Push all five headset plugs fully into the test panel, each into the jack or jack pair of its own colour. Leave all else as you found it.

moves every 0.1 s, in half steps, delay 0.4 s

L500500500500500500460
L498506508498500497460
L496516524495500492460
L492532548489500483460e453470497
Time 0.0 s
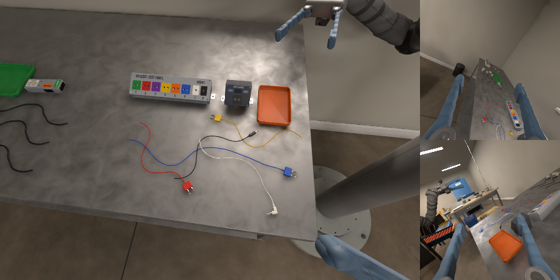C563 R560602372443507418422527556124e670635410 L517552235405507530525464590124e628598169

L488546571485500476460e423468509
L484560591482502471460e392478528
L483568603480502468460e372492553
L483572611479504466479e366502573
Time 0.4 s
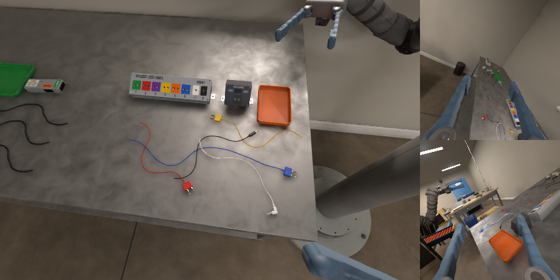C563 R560602372443507418422527556124e670635410 L517554237405510530524465590084e627596169

L482574613477504467500e366504587
L481574616477506467500e374502596
L483574615480506468500e386500603
L483574615480506468500e397498606
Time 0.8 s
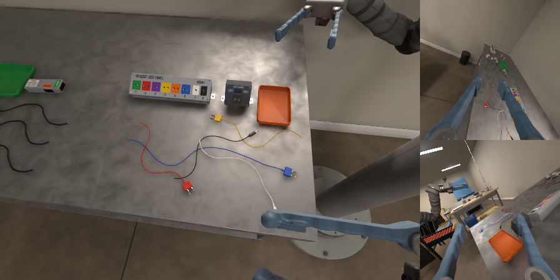C563 R560602372443507418422527556124e670635410 L515563251408527528520470593042e610593173

L483576615482506469500e409494610
L483576615482506469500e419492611
L483576615482506469500e429492612
L485576614482506469500e439492612
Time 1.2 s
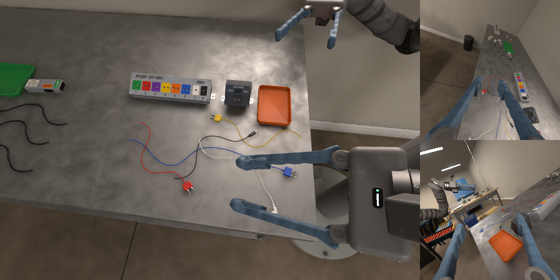C563 R560602372443507418422527556124e670635410 L511578273417550525517480596039e588594190

L485578614483506470500e449492613
L484578612483508470500e457492615
L484578612483508470500e465494617
L485580611486508471500
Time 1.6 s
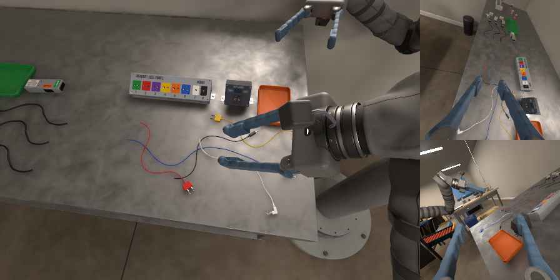C563 R560602372443507418422527556124e670635410 L508591294429568521518488598039e573593209

L485582611486508471500
L486586608486508471500
L485588607487508473500
L486586594492508477500
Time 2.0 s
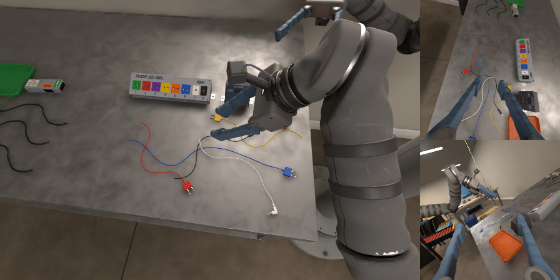C563 R560602372443507418422527556124e670635410 L505605314444581516520495598039e565591230

L489580576494506483500
L491566553498504489500
L494550532500502496500
L496534517
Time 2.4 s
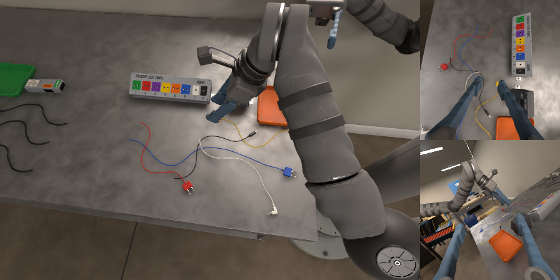C563 R560602372443507418422527556124e670635410 L502620333461591510524500597039e562589252

L497522507
L499512503
L500506500
hold
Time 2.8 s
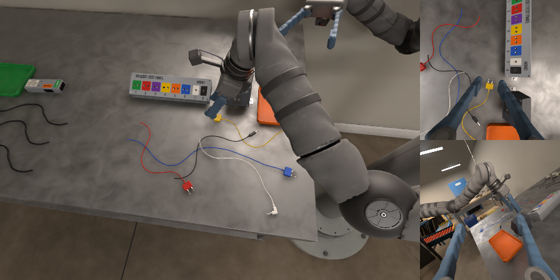C563 R560602372443507418422527556124e670635410 L501631342468594508526501596039e563589266

L500502500
hold
hold
hold
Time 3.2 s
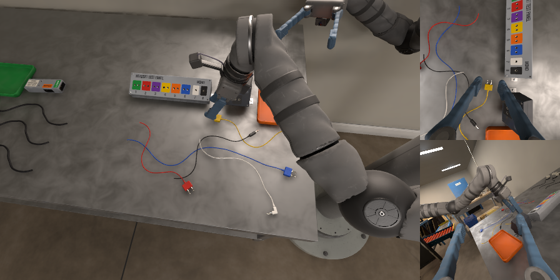C563 R560602372443507418422527556124e670635410 L501633342467594509526500596039e564590266

L500510500
L498520501
L498534501
L498540501
L500542500
L500540500
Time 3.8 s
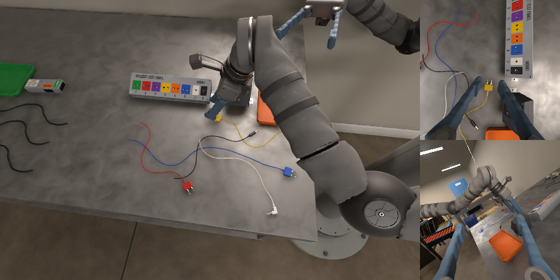C563 R560602372443507418422527556124e670635410 L501634342467594509526500596039e564590266

L500530500
L500520500
L500512500
L500510500
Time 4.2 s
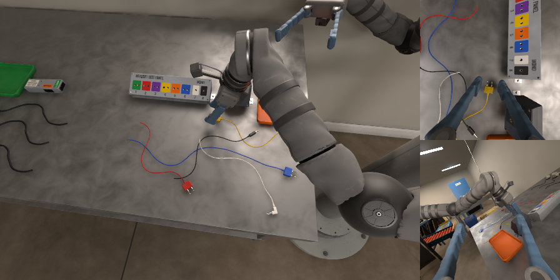C563 R560602372443507418422527556124e670635410 L501641343467594509526500596039e565593266

hold
L500510500499500498500
hold
hold
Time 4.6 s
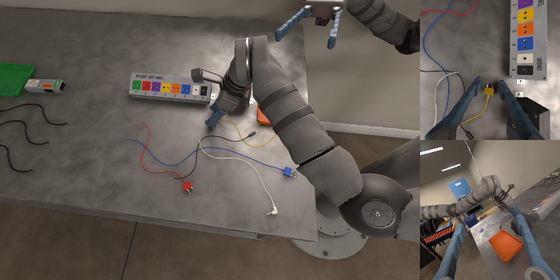C563 R560602372443507418422527556124e670635410 L501644343467594509526500596039e566594266

hold
L500510500500500500490
L500510500500500500490
L500510500500500500490
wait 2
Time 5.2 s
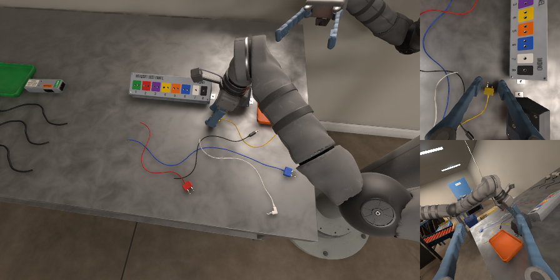C563 R560602372443507418422527556124e670635410 L501644343467594509526500596039e566594267

hold
hold
hold
L500508500500500500469
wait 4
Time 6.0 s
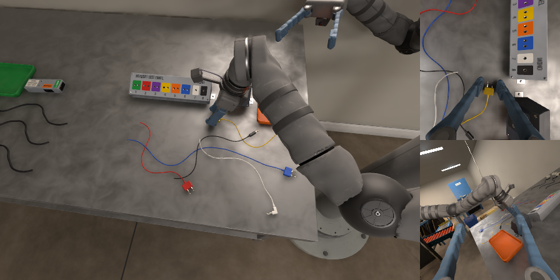C563 R560602372443507418422527556124e670635410 L501645343468594509526500596031e566594267

hold
R489496493498504497460 L502488499500498500500
R478492483497508492460 L507466496503496501500
R459486469496514486460 L518434491513480501500
R445482459495518482500 L533418484524462501500
R433478450493520481460 L542416480535444499500e504522450
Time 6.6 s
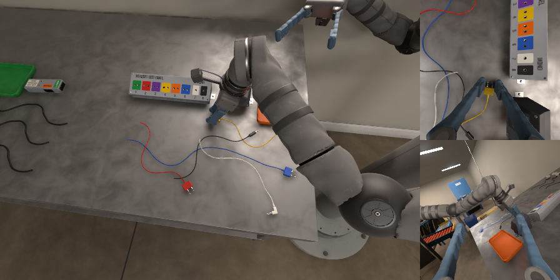C563 R560602372443507418422527556124e670635410 L501645343468594509526500596022e566594267

R428474446493522481460 L547424480543432497500
R426474443493524481460e420518470 L549432481549426495500
R426474443491524482467e413518463 L549438481552426493500
R425474441491524482500e410516455 L548442479556426491500
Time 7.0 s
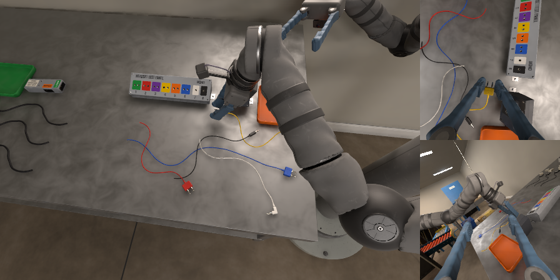C563 R553600366437510423430536562082e666637409 L505634341465593513512491599022e565594262

R426478440491524482500 L547446480556428488500
R432482441490522485500 L545450481559428484500
R441488445491520486500 L545454481558430482500
R455498451493516488500 L541458483556436481500e529542479
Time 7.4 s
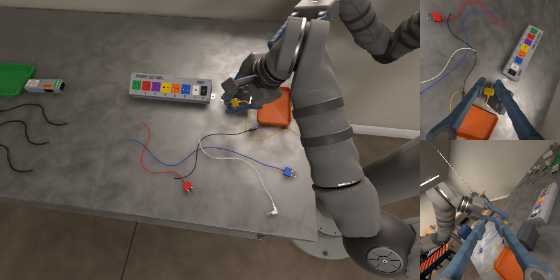C563 R539596356429514431443546568024e652640405 L513622337459588524470462587022e567600253

R467506455495514492500 L535462485554442480500e532542487
R480512465 L529470489546452483500
R491514475498504497500 L521478492536462486500
R499514487 L513488494525474491500
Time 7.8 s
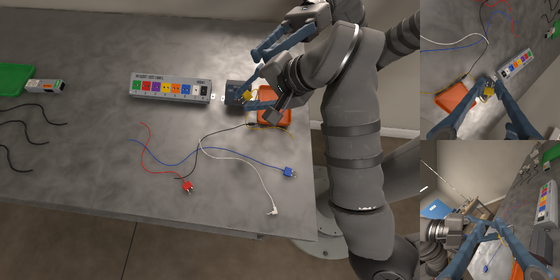C563 R528593346422517439457555571024e637641396 L521613334454581535435442549022e571607246

R502510492 L508492497516484492500
R502506496 L504496500510490496500
L500498500505496497500
L500500500502498499500
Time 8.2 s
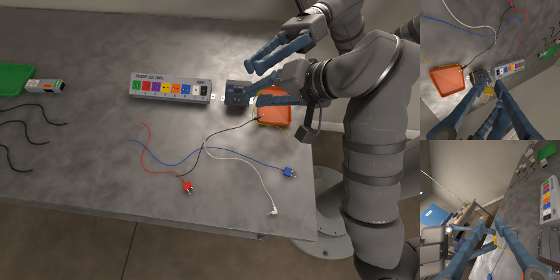C563 R524594341420518443462558572024e633643389 L526608332451576543421440515022e577614244

hold
hold
hold
hold
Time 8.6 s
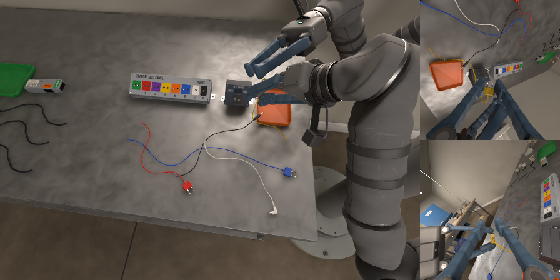C563 R524596340420519443462558572024e634643388 L527607332450574545418443503022e578616244

hold
hold
hold
hold
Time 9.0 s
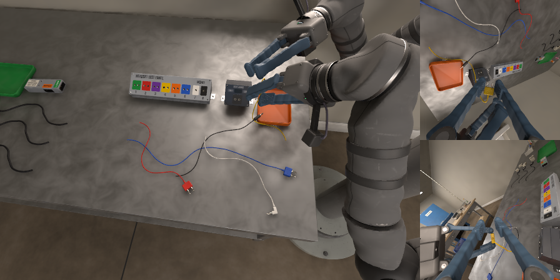C563 R524596340420519443462558572024e634643388 L527607332450574545418443503022e578616244

hold
hold
hold
hold
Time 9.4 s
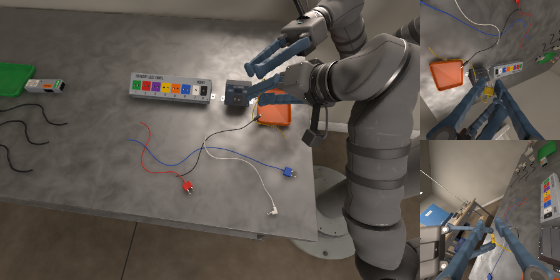C563 R524596340420519443462558572024e634643388 L527607332450574545418443503022e578616244

hold
R508508497500500500492
R513518494
R518524491
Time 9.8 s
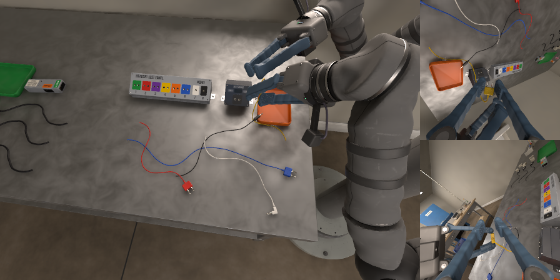C563 R524596340420519443462558572024e634643388 L527607332450574545418443503022e578616244

R516528488497500499500
R510524486
R505522485
R501516487
R498514489
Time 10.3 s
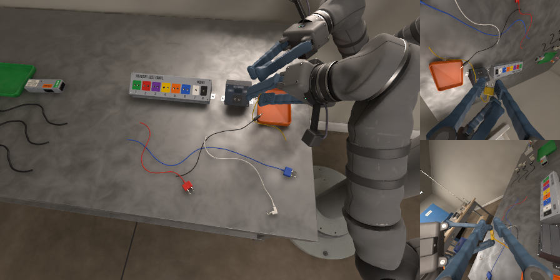C563 R526598339420519443462558572016e637644387 L527607332450574545418443503022e578616244

hold
R497506495
hold
hold
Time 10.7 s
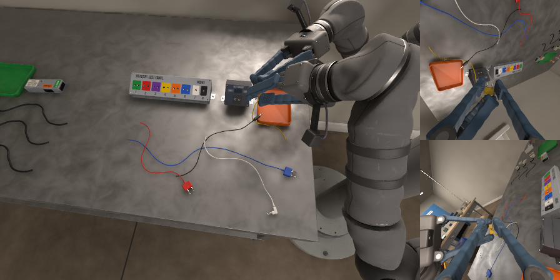C563 R528602337420518443462559571016e642645384 L527607332450574545418443503022e578616244

hold
R500498500500500500484
hold
hold
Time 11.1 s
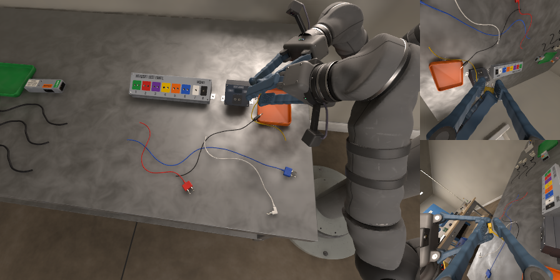C563 R527603336420518443462559571016e642645383 L527607332450574545418443503022e578616244

hold
hold
hold
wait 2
L500500500500500500517
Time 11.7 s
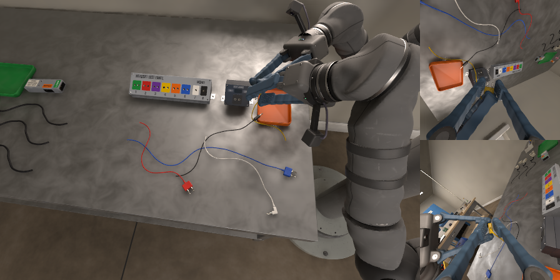C563 R527603336420518443462559571008e642645383 L527607332450574545418443503022e578616244

hold
hold
hold
hold
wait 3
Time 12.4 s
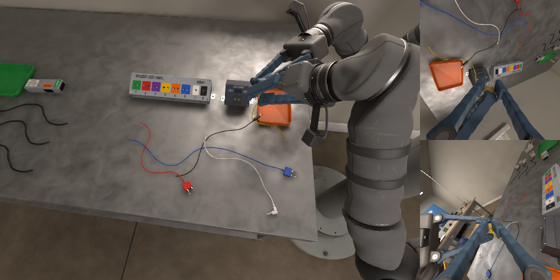C563 R527603336420518443462559571007e642645383 L527607332450574545418443503028e578616244

L506496491
L514488477
L523486447499498491500
L529496415499494479500
L532514390497492466500e498474404
L531532376497488457500e505470388
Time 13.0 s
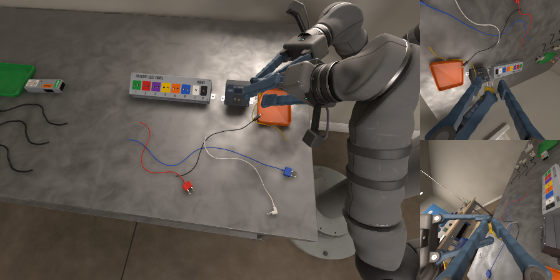C563 R527603336420518443462559571007e642645383 L527607331450574545418443503039e578616244

L527544371494486454500e510464382
L525552371493486452500e518462382
L522560375491484452500e526464391
L520568378491484452500e531470402
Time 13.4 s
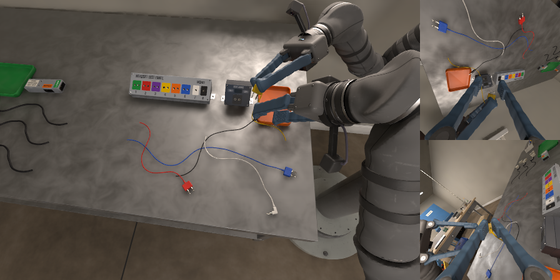C563 R527603336420518443462559571007e642645383 L532607316458580543412453501039e577613233

L519574391489484457500e533480422
L514576410489488464500e536496444
L510568437492492477500
L505556463496496486500
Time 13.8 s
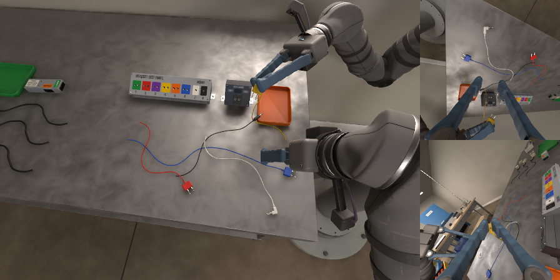C563 R527603336420518443462559571007e642645383 L536616294478591536402479493039e580608213

L503538482
L503524493
L501514497
hold
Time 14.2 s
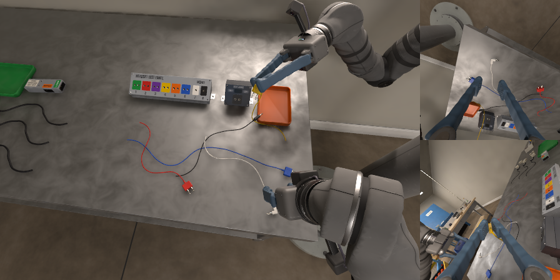C563 R527603336420518443462559571007e642645383 L538628280494595531401498487039e587606202

hold
hold
R502506499505498497500
R502510496512496490500
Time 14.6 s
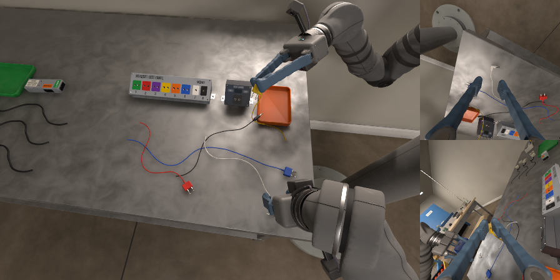C563 R527603336420518443462559571007e642645383 L539633277496595530401500487039e589609201

R501518494523492481500
R497522495532488475500e407450618
R491526496538486471500e381416656
R483528504543486470500e367394653
R475528506546486471500e365386616
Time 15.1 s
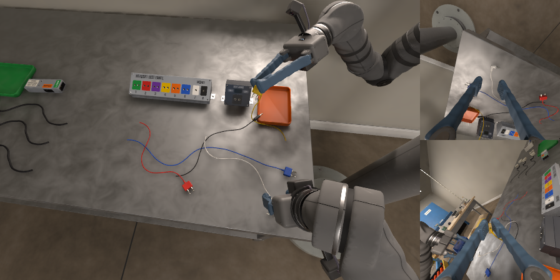C563 R527604335421521442463558573007e641645385 L539633277496595530401500487039e590609201

R469528510549488473500e370384578
R458526512549490476500e373380554
R450524515551492480500e380376536
R441520519551496484500e386370522
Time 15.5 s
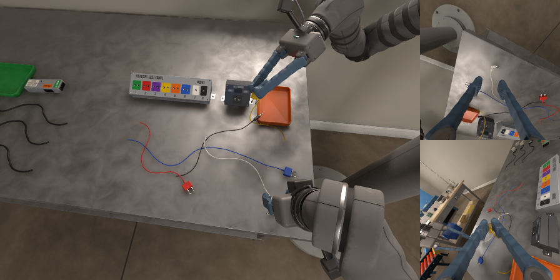C563 R526608334430545444465547581007e623633407 L539633277496595530401500487039e590609201

R431518522551500487500e394368508
R422516526550504492500e402366496
R415516530549510495500e411366483
R410514533547516499500e419370469
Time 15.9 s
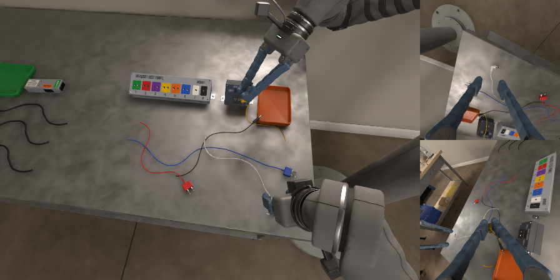C563 R519613336442570457465526590007e600613418 L539633277496595530401500487039e589609201

R407512536543522501500e428380453
R402508536538526504500e435394439
R400508537535530504500e441410426
R401508539532532506500e448426414
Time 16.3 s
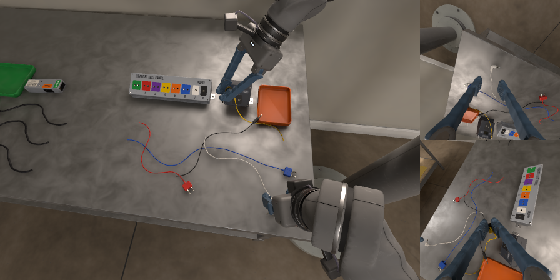C563 R506616340447583482468500595007e582590418 L539633277496595530401500487039e589609201

R403510541529534505500e453436404
R404514542525536506500e460444395
R405520544520536506500e466456387
R417524541515530505500e476474395
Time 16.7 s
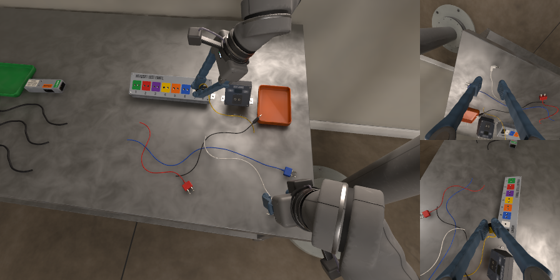C563 R489619346446584511482476595007e570570409 L539633277496595530401500487039e589609201

R432528538509522504500e485492413
R457530530e493504445
R475530521501504502500e497508473
R489526509e499506491
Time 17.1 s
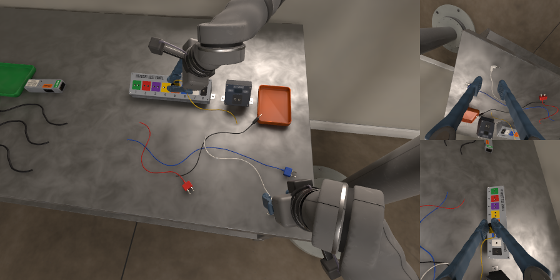C563 R472621355450579536504460592007e562560390 L539633277496595530401500487039e589609201

R497520502e501502497
R500510500e499498498
Re499494498
hold
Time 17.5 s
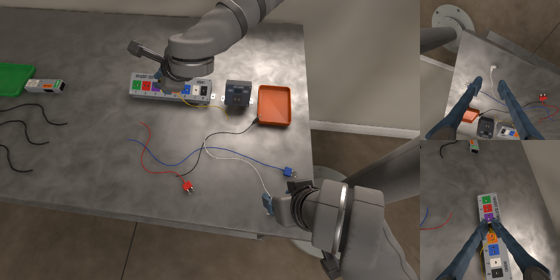C563 R462625361453576544514456589007e560559379 L539633277496595530401500487039e589609201

R500502500
hold
hold
hold
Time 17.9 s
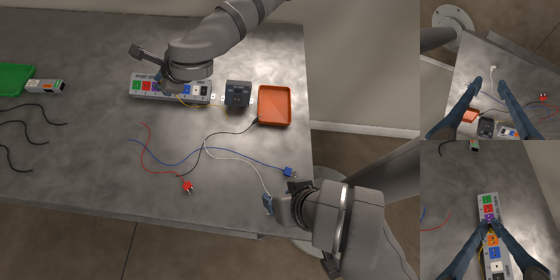C563 R462628362453576544513457589007e560558378 L539633277496595530401500487039e590609201

L500500500500498500480
R500504500 L500504500
R501510502e501498502 L498508501
R502512503e501496502 L498512501
R502510503e501494502 L498514501
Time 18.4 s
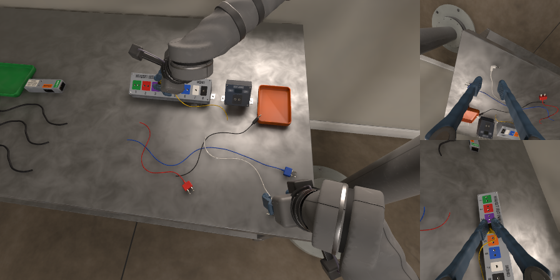C563 R462628362453576544513457589007e560558378 L539633277496595530401500487039e590609201

R502508503e501496502 L500514500498498501500
R499508503e501498502 L500514500
R499508503 L500514500
R499508503 L500514500500498500500
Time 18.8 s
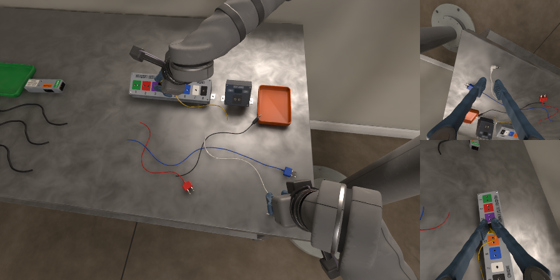C563 R462629362453576544513457589007e560558378 L539634278496595530401500486019e590610201

R502508503 L498514501
R502508503 L498514501
R502510503 L498516501e508514509
R502510503 L500516500e508514509
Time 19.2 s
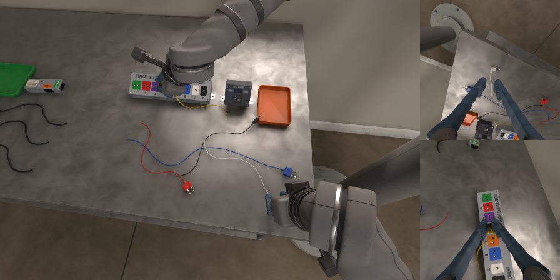C563 R462630363452576544513457589007e560558378 L538637278495596529401499485019e591611202

R502510503 L500514500500498500500e507514507
R502512503 L500514500
R503514505 L500514500
R502516506 L500514500
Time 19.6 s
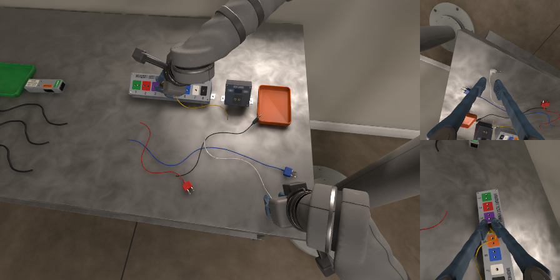C563 R462631363453576544513457589007e560558378 L538640278495596529401500484019e592613203

R503514505 L500514500
R503518508 L500514500500498500500
R504522510 L498514501
R505524511499500498500 L500512500
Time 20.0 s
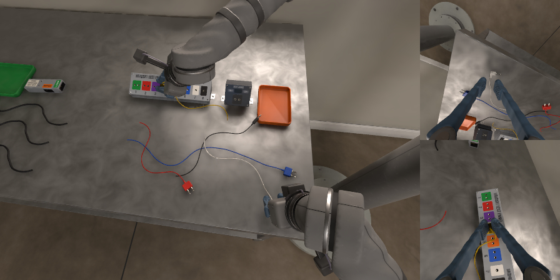C563 R462632364452576544513457589007e560559379 L538642278495596529401500483019e594615204

R505528511 L498508501
R505524511
L498506501
hold
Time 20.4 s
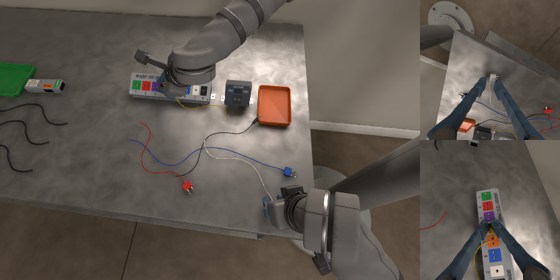C563 R462633364452576544513457589007e560559379 L538644278495595529402500483019e595617204

hold
R503516505 L500506500500500500490
R502508503 L500506500500500500490
R502502499 L498506501500500500490
R500494496
hold
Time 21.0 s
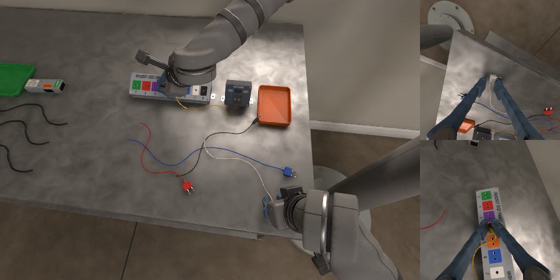C563 R462634364451576544513457589007e560560380 L538645278495595529402500483019e595617204

L501504502500500500491
hold
hold
hold
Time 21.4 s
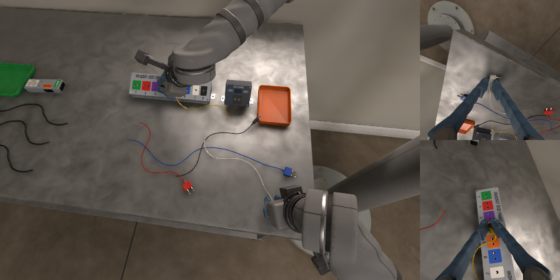C563 R462634364452576544513457589007e560559379 L538645278495596529402500483009e595617204

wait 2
R500494496500500500514 L498490501
L496476505
L487454513504496502500e473480503
L480440525508490502500e469480508
R500498500 L471436533515480502500e475486513
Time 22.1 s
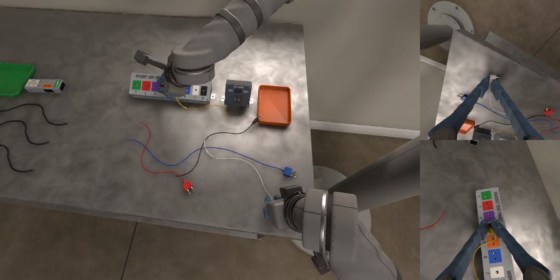C563 R462634364453576544513457589007e560560379 L538645278495596529402500482006e595617204

R500496500 L468438539521474503500e485496517
R502480496 L465444539527470504500
R509460492498498501500 L465448541529468505500
R530432491491496501500 L463452542531468504500
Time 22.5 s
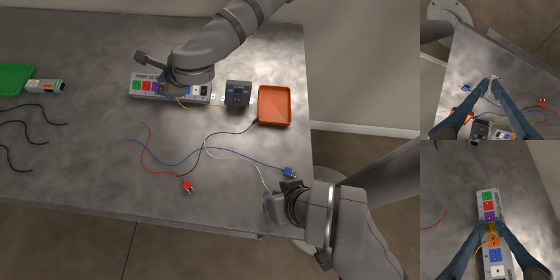C563 R462633364453576544513457589022e560559378 L536637280492595531402499479006e592614205

R552416493484492501500 L465456541533468503500
R574412493473488503500 L465458541533468500500e511530536
R590422488466484503500 L465460541533470500500e511534540
R597434481459482502500 L465460541535470499500e512534545
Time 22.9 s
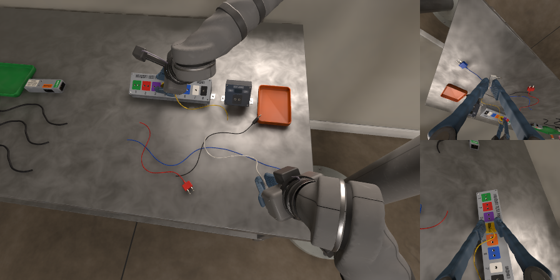C563 R462630363452576544513457589022e560557379 L531629286485590542407502464006e589614208

R601444472456480502500 L465462541535470499500
R600454460454478503500 L464462540537470498500
R599462451454478503500 L465464539538472497500
R597470441456480502500 L465464539538474497500
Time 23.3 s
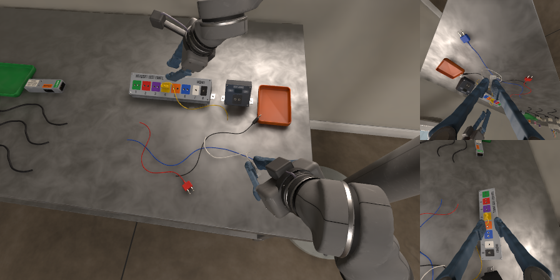C563 R476614361447581527506472596022e566545399 L524620295475578557417512446006e591619214

R596476432455480500500 L467466538540474496500
R593482422455478500500 L467466538539476494500e522534562
R588488415455478500500 L470468535541478493500
R582492405457478499500 L471468533541478493500
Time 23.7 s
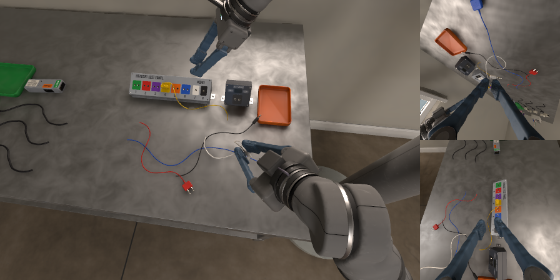C563 R493606354443582498494499600021e577544421 L517613302465565567427527437006e593624221

R574498401458480498500 L472472530539480494500
R558502401466482498500 L474474526536482494500
R542508409473486498500e490538488 L477478524535486492500
R523510428481490500500e484526482 L483482518530488495500
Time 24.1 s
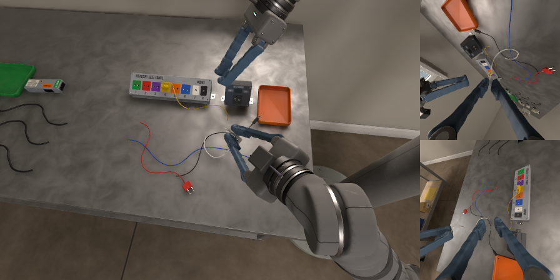C563 R507603342444579473483521596022e585551432 L512608308459551575437543436006e596630231

R510510449 L488486515524492497500
R501508471 L492492510517494496500
R495506484 L494494506511496498500
R496504493 L498496504506498498500
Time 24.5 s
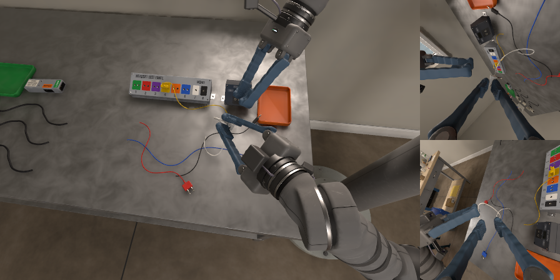C563 R519603323449570450473542587022e586559433 L507603313452534581447562442006e600633240

R496502498 L499498503
hold
hold
hold
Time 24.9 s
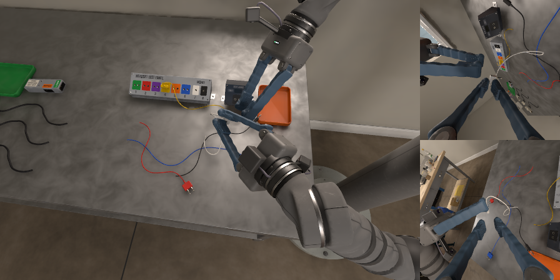C563 R519604318450569447472545585022e583561430 L506601315449527582450568447006e603635245

R493500497499502498493
R487498494498504497500
R480500491497504495500
R479502490497504495500
R479506490497504495500
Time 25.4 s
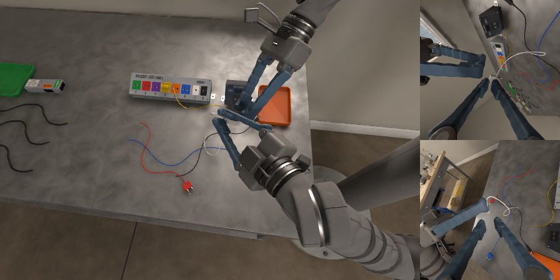C563 R519605318450568447472545585022e583561430 L506601315449526582450569447006e603635245

R482508490498504497500
R485508491
R489508490
R491506494
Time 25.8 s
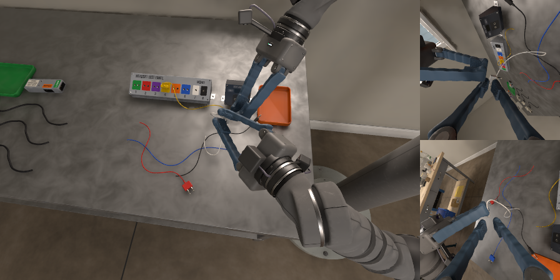C563 R516605317450569447474546585017e581562428 L506601315449526582450569447006e603635245

R492506495
hold
hold
hold
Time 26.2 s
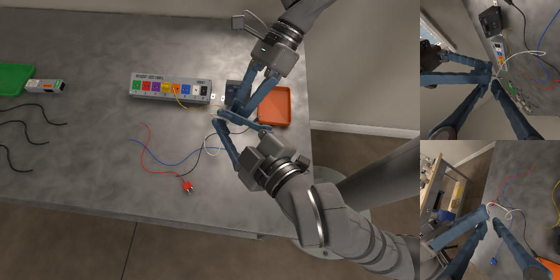C563 R513606315451569447477548585014e580563425 L505601315449526582450569447006e603635245

R500500500500500500486
hold
hold
hold
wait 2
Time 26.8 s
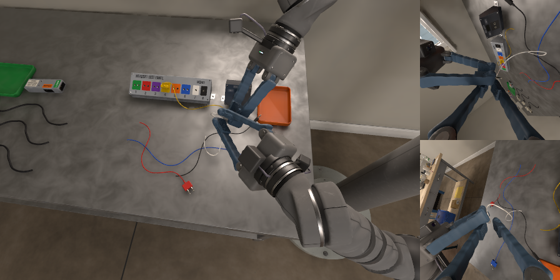C563 R512607314450569447477548585014e579563425 L506601315449526582450569447006e603635245

hold
hold
L500500500500500500516
hold
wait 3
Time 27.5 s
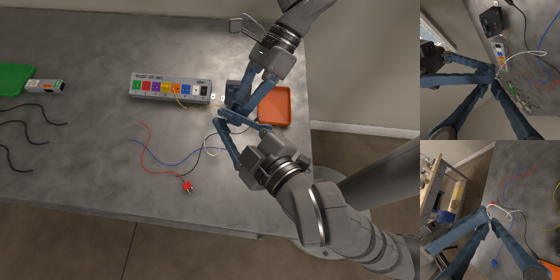C563 R512607314450569447477548585005e579563425 L506601315449526582450569447006e603635245

hold
hold
hold
R499498510 L506500494
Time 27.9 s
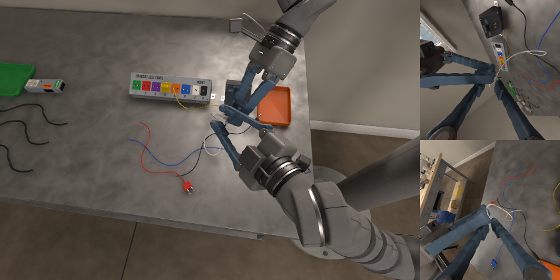C563 R512607314450569447477548585005e579563425 L506601315449526582450569447022e603635245

R496494527506498501500 L517498482501500497500e508504490
R486492545517492501500 L527502476499500484500e500498474
R470496561537482503500 L533508474495502465500e479486456
R452500578555476501500 L538516474491504449500
R436504590564468497500 L543522475489504438500
R524504475491504501500 L498498501500500500500
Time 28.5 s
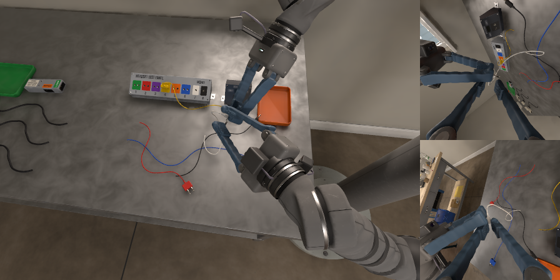C563 R513607316451570448475546585005e580563426 L507601314450527582451570447023e603636245

R545500441
hold
L498500504
hold
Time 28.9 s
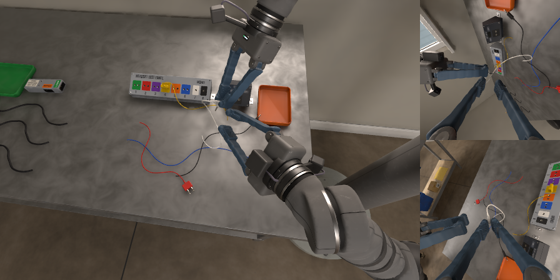C563 R507607327458583463461520590005e578552423 L510602312452533581459574446022e602635242

L499500503
hold
L500500500
hold
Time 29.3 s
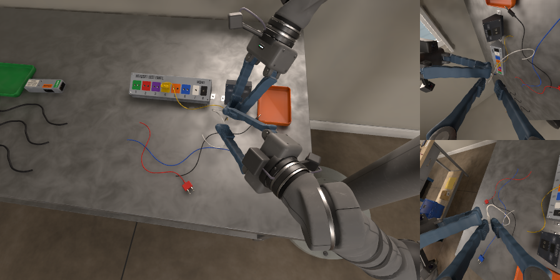C563 R513607319453575454467534588005e579557425 L508602313451533581460574446022e601634243

hold
hold
R496506517502498499500 L498494485499500498500
R494510535506496498500 L497490473498500494500
R482514550523488499500 L502494470498502478500
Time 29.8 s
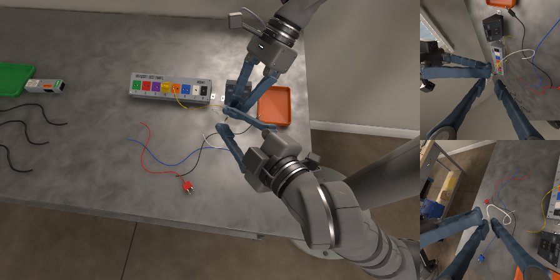C563 R513607319453575454467534588005e579557425 L508602314451533581459574446022e601634243

R473514555539478499500 L512504478496502460500
R465514553554468496500 L519512485492500446500e443452448
R463512554560462493500 L523518492488498439500e438444451
R459510552562458489500 L524522497486496438500
R461510551561458488500 L525522498485494439500
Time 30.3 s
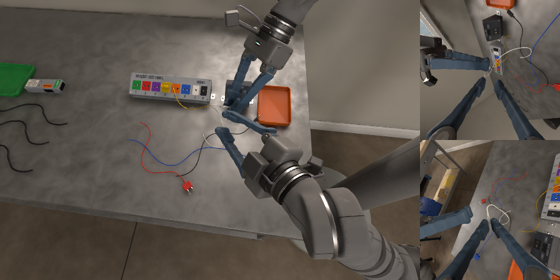C563 R512608324455578456465530589005e580556426 L508601310453536581463575445022e599633239

R462512548559456484500 L525522498482492438500
R462512548556454481500 L526520500480490439500
R462514548556454476500 L526520500479488440500e443424477
R462514548554452473500 L525522498475488442500e445426485
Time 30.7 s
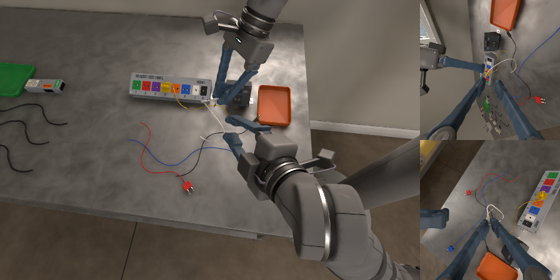C563 R505611333465591476446502584005e575545418 L512603309468554578490580441022e589624230

R463516550550452471500 L525520498474486443500e448422493
R464520549548452467500 L524518501470484446500e448420497
R466528550546454464500 L524518501468482447500e451420505
R468534551543456463500 L523516499466480450500
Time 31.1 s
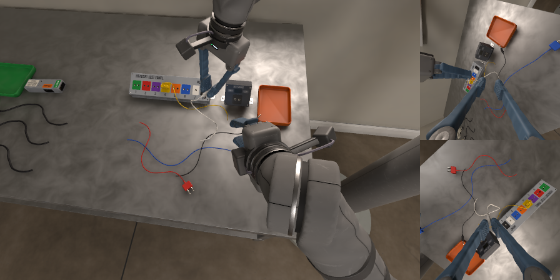C563 R499614342480598501424484563005e568536402 L516607309487571569522570432022e578611224

R474544549533464467500 L521516499466480453500
R481550545524472475500 L518512498466482458500
R489548535515484486500e495568458 L513510499470484464500
R496540524 L511506498474486474500
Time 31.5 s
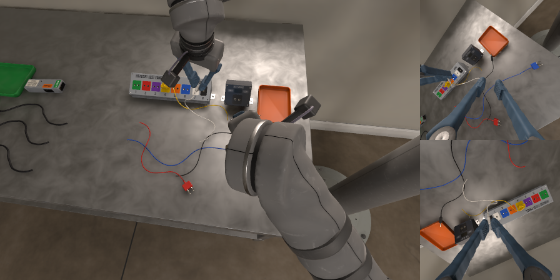C563 R492617351496596526407487534005e562536380 L521611309507583555549545425022e569597223

R500526514 L509504499481490481500
R499516510 L504502500487494487500
L502502499
L500500500496498498500
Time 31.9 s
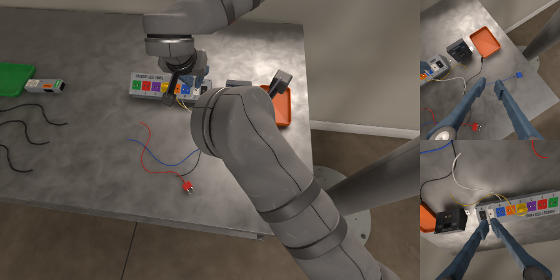C563 R489625359507591541401500516005e560549363 L524613309525589539566514426022e562584227

R500502500
hold
hold
R500502500502498499500
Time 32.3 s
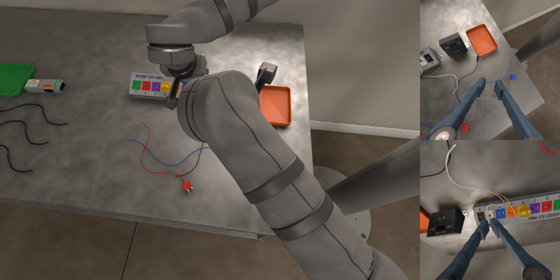C563 R488628361506590543401500515005e560552364 L525614308532589532570501428022e560579230

R499506503503498501500
R499510506503498501500
R500512507
R502512506
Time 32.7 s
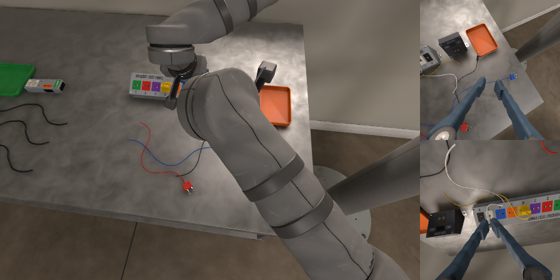C563 R488629361506590542401500515005e560552364 L525614308532590531570500429022e560578230

R500510504
R500510504
R502512506
R502512506
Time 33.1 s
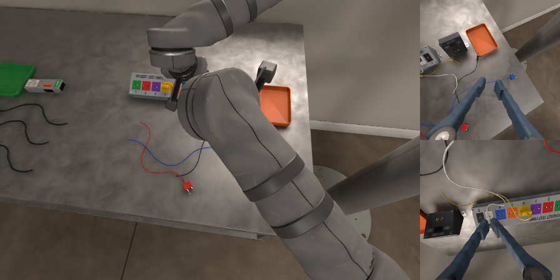C563 R488630362506590544401500514005e560553364 L525614308531590531570500429022e560578230

R503514508
R503516508
R503516508
R503516508
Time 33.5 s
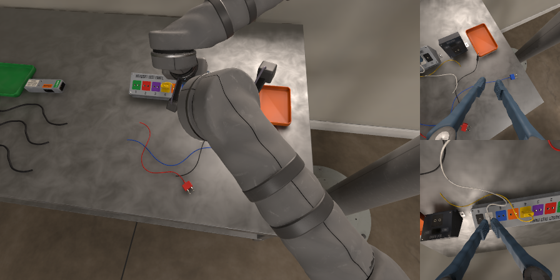C563 R489632362506590544401500514005e560553365 L525614308531590531570500429022e560578230

R504520510
R504520510
hold
hold
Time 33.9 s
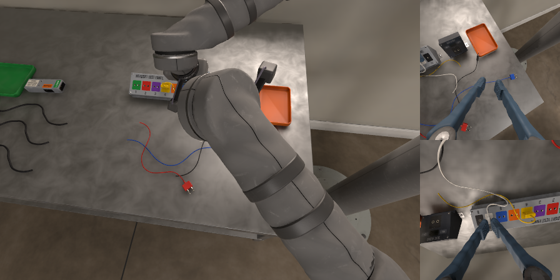C563 R489633363505590544401499514005e560554366 L525614308531590531570500429022e560578230

R502510503
R501506502
R500502500
R500498500
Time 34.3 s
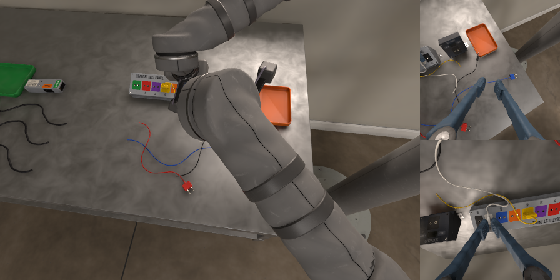C563 R489634364505590543401499514005e560554366 L525614308531590531570500429022e560578230

R499498498
hold
hold
hold
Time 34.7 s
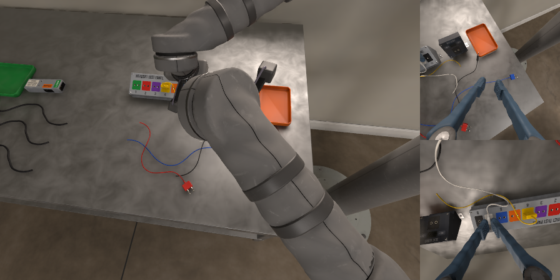C563 R489634364506590544401500514005e560554366 L525614309531590531570500429022e560578230

hold
hold
R501496497
R500496496
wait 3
R500500500500500500500
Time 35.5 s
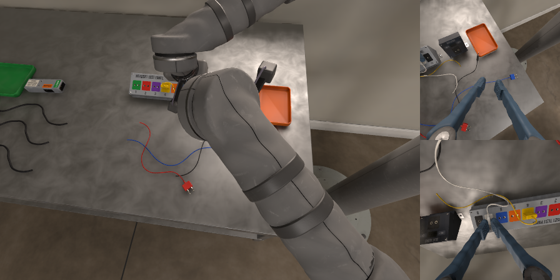C563 R489634364506590544401500514005e560555365 L525614308531590531570500429022e560578230

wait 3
R500500500500500500516 L503500508
L505502516
L510504527
L511504533
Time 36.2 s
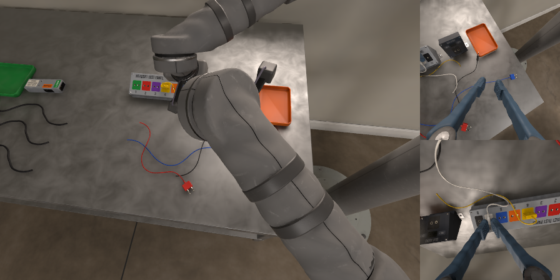C563 R489634363506589544401500514005e560555365 L525614308531590531570500429022e560578230

L513506539
R499496498 L513506544
R498480489 L516508547
R496462479497500502500 L516508547e498512534
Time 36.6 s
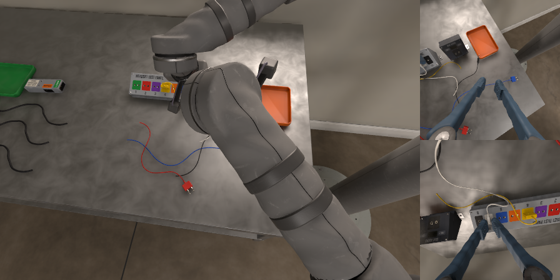C563 R489634363506589544401500514019e560555365 L526614312532590531570500429022e560579231

R495444465486508509500 L516510547
R495438458474516514500 L516510547
R494446457461524517500 L515510545
R493460459452530521500 L516512544
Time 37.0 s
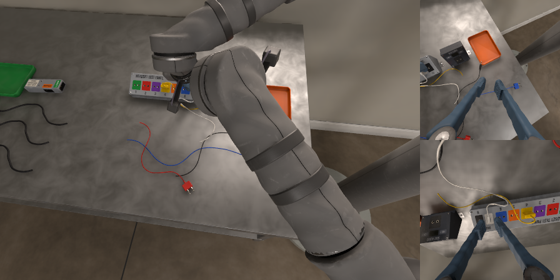C563 R488632362506590544401500514022e560555364 L529615319532590531570500429022e559579236

R494474464446534520500 L515514543
R494480468444536519500 L514516541
R493486471441536516500 L512516537
R495488473440536514500 L509520532
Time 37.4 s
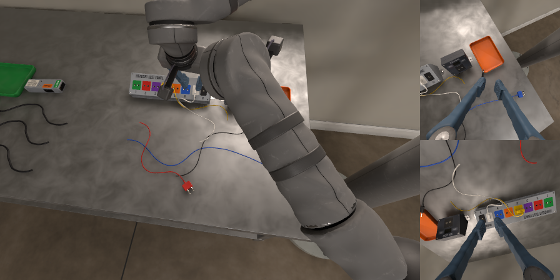C563 R487623355501596529403494524022e560546370 L532617327532590531570500429022e559581242

R494492475440536510500 L508520528e506520525
R495492477438536506500 L507522522
R496494479438534504500 L505522516
R497496481439532501500 L506524513
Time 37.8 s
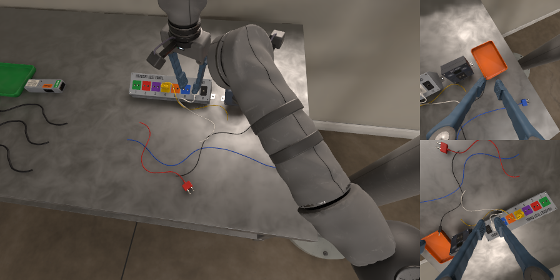C563 R486619350493600497411495546022e563544390 L534620334532590531570500429022e559582247

R497496481438530496500 L504522510
R496498483440528495500 L502520506
R495496489449524494500 L499516503
R497498492459518495500 L501512502
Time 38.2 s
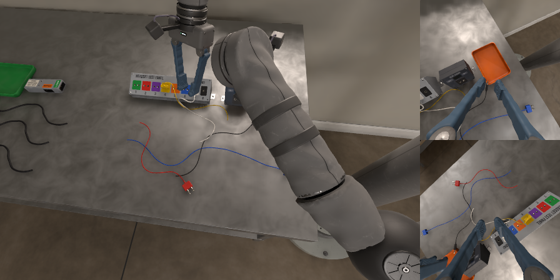C563 R485618345484592464423511563022e568552407 L535624338532590531570500429022e560585251

R498498494469512496500 L500508500
R500500496479508497500 L500506500
hold
R499500498494502499500
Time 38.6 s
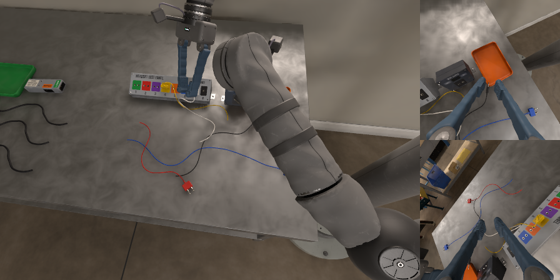C563 R485617343479577439434535567022e574563417 L536627339531590531570500429022e561588252

hold
hold
hold
hold
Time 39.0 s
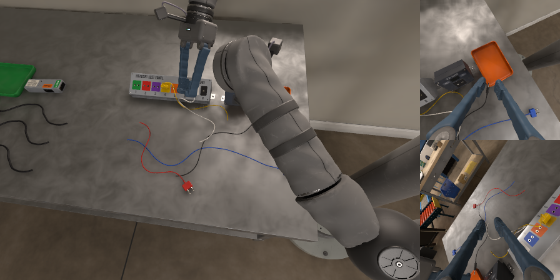C563 R485616342477569432438544565022e576569420 L536628339532590531570500429022e561588252

hold
hold
R501502502
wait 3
L499512498
L499522498
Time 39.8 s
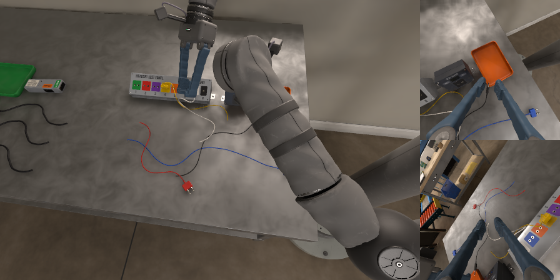C563 R484617342477569431438545565022e576569420 L536628339531590531570500429022e561588252

L499536498
L497542499498498501500
L499544498
L500542500
L500532500e510524505
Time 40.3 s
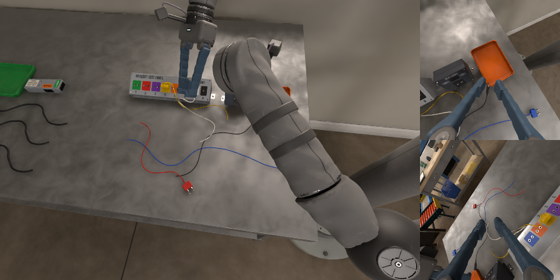C563 R485617342477569431438544565022e576569420 L536630339531590531570500429022e562589252

L500522500
L498512501
L500506500
hold
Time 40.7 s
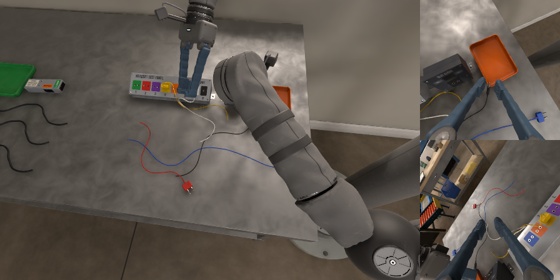C563 R485617342477569431438544565022e576569420 L535637339531590531571500429022e563593252

hold
hold
L500500500500500500478
hold
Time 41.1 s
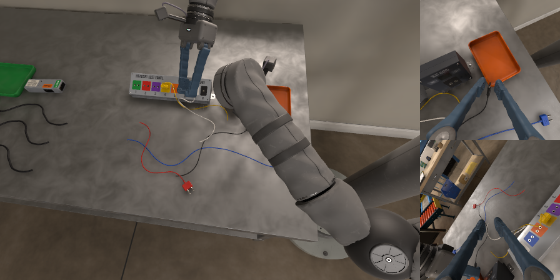C563 R485617342477569431438544565022e576569420 L535640339531590531571500429022e564595253

hold
hold
hold
hold
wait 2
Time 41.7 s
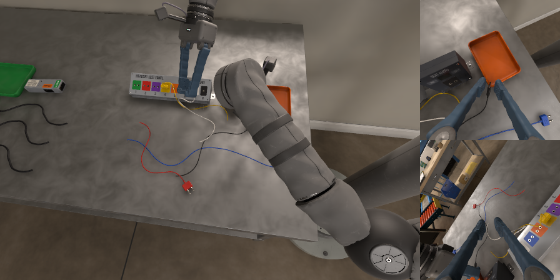C563 R485617342477569431438544565022e576569420 L535640339531590531571500429013e564595253

R504494495 L498480497
R510488489 L493460493502504503500
R514478481 L484442482511518517500
R520470475 L474438474519536533500
R525464472 L470442467524550549500
R527460468 L467450467525558558500e516530454
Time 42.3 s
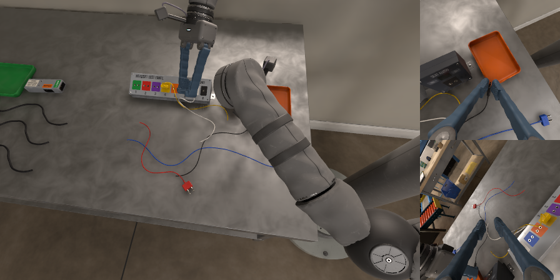C563 R485617342477569431438545565022e576569420 L535640339531590531571500429006e564595253

R529460467 L467458467522560562500
R528460466 L467462467519562564500
R531462466 L467466467514562567500
R529460467 L467468467511562569500e530544469
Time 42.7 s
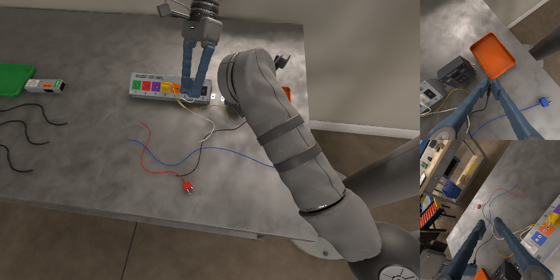C563 R488612338477569431438544565022e577567421 L531629335521591535556518419006e563593246

R531462466 L468472468505560571500e533546474
R531464466 L468472468500560571500e534546476
R529468467 L468474468494558573500e533542477
R526472470 L468474468492556574500e534540476
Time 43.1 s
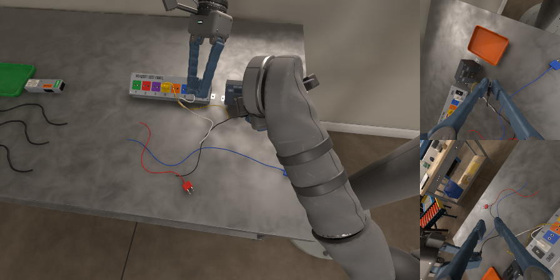C563 R493605332477569431439544565022e578564423 L526622329500590543510543410006e567600239

R527478471 L469474470488554574500e536540475
R525480472 L470474472483552575500
R524486475 L472476471477550576500
R524494478 L472478471474548575500
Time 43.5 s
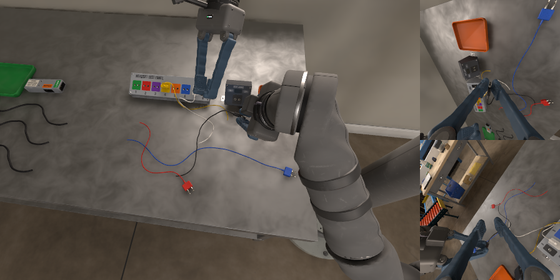C563 R497599327477569431439544565022e578560423 L521617324481586548465540415006e573608234

R523502481 L476480473472544575500
R518508484 L478480476471538570500
R512510490 L482484483472532560500
R507510493 L487488487478524547500
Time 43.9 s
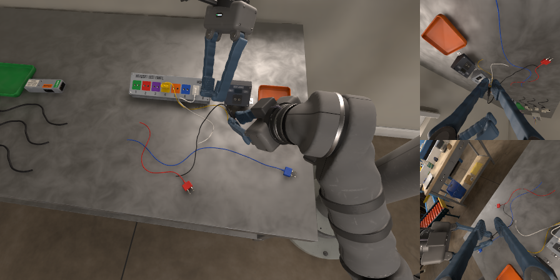C563 R502595321477569431439544565022e578558423 L514612318458575552425503434006e579614229

R505508497 L492492491484516534500
R503506498 L494496494489510524500
hold
L499500498497502507500
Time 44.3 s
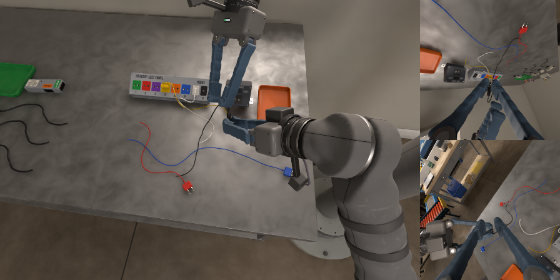C563 R506596318477569431439544565022e578559424 L510609314442562552419460457006e584617222

L500498500e503504505
hold
R500500500
hold
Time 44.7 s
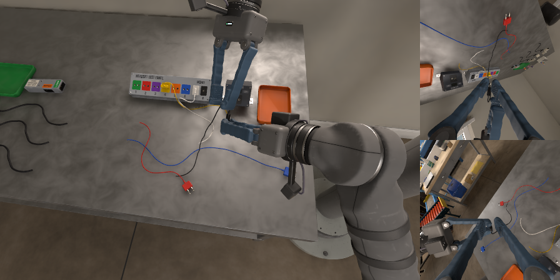C563 R506597318477569431438544565022e578559424 L509608313436556552424443468006e587618219

hold
R507508500500502500492
R516518499
R521524499501502502500
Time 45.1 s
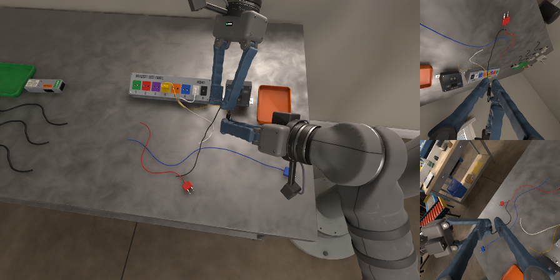C563 R507597318477569431438544565022e578559424 L509608313435556552425442468006e587618219

R517526496
R513526494501502502500
R509524492
R505518492
R502514492 L500500500
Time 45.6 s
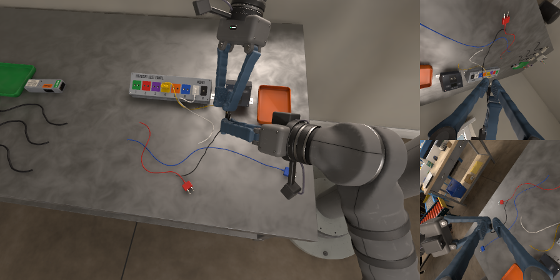C563 R509599318476569432439544566014e579560425 L509608313435556552425442468006e587618219

R498510494
hold
R499502498
hold
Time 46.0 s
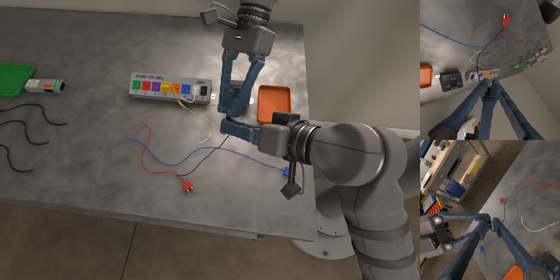C563 R510603317475569432439543566014e580562425 L509608313435556552425442468006e587618219

hold
R499500498500500500486
hold
hold
hold
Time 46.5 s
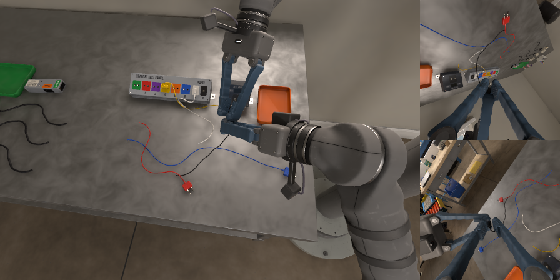C563 R510604316475569432439543566014e579563425 L509608313435556552425442468006e587618219

hold
hold
hold
hold
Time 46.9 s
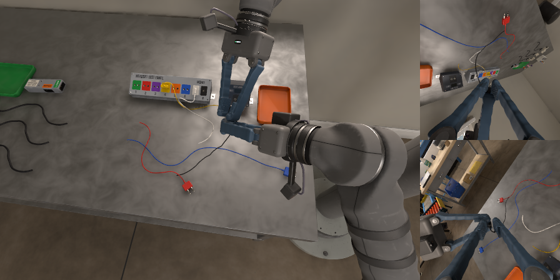C563 R510604315475569432439543566014e579563425 L509608313435556552425442468006e587618219

hold
hold
hold
hold
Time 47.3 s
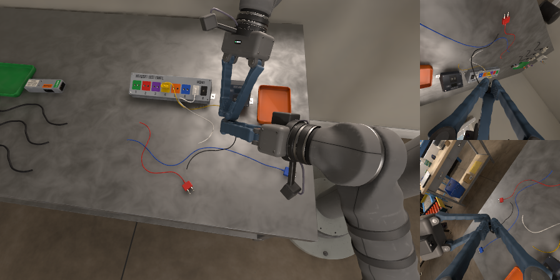C563 R510604315475569432439543566006e579563425 L509608313435556552425443468006e587618219

hold
hold
hold
hold
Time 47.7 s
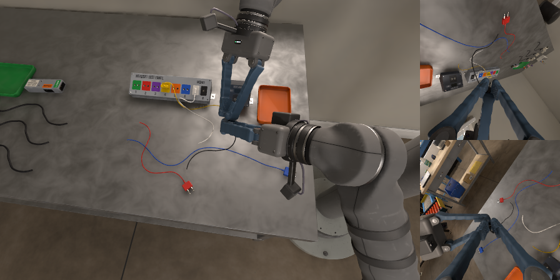C563 R510604315475569432439543566005e579563425 L509608313435556552425443468006e587618219

hold
L500500500500500500533
hold
hold
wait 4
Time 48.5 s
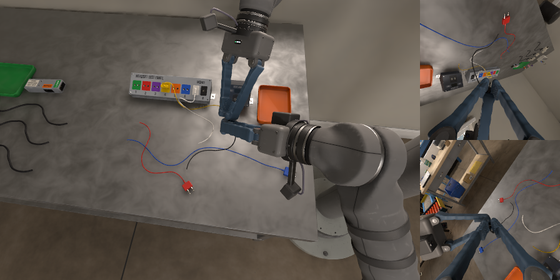C563 R510604315475569432439543566005e579563425 L509608313436556552424443468006e587618219

hold
R500500504 L502500496
R496498519502500499500 L510494486
R490496537507502496500 L513490473498500497500
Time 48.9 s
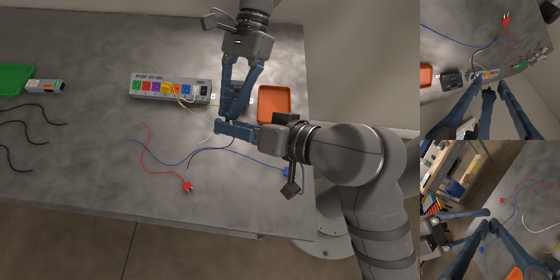C563 R510604316475569432439543566005e579563425 L509608312435556552425443468039e587618219

R482500550519510488500 L505496459496496486500
R476506555529516479500 L489504450493492474500
R473512555539524473500 L475516449488488463500
R472516553546528471500 L467522455487486456500
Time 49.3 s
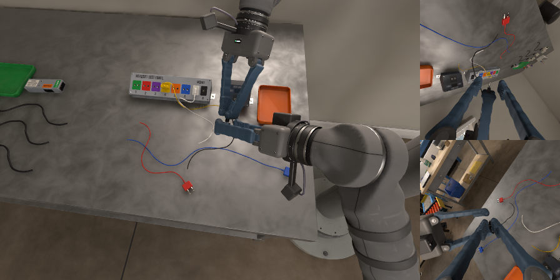C563 R510604317475569432439543567005e579563425 L510608312435556552425443468039e587618218

R473518550548530472500 L463526460485484455500
R474518549549532473500 L459528462484482456500
R474518549549532476500 L459530465482482457500
R476520548551534480500 L460530466480480458500e446438539
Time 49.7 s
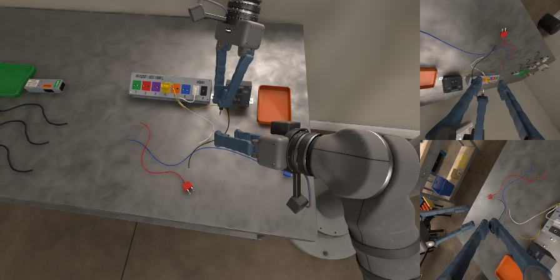C563 R506605326478580445449539577005e577556423 L509608304441566547419451467039e584613215

R478522547552534481500 L460532466480480458500
R478524547551534484500 L459534469479478459500
R478526547552534486500 L459536469478478462500
R478530547553534490500 L460538471476478463500
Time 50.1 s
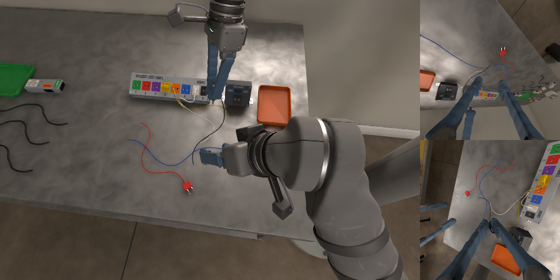C563 R502609335486595473471522593005e571544411 L502613297457583535412471462039e574601218

R479536549554532492500 L463542471478478465500
R482542550551530494500 L467546474477480467500
R486550549543524497500 L472550478479482475500
R490554544532518499500 L479550482484488482500
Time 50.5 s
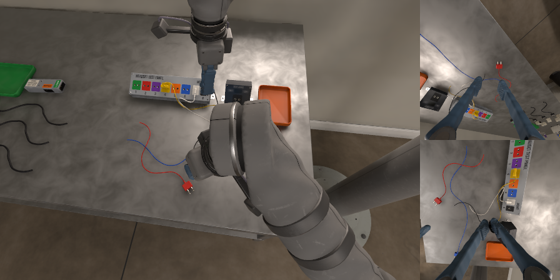C563 R498613343495600505492495600005e565538393 L494619292477595519412488453039e565590226

R495550534 L488542489490492492500
R498540523 L494534494
R500526514503500501500 L496522498
R500514507 L497514499
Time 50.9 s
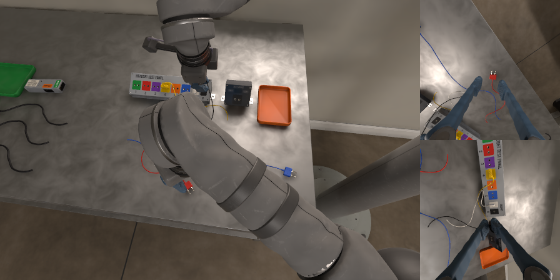C563 R495620352503594534509466593005e561541374 L488627287496600505417499444039e559581240

R499508503 L497508499500500500500
hold
hold
hold
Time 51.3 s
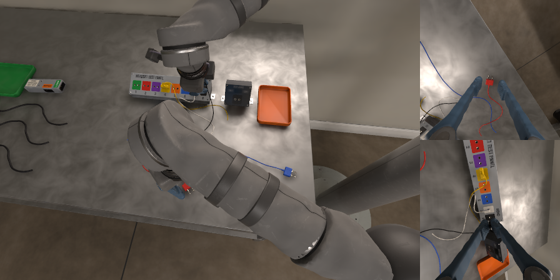C563 R494627357505591541513458590005e560546371 L486633286500600500419500441039e559580245

hold
R501500502502498503500
R501502502504494514500 L500502500
R501502502505488527500 L501504502
R503502501505484535500 L501506502
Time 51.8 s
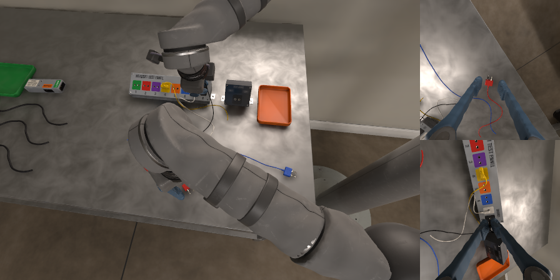C563 R494628357505591542513458590005e560547371 L486634285500600500419500441039e559580246

R504500500505480537500
R504500500506480539500 L500506500
R503502498505482535500 L500506500
R502504499503488524500 L500510500
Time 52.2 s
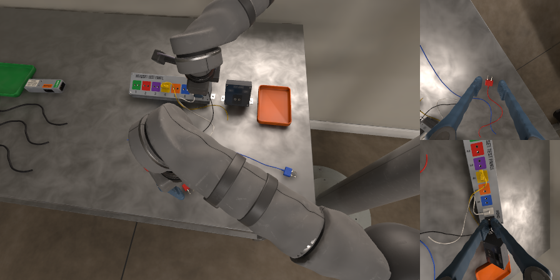C563 R494628358494589544513457589005e561544375 L486635286500600500419500441039e559580246

R501506502 L498512501
R499506503 L498514501
R500506504 L498514501
R501506502 L500514500
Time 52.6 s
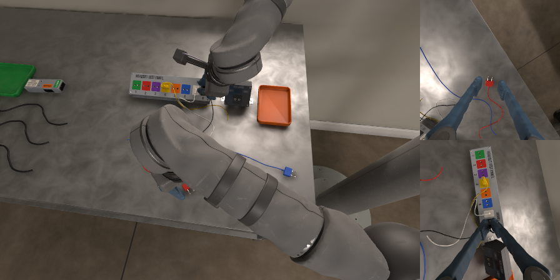C563 R495629357469583545513456589005e563539386 L486636286500600500419500441039e559581246

R501506502 L500514500
R501506502 L500512500
R499506503 L498512501
R500506504 L498514501
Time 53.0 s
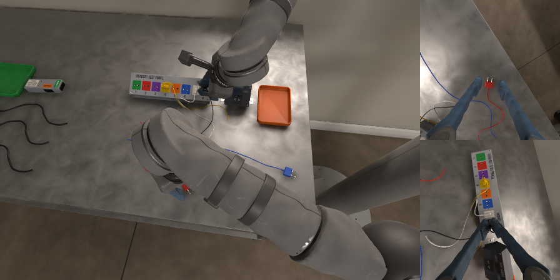C563 R495630358466582545513456589005e563539388 L486638286500600500419500441039e559582246

L501514502
R502506503 L500514500
R501506502 L500514500
R502508503 L500514500
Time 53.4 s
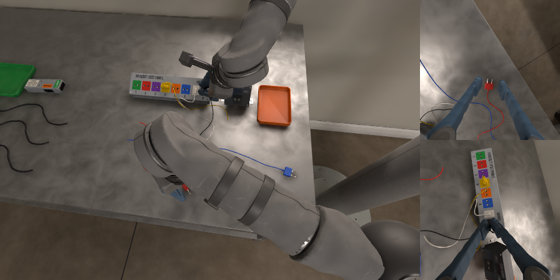C563 R495631358466582545513456589005e563540388 L486641286500600500419500441039e559583247

R500510504 L500516500
R502514506 L500514500
R503518508 L500514500
R504522510 L498512501
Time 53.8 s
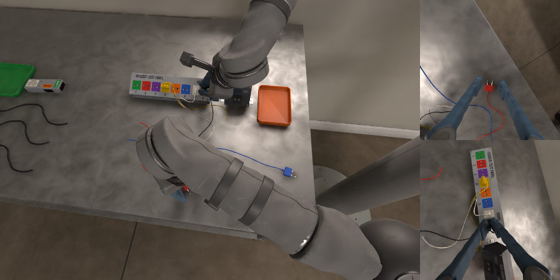C563 R495631359466582545513456589005e563540388 L486643286500600500419500441039e560583247

R503526512
R501528513 L498508501
hold
L498508501500500500500
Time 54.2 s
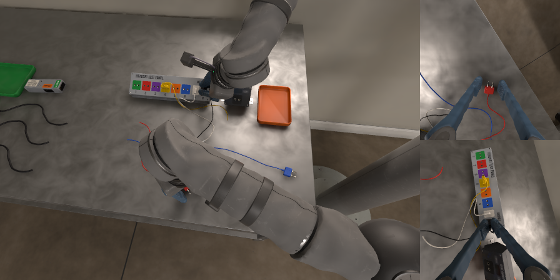C563 R495631358465582545513456589005e563540388 L486645286500600500419500441039e560584247

hold
hold
hold
R496514509
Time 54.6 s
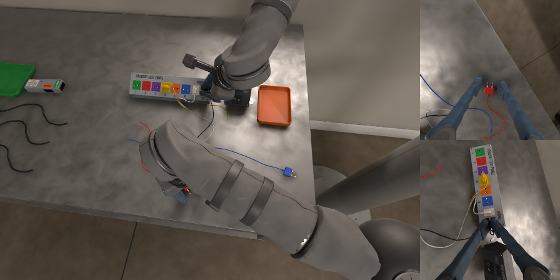C563 R496633359465582545513457589005e563541389 L486645286500600500419500441039e560585248

R498514508
R499514510
R501514509
R503514508
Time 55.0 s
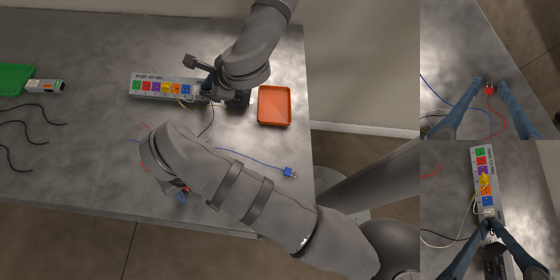C563 R496633359465582545513457589005e563541389 L486645286500600500419500441039e560585248

R502514506
R502512506
hold
R500510504
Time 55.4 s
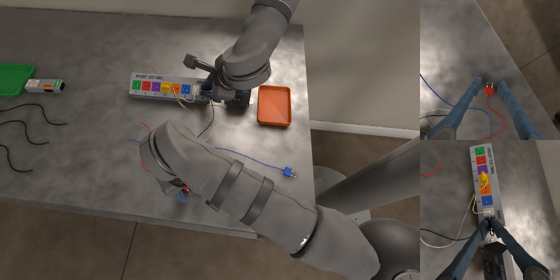C563 R496634359465582545513457589005e563541389 L486645286500600500419500441039e560585248

R500510504
hold
hold
hold
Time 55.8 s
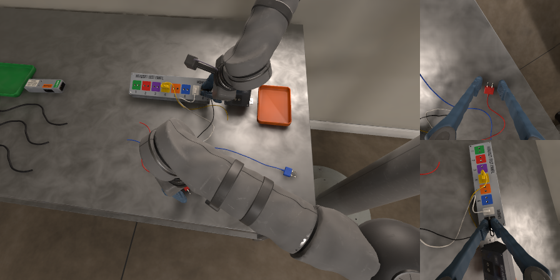C563 R497634359465582545513457589005e563542390 L486645286500600500419500441039e560585248

hold
R500510504
hold
R503510505
R503512505
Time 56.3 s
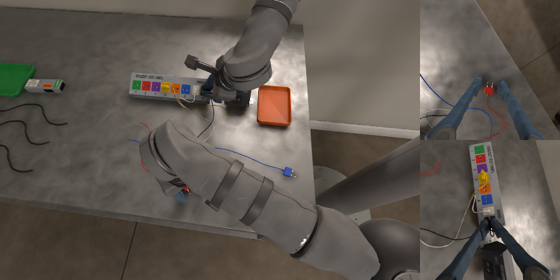C563 R497634359465582545513456589005e563542390 L486645286500600500419500441039e560585248

hold
R503510505
hold
hold
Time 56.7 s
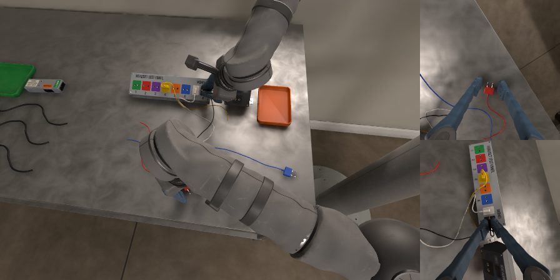C563 R497635360465582545513456589005e563542390 L486645286500600500419500441039e560585248

R503496498
R505484492497504499500
R503470486486516504500
R498464482473532510500
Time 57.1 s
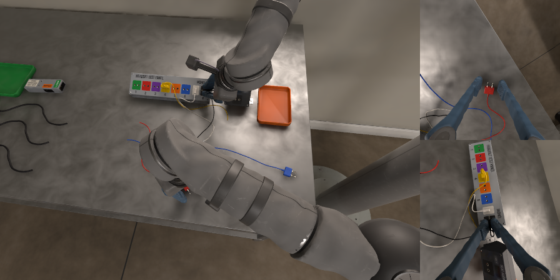C563 R497635360465582545513457589005e563542390 L486645286500600500419500441039e560585248

R495468484459550514500
R494478487450560515500
R493486493448568514500
R492490495447570510500
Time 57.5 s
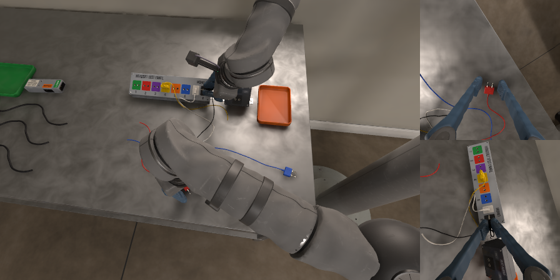C563 R498632358466584543518461590005e563541390 L486645286500600500419500441039e560585248

R491494496448574507500
R491496496450574503500
R491498496451576501500
R492498498453576497500
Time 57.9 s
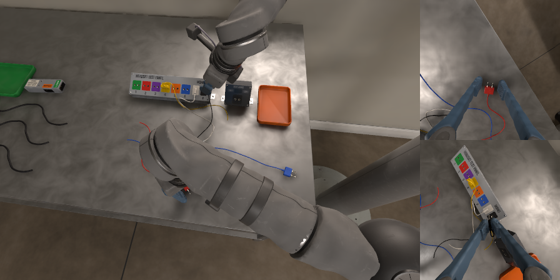C563 R497628356472592529554490584005e565543398 L486645286500600500419500441039e560585247

R493500500455578493500
R492500498456576490500
R493504500458576486500
R494506502462572484500
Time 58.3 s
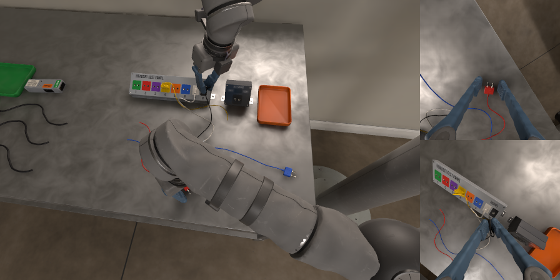C563 R496627355479597511586513550005e568549405 L486645286500600500419500441039e560585247

R495510503470560483500
R496512505478544488500
R496512505489526493500
R499512506
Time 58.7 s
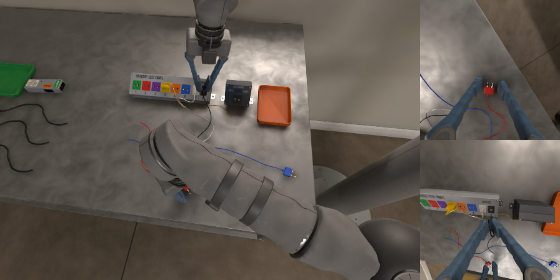C563 R495627355487599493599514502005e569556410 L486645286500600500419500441039e560585247

hold
R498504501
hold
hold
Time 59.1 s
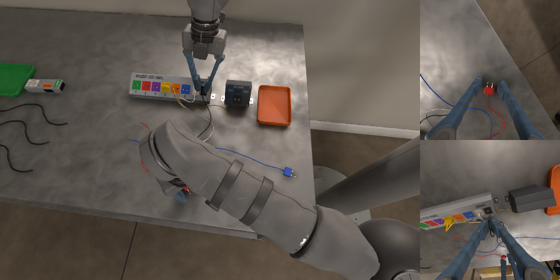C563 R494629356490598484597505475005e571561412 L486645286500600500419500441039e560585247

hold
R498504501496498500500
R499506503492496503500
R499510506490496504500
R500512507493498504500
R497512507
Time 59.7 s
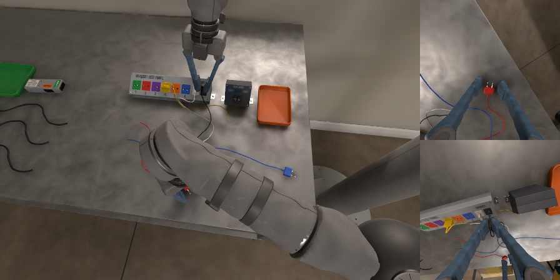C563 R494629356490598484597505475005e571561412 L486645286500600500419500441039e560585248

R499510506
R500512504
R502512506
R500514507
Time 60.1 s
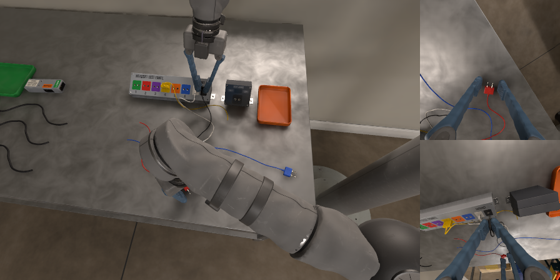C563 R494631357489597479597506477005e572563414 L486645286500600500419500441039e560585247

R500516507
R500518507
R501520509
R501518509
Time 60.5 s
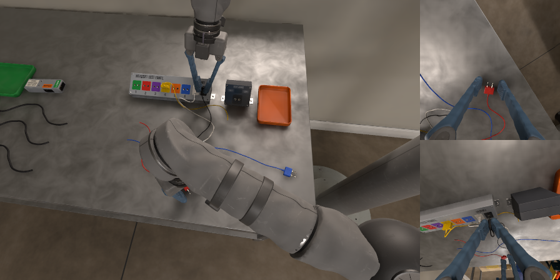C563 R494632358488597479597507476005e573564415 L486645286500600500419500441039e560585248

R501522509
R501522509
R502516506
hold
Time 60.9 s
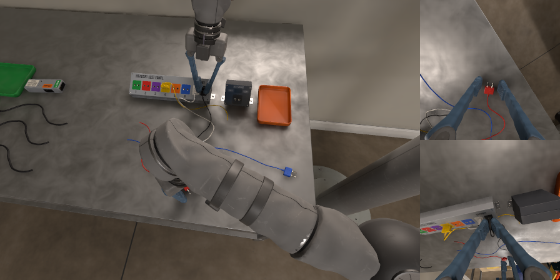C563 R494634359488597478597507476005e573565416 L486645286500600500419500441039e560585248

hold
R500512504 L498508501500500500490
R501508502 L498508501500500500490
R500504500 L498508501500500500490
R499500498
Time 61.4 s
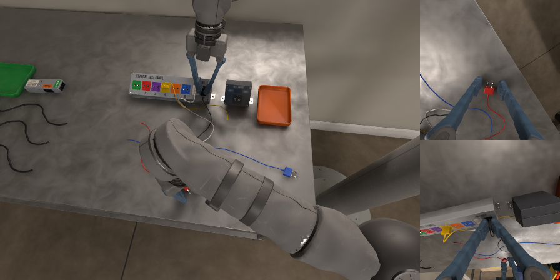C563 R494635359488597478597507476005e574566416 L486645286500600500419500441039e560585248

R499498498 L500506500500500500490
L500506500500500500490
L500506500500500500490
L500506500500500500475
hold
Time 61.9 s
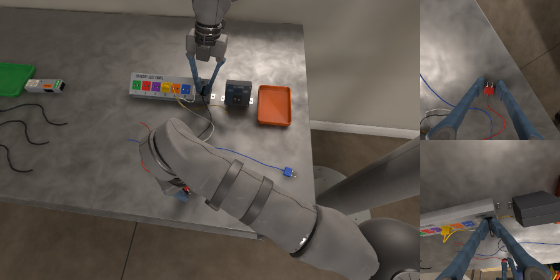C563 R494635359488597478597507476005e574566416 L486645286500600500419500441030e560585248

L500506500
hold
hold
R499498498500500500510 L502490503
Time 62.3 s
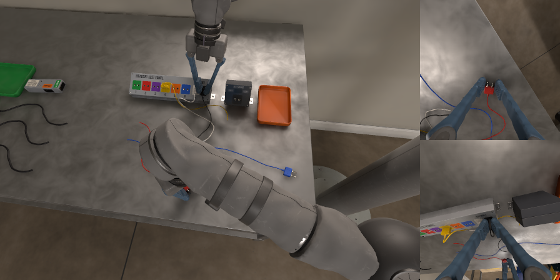C563 R494635359488597479597507476005e573566416 L486646286500600500419500441022e560585248

R499498498500500500507 L505472508501502502500
L512448523504504507500
L520432539507508512500
L528432556515512519500
R500498500 L531436563518516524500
R500484493 L536444567520518528500
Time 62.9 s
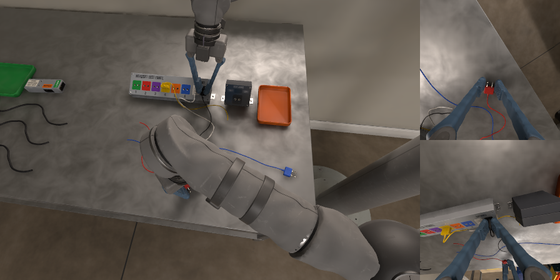C563 R494635359489597479597506476005e573566416 L486643287499600500419499441022e560585247

R499462484499500498500 L535446570519520530500
R501432471497502495500 L537450569520520532500
R503410460495506489500 L534452568519520533500
R511398458492512477500 L534456568519520533500
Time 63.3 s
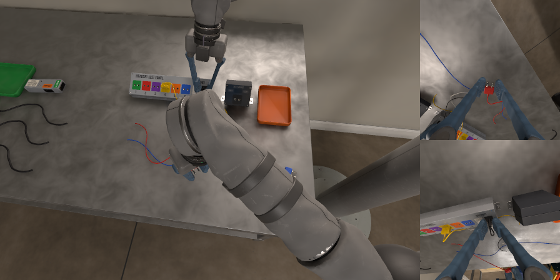C563 R494634359488597479597506476013e573566415 L491631296486599509415493447022e561588240

R519398459489518464500 L534458568518520536500
R527408464489522453500 L534460568517518539500e527548495
R529416467488524448500 L533462567516518540500e529550501
R533428470491524444500 L532462565515516538500
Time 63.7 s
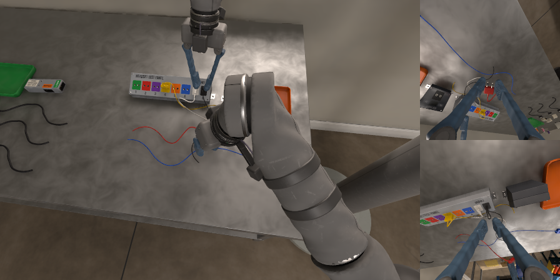C563 R494625355491597477597503475013e571561413 L497623307471593521412483455022e565594233

R533436474492524443500 L529464560515516538500
R537450472495522444500 L526468552514514536500
R537462472498520449500 L522474545511512536500
R532482475498514463500 L518480536509510530500
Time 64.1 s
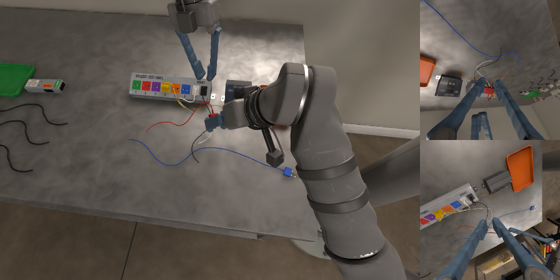C563 R498608348512595471591478464013e566551402 L503616319454582534413467463022e569601232

R525498479500508478500 L514484526507508522500
R519508488501504490500 L508488516505506516500
R512510493 L506494510502504511500
L503498505502502506500
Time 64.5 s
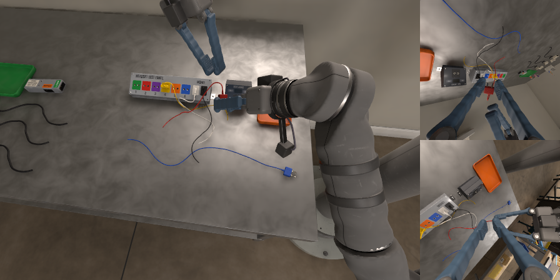C563 R504598343538585464572448454013e561546384 L508610329441567544419451467022e573608233

R504504500
hold
hold
hold
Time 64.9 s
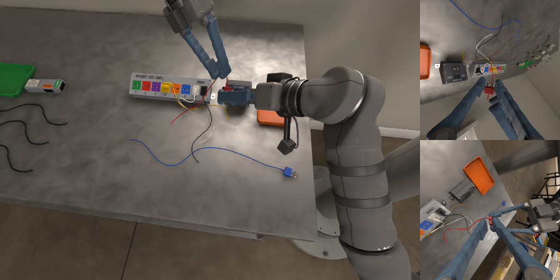C563 R508599341544581462565442451013e561547381 L510608333435558549424443469022e576611232

R507508500500500500503
R514518500
R521524499497498499500
R520524494
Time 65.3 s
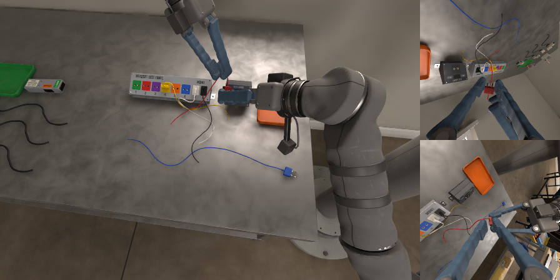C563 R508599341544581462565442451013e561548383 L510608333435558549425442469022e576611232

R516522492
R511520491
R505516490
R502512489
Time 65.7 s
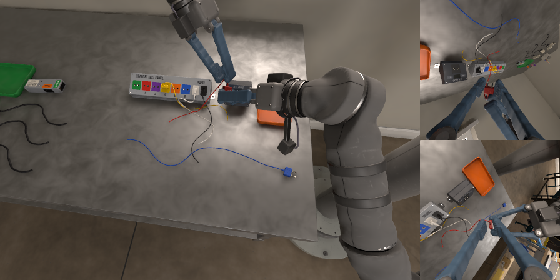C563 R511602340545581462565442452016e562549387 L510608333435558549425442469022e576611232

R502508492
R501506494
hold
hold
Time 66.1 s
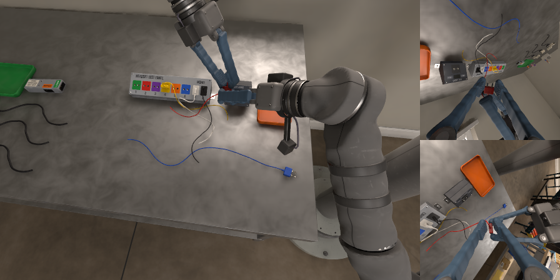C563 R512605339545581462565441452016e562552391 L510608333435558549425442469022e576611232

hold
R500500500500500500484
hold
hold
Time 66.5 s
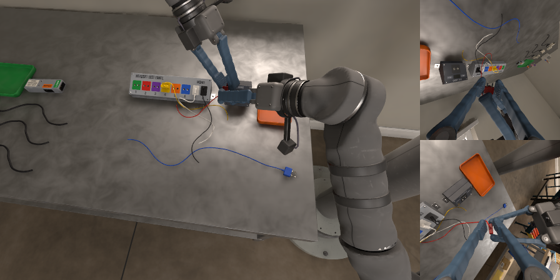C563 R513606338545581462565441452016e562553390 L510608333435558549425442469022e576611232

hold
hold
hold
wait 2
L500500500500500500517
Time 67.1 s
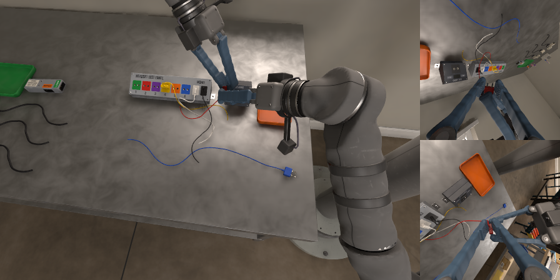C563 R513606338545581462565441452007e562553390 L510608333435558549425442468022e576611232

hold
hold
hold
hold
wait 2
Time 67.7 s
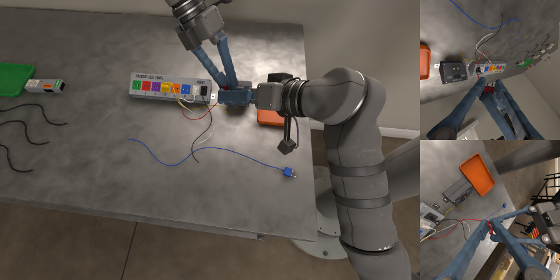C563 R513606338545581462565441452007e562553390 L510608333435558549425442468025e576611232

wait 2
R490498511498498501500 L508494495
R478496526499496503500 L518488487
R459498536499486517500 L533486474501498494500
R440502536500470533500 L547490463501494487500
R429506531499454548500 L556496457500488478500
R423508525502444556500 L557506455501482468500
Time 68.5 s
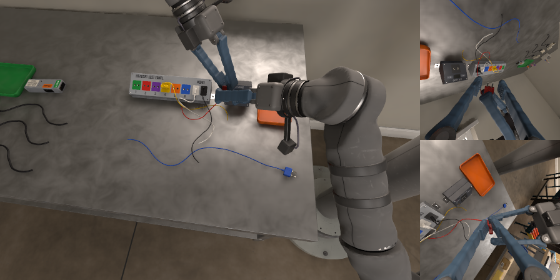C563 R512606338545581462565441453007e562553390 L510608333435558549425442469039e576611232

R424510522506438558500 L555514456500478462500
R423510520509436556500 L553518457500476460500
R425510517515434554500 L550520459499474458500
R424510515518434550500 L548522460498474459500
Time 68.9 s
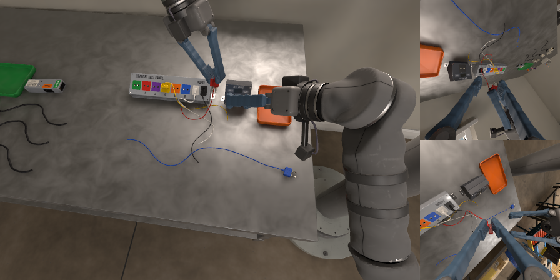C563 R503606344537587467580452464007e561550383 L517606327437561548422447466039e577611228

R425510517521432548500 L546524461496472460500
R426512514524432546500 L546526461496470460500
R427512516530432543500 L546526461493470459500
R429512514533432541500 L546528461491468460500
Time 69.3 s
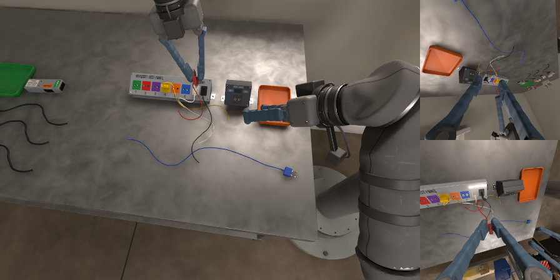C563 R492608348519596479598479494007e561547381 L526608320445573541418464456039e576609227

R429512514537432536500 L545528462493468462500
R431512515540432534500 L545528462491466463500e481448477
R431514515545434530500 L543528463489466464500
R434516516549436528500 L542530466487466465500
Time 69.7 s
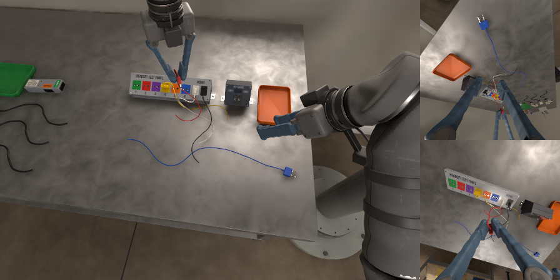C563 R478610351493600498592507539007e561546380 L535613312459586531421484440039e572602223

R436518515554438525500 L542532466487466468500
R437520516556440521500 L541534467487466468500
R438524518559442519500 L539538468486468471500
R440528521561446518500 L536540470486470474500
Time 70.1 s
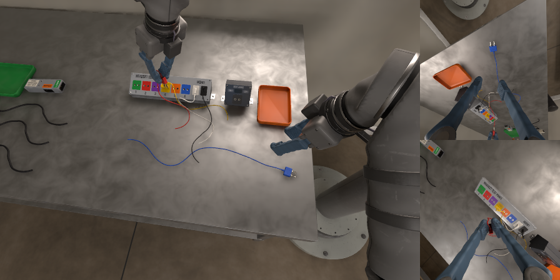C563 R466613354471595514566509574007e561547379 L543618306474595519433497426039e568592218

R447538524558454513500 L530542476487476480500e499496498
R456546528549464509500 L522542482490482485500
R470548524533476507500 L514538489
R483542522 L508530495
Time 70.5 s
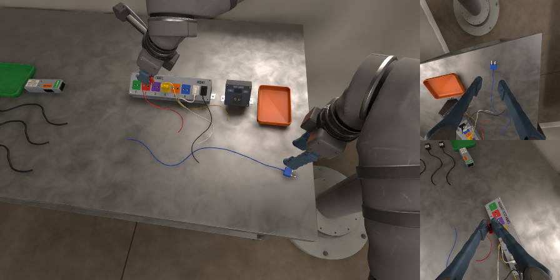C563 R454616357451582529534487593007e560550375 L550624300490599507450501414039e566584216

R492528514507496503500 L503518498
R499520510 L502512499
hold
L500504500
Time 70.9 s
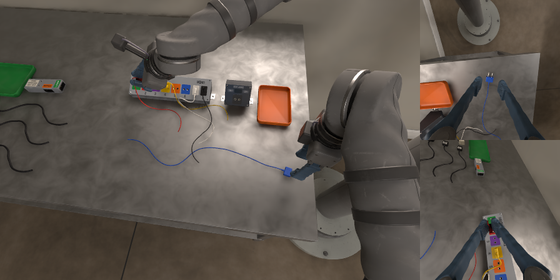C563 R447622361439569539515462591007e560557371 L554631296499600501460500408039e566585215

hold
hold
hold
R499502503
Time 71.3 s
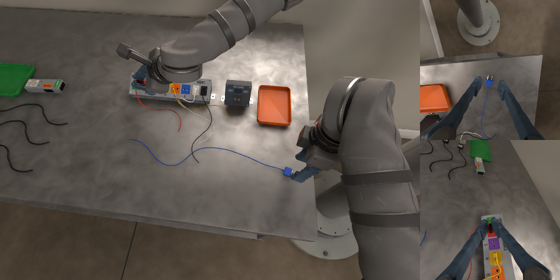C563 R445627363436566540512458590007e560560371 L555634296500600500461500408039e567587215

R500506504 L500504500
R502510506 L500508500
R502510506 L500512500
R500510504 L498514501
R500508504 L498514501
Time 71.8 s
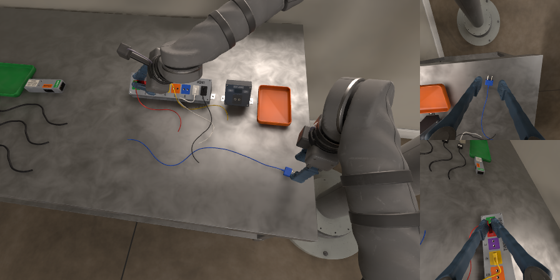C563 R445627364437566540513458590007e560561371 L555634296500600500461500408039e567587215

R500508504 L500514500
R502508503 L500514500
R501508502 L500514500
R501506502 L500514500
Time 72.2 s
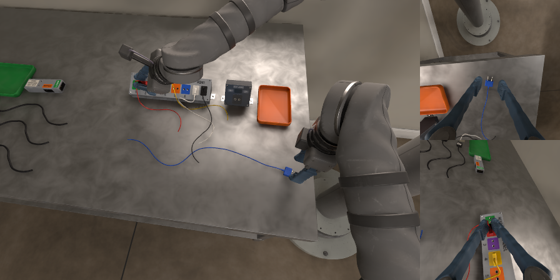C563 R446629365437566540513458590007e560561371 L555636296500600500461500408039e568588215

R499506503 L500514500e507518503
R500508504 L500516500
R500510504 L500516500
R502512506 L498514501
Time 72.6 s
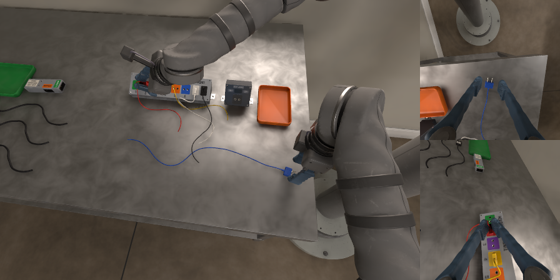C563 R446631365437566540513458590007e560562372 L555639296500600500461500408039e569590215

R502512506 L500514500
R502514506 L500514500499502498500
R502514506 L500514500
R503516508 L498514501
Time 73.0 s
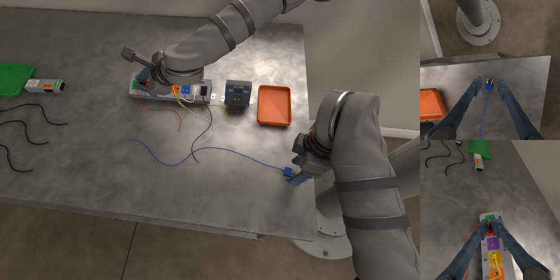C563 R446631366436566540512458590007e560563372 L555641296500600500461500408039e570593216

R504520510 L498514501
R505524511 L500514500
R504526514499502498500 L500510500
R504530514
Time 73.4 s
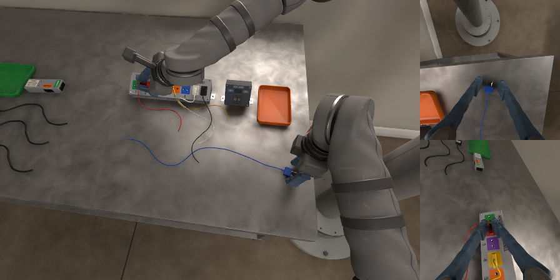C563 R446632366436566540512458590007e560563372 L555644296500600500460500408039e571595216

R505524511
hold
hold
R503518508 L500506500500500500490
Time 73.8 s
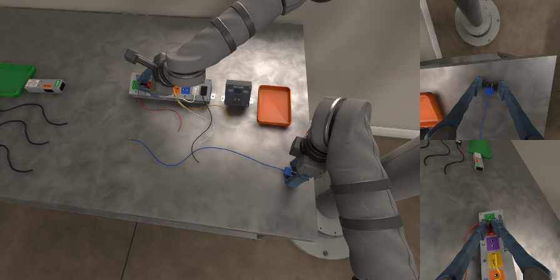C563 R446633367436565540512458590007e560564373 L555645296500600500460500408039e571596216

R500510504 L500506500500500500490
R500502500 L500506500500500500490
R499496498
R499494498
L499506498500500500470
hold
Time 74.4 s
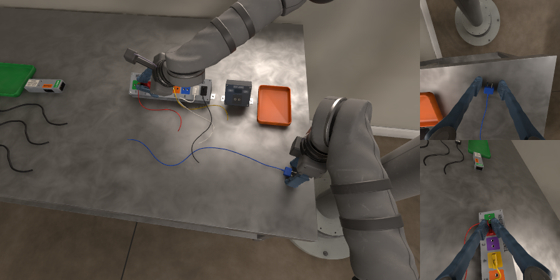C563 R446633367436566540513458590007e560564372 L555645296500600500460500408039e571596216

hold
hold
hold
hold
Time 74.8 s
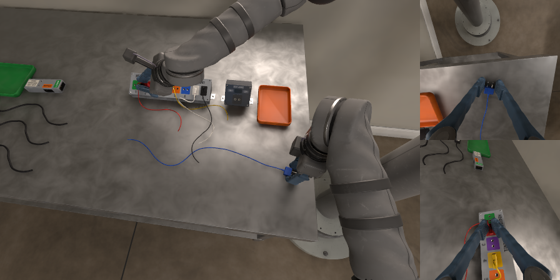C563 R446633367437566540513458590007e560564372 L555646296500600500460500408023e571596216

R499494498500500500517 L497492499
L494478502500500500500
L484458505504504502500e489480502
L473446510509510506500e491482501
L461442513513518513500e496492498
R499500498 L456446516515522516500e502504496
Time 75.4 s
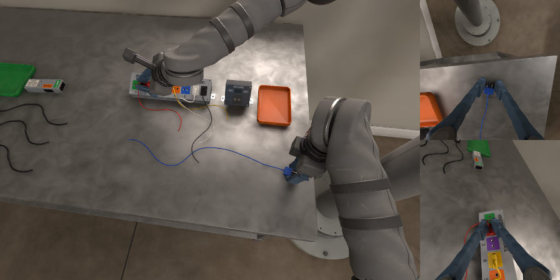C563 R446633367437567540513458590007e560564372 L554645296500600500460500408022e571596216

R501484490 L454454517516526521500
R503464479 L454460517518528524500
R517440463496496500500 L454462517519530526500
R534426450488490500500 L454466517517528527500
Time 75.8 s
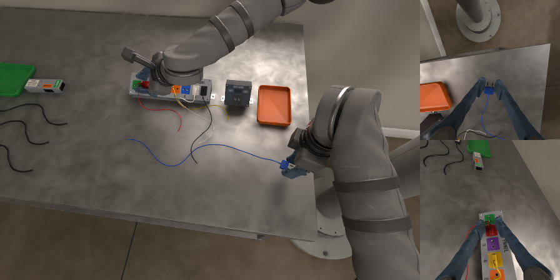C563 R446632366437566540513458590024e560564371 L550637298497600504455502411022e570593216

R552424441478482500500 L453468516515528528500
R566432439470474498500 L454468517514528529500e527548509
R572440438466470498500 L453468516515528531500e530550510
R576446440463468497500 L454470517515526531500e531550511
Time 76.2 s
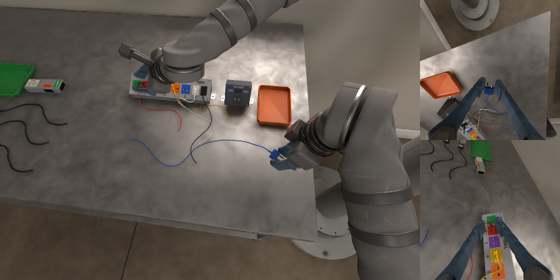C563 R447625362436567538512459591024e560559372 L541629301484597518439505421022e572597215

R577452439461468499500 L453472516513526532500
R578454441460466497500 L454472517513526535500
R580456442460466497500 L456474516511526536500
R578458444460466497500 L456474516509524537500
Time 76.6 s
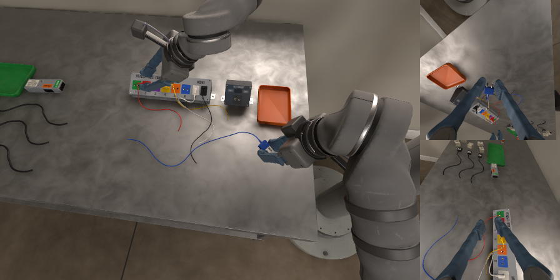C563 R458614351432571517498475597024e563545390 L533623304472591531425500433022e576604216

R578460444460466497500 L457474515509524537500
R578464444460466497500 L457474515509522537500
R579466445460464497500 L459476514507522538500e533536507
R579466445460464497500 L461476513507520538500
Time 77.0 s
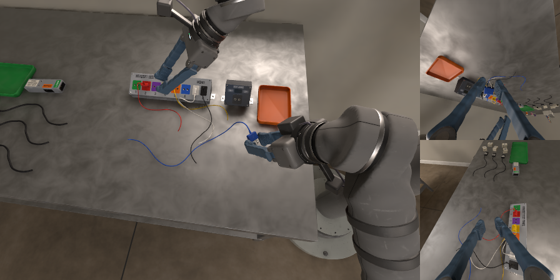C563 R472605341432572487478498598024e570543409 L525618307461582543417488446022e581611218

R578470448460464497500 L464478514507518538500
R577472449460466497500e536540546 L464478511506516539500
R573480454463468497500e531542537 L468480509505516537500
R566488458467472500500e525542529 L473482510505514535500
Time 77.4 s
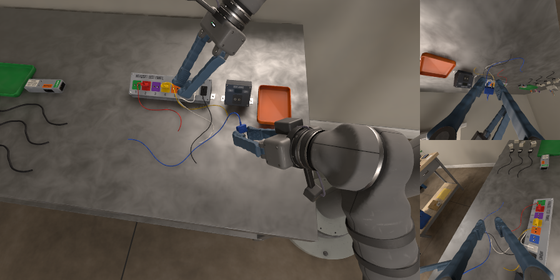C563 R486599331439566457459520589024e577547422 L518614310451570553414472457022e586617219

R551500468476480499500 L478486507505512530500
R535506478 L484490505503508524500
R522510486 L488492503502506518500
R514510491497498499500
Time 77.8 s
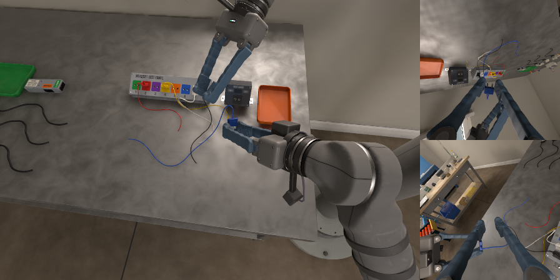C563 R499594322451555433444539573024e583553430 L512610312443556561418455465022e591621219

R507508496 L497498502502502506500
hold
hold
hold
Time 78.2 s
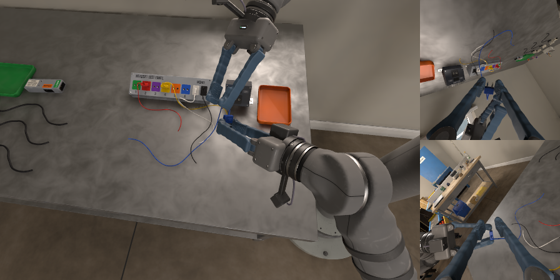C563 R505595318455549425439544566024e585558432 L509608313439546565423444468022e594624218

R507510500500498500491
R514518500
R519526500
R517528496
R513526494497498499500
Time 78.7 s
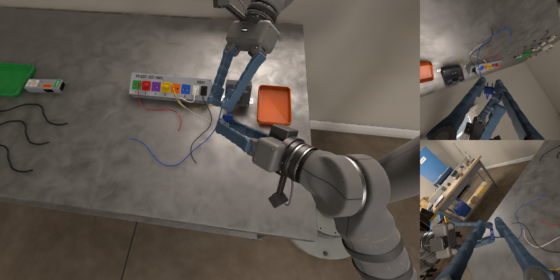C563 R505596318456549425439545565024e585559432 L508608313439545565424443468022e595624218

R509522492
R505518492
R501514490500500500500
R500510493
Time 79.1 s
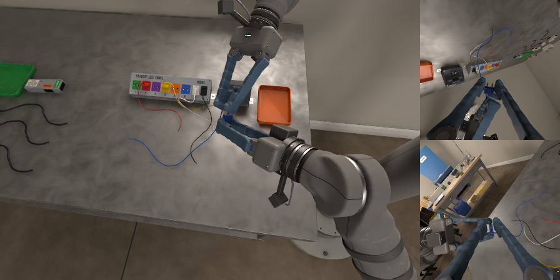C563 R508600317456549425438545565016e586560433 L509608313439545565424443468022e595624218

hold
R501502497
hold
hold
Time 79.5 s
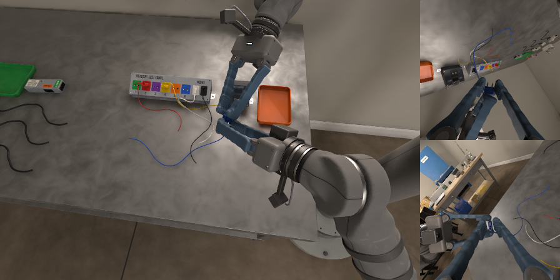C563 R509603316457548424438546564015e586563433 L509608313439545565424443468022e595624218

hold
R498500501500500500484
hold
hold
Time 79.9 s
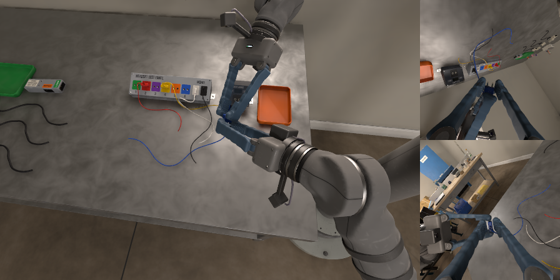C563 R509604315457548424438546564016e586563432 L509608313439545565424443468022e595624218

R500500500
hold
hold
hold
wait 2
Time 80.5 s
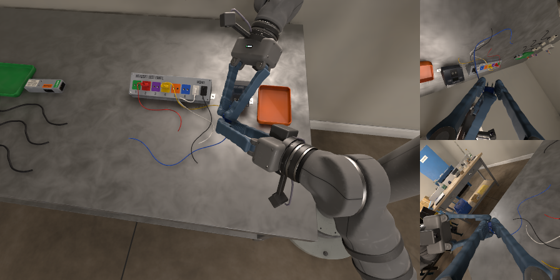C563 R509604315457548424438546564007e586563432 L509608313439545565424443468022e595624218

L500500500500500500517
hold
hold
hold
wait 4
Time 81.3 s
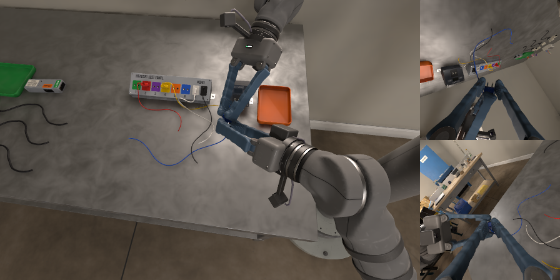C563 R509604315457548424438546564007e586563432 L509608313439545565424443468029e595624218

R496498509 L502498496
R492494524 L510494489
R482494542508504497500 L519488478497500499500
R469500553520512490500 L529482467496498498500
R460508556533520484500 L535480461491498494500
R456512554539524480500 L535482461485496488500
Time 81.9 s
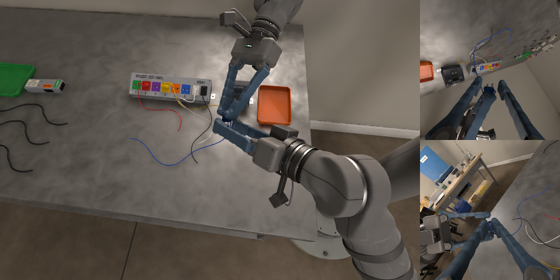C563 R509604316457548424438546564007e586563433 L509608313439545565424443468039e595624218

R452516552544528479500 L530488465480496484500
R455516548544530479500e459424446 L526492467478496483500e460454482
R456518547545530481500e457424435 L523494469477494482500
R456518547545530481500 L522496472477494482500
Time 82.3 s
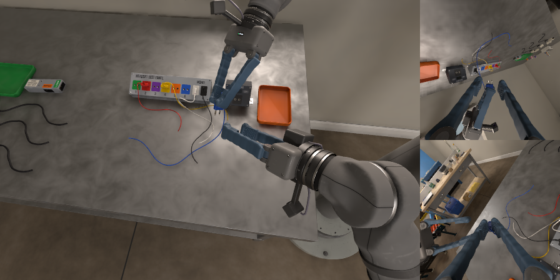C563 R504604325455560434446541573007e586558433 L514605307439548563423444469039e596623213

R458520546546532483500 L519496474477494482500
R460520545546532483500 L519498474477494482500
R461522544547532484500 L517496475477494482500
R462522545547532484500 L517496478475494480500
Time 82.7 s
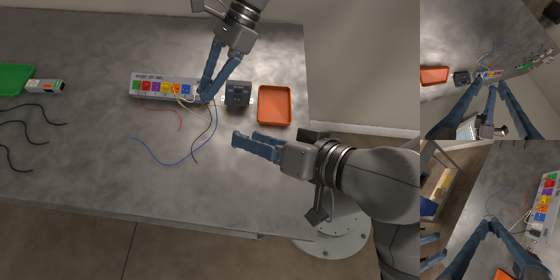C563 R496607334455579459464526590007e579546425 L519603301443562554419448474039e590615209

R462524545545532485500 L517498478477496479500
R464526544546532487500 L515498479478496481500
R467532545545530488500 L515498479477494482500
R468538546546530490500 L514498481477494482500
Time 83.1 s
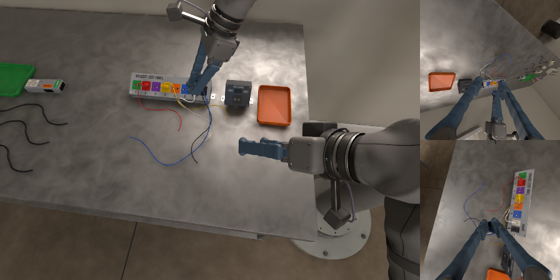C563 R489611342459591491484503599007e572537410 L522603297448574542415453477039e582605207

R473546548541526490500 L514498481477494482500
R478552544533520493500 L513498483479496482500
R486552537524514497500 L511498484480496484500
R492546529 L510498489484496486500
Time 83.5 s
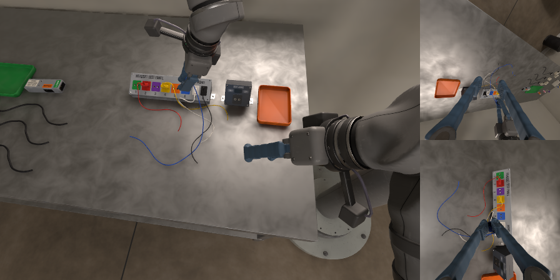C563 R482616350469592522502477597007e565534390 L525602293456585529411460481039e575593206

R497534518 L506500491486496490500
R499522510
R500512504 L502500496495500496500
L502500499498500497500
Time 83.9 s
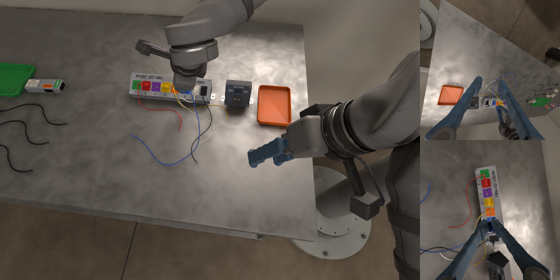C563 R479625358477587543512459590007e561541374 L527602290464592517407466483039e569581207

hold
hold
hold
hold
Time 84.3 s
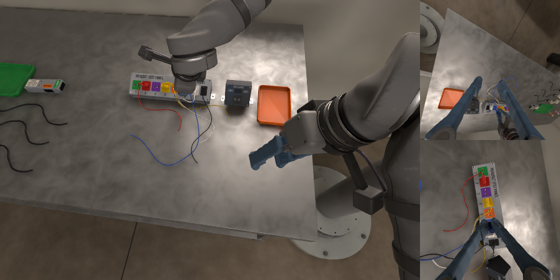C563 R479628359476587544513458590007e560544373 L527602289467594512406469483039e567576208

R501502502
R500506504497500499500
R500510504
R502512506
R500512504498498501500
R500512504
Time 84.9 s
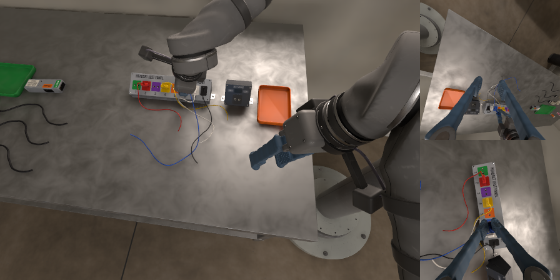C563 R479629360476587544513458590007e560544374 L528602289468594511406470483039e567575208

R500512504
R502510506
R502512506
R502514506
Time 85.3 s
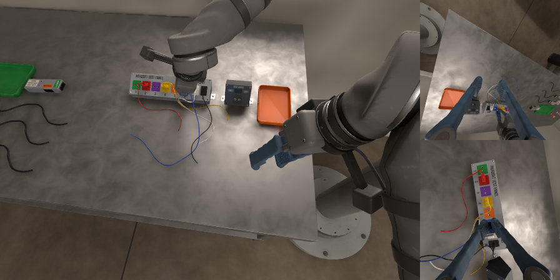C563 R479630361476587543512459590007e560545375 L528602289468594511406470483039e567575208

R503516508
R503518508
R504516507
R504520510
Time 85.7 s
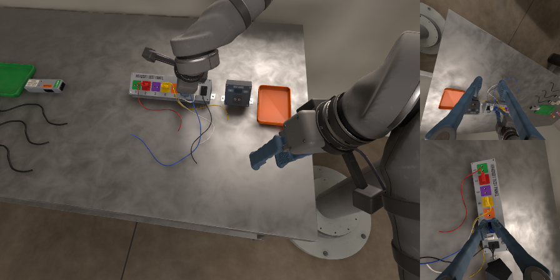C563 R479632361476587542512460591007e560546376 L528602289468594511406470483039e567575208

R505522511 L498500501
R505526511
R506526513
hold
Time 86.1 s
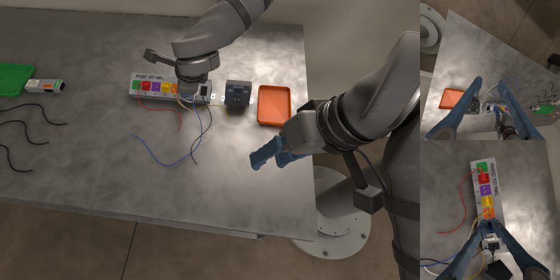C563 R479633362475587542512459591007e560546377 L528602289468594511406470483039e567575208

hold
hold
R504514507
R502508503
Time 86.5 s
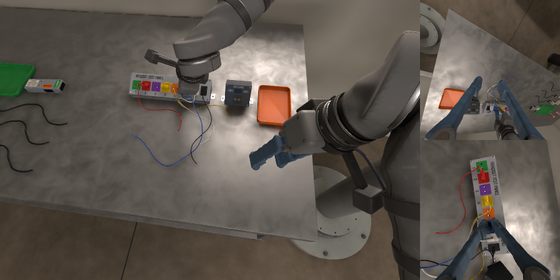C563 R479634362475587542512460591007e560547378 L528602289468594511406470483039e567575208

R500502500
R499496498
R499494498
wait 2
R500500500
hold
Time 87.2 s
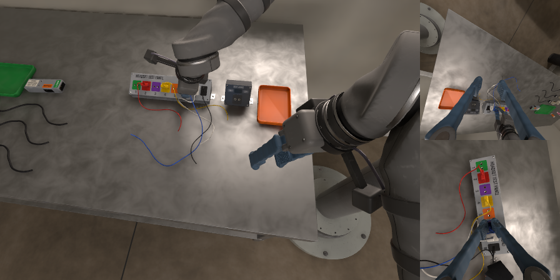C563 R479634362475587542512460591007e560547377 L527602289468594511406470483039e567575208

hold
hold
R500500500500500500517
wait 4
R500500500
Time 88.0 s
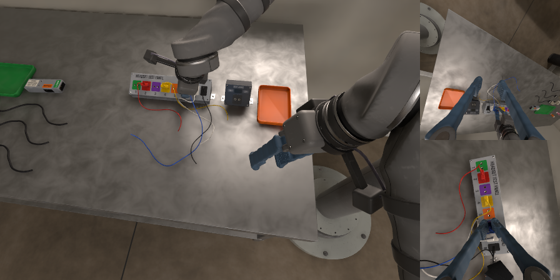C563 R479634362476587542512460591007e560547377 L527602289468594511406470483039e567575208

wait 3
R500484493
R499462484
R509430473
R522406467
R543406475
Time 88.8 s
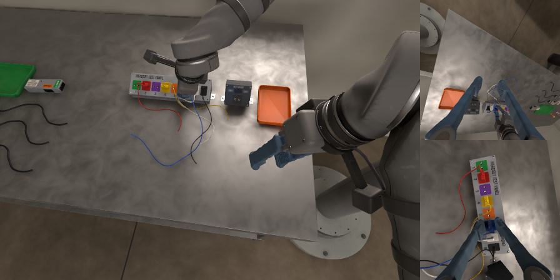C563 R479634362476587542512460591024e560547377 L527602289468594511406470483039e567575208

R559422489
R557448500
R545468504
R531484504
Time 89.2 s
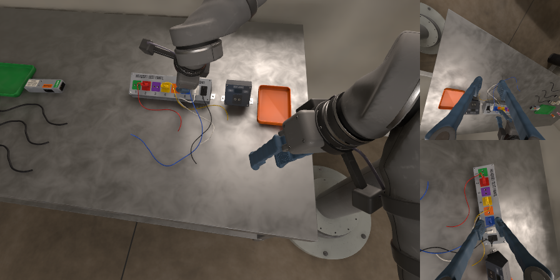C563 R481622357475587542512460591024e561540376 L527602289468594511406470483039e567575208

R518490503
R510496501
hold
hold
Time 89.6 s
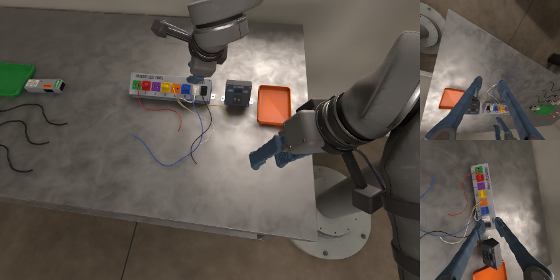C563 R490612357475587542512460591024e565528382 L527602289468594511406470483039e567575208

hold
hold
hold
hold
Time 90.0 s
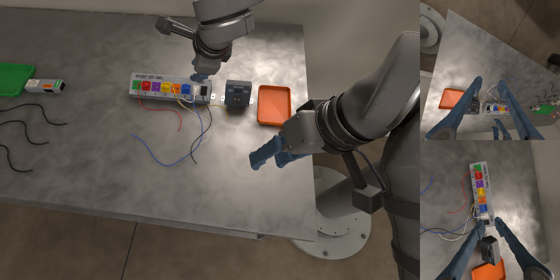C563 R492612357476587542512460591024e565527383 L527602289468594511406470483039e567575208

hold
hold
hold
hold
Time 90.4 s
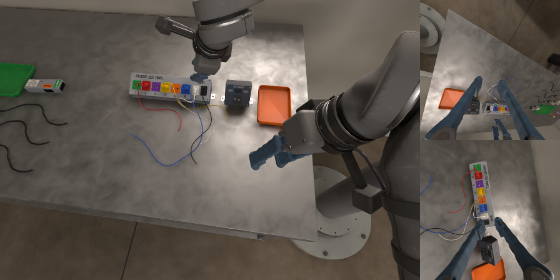C563 R492612357476587542512460591024e565527383 L527602289468594511406470483039e567575208

hold
hold
hold
hold
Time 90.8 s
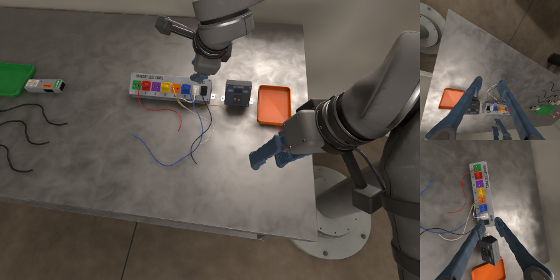C563 R492612357476587542512460591024e565527383 L527602289468594511406470483039e567575208

done
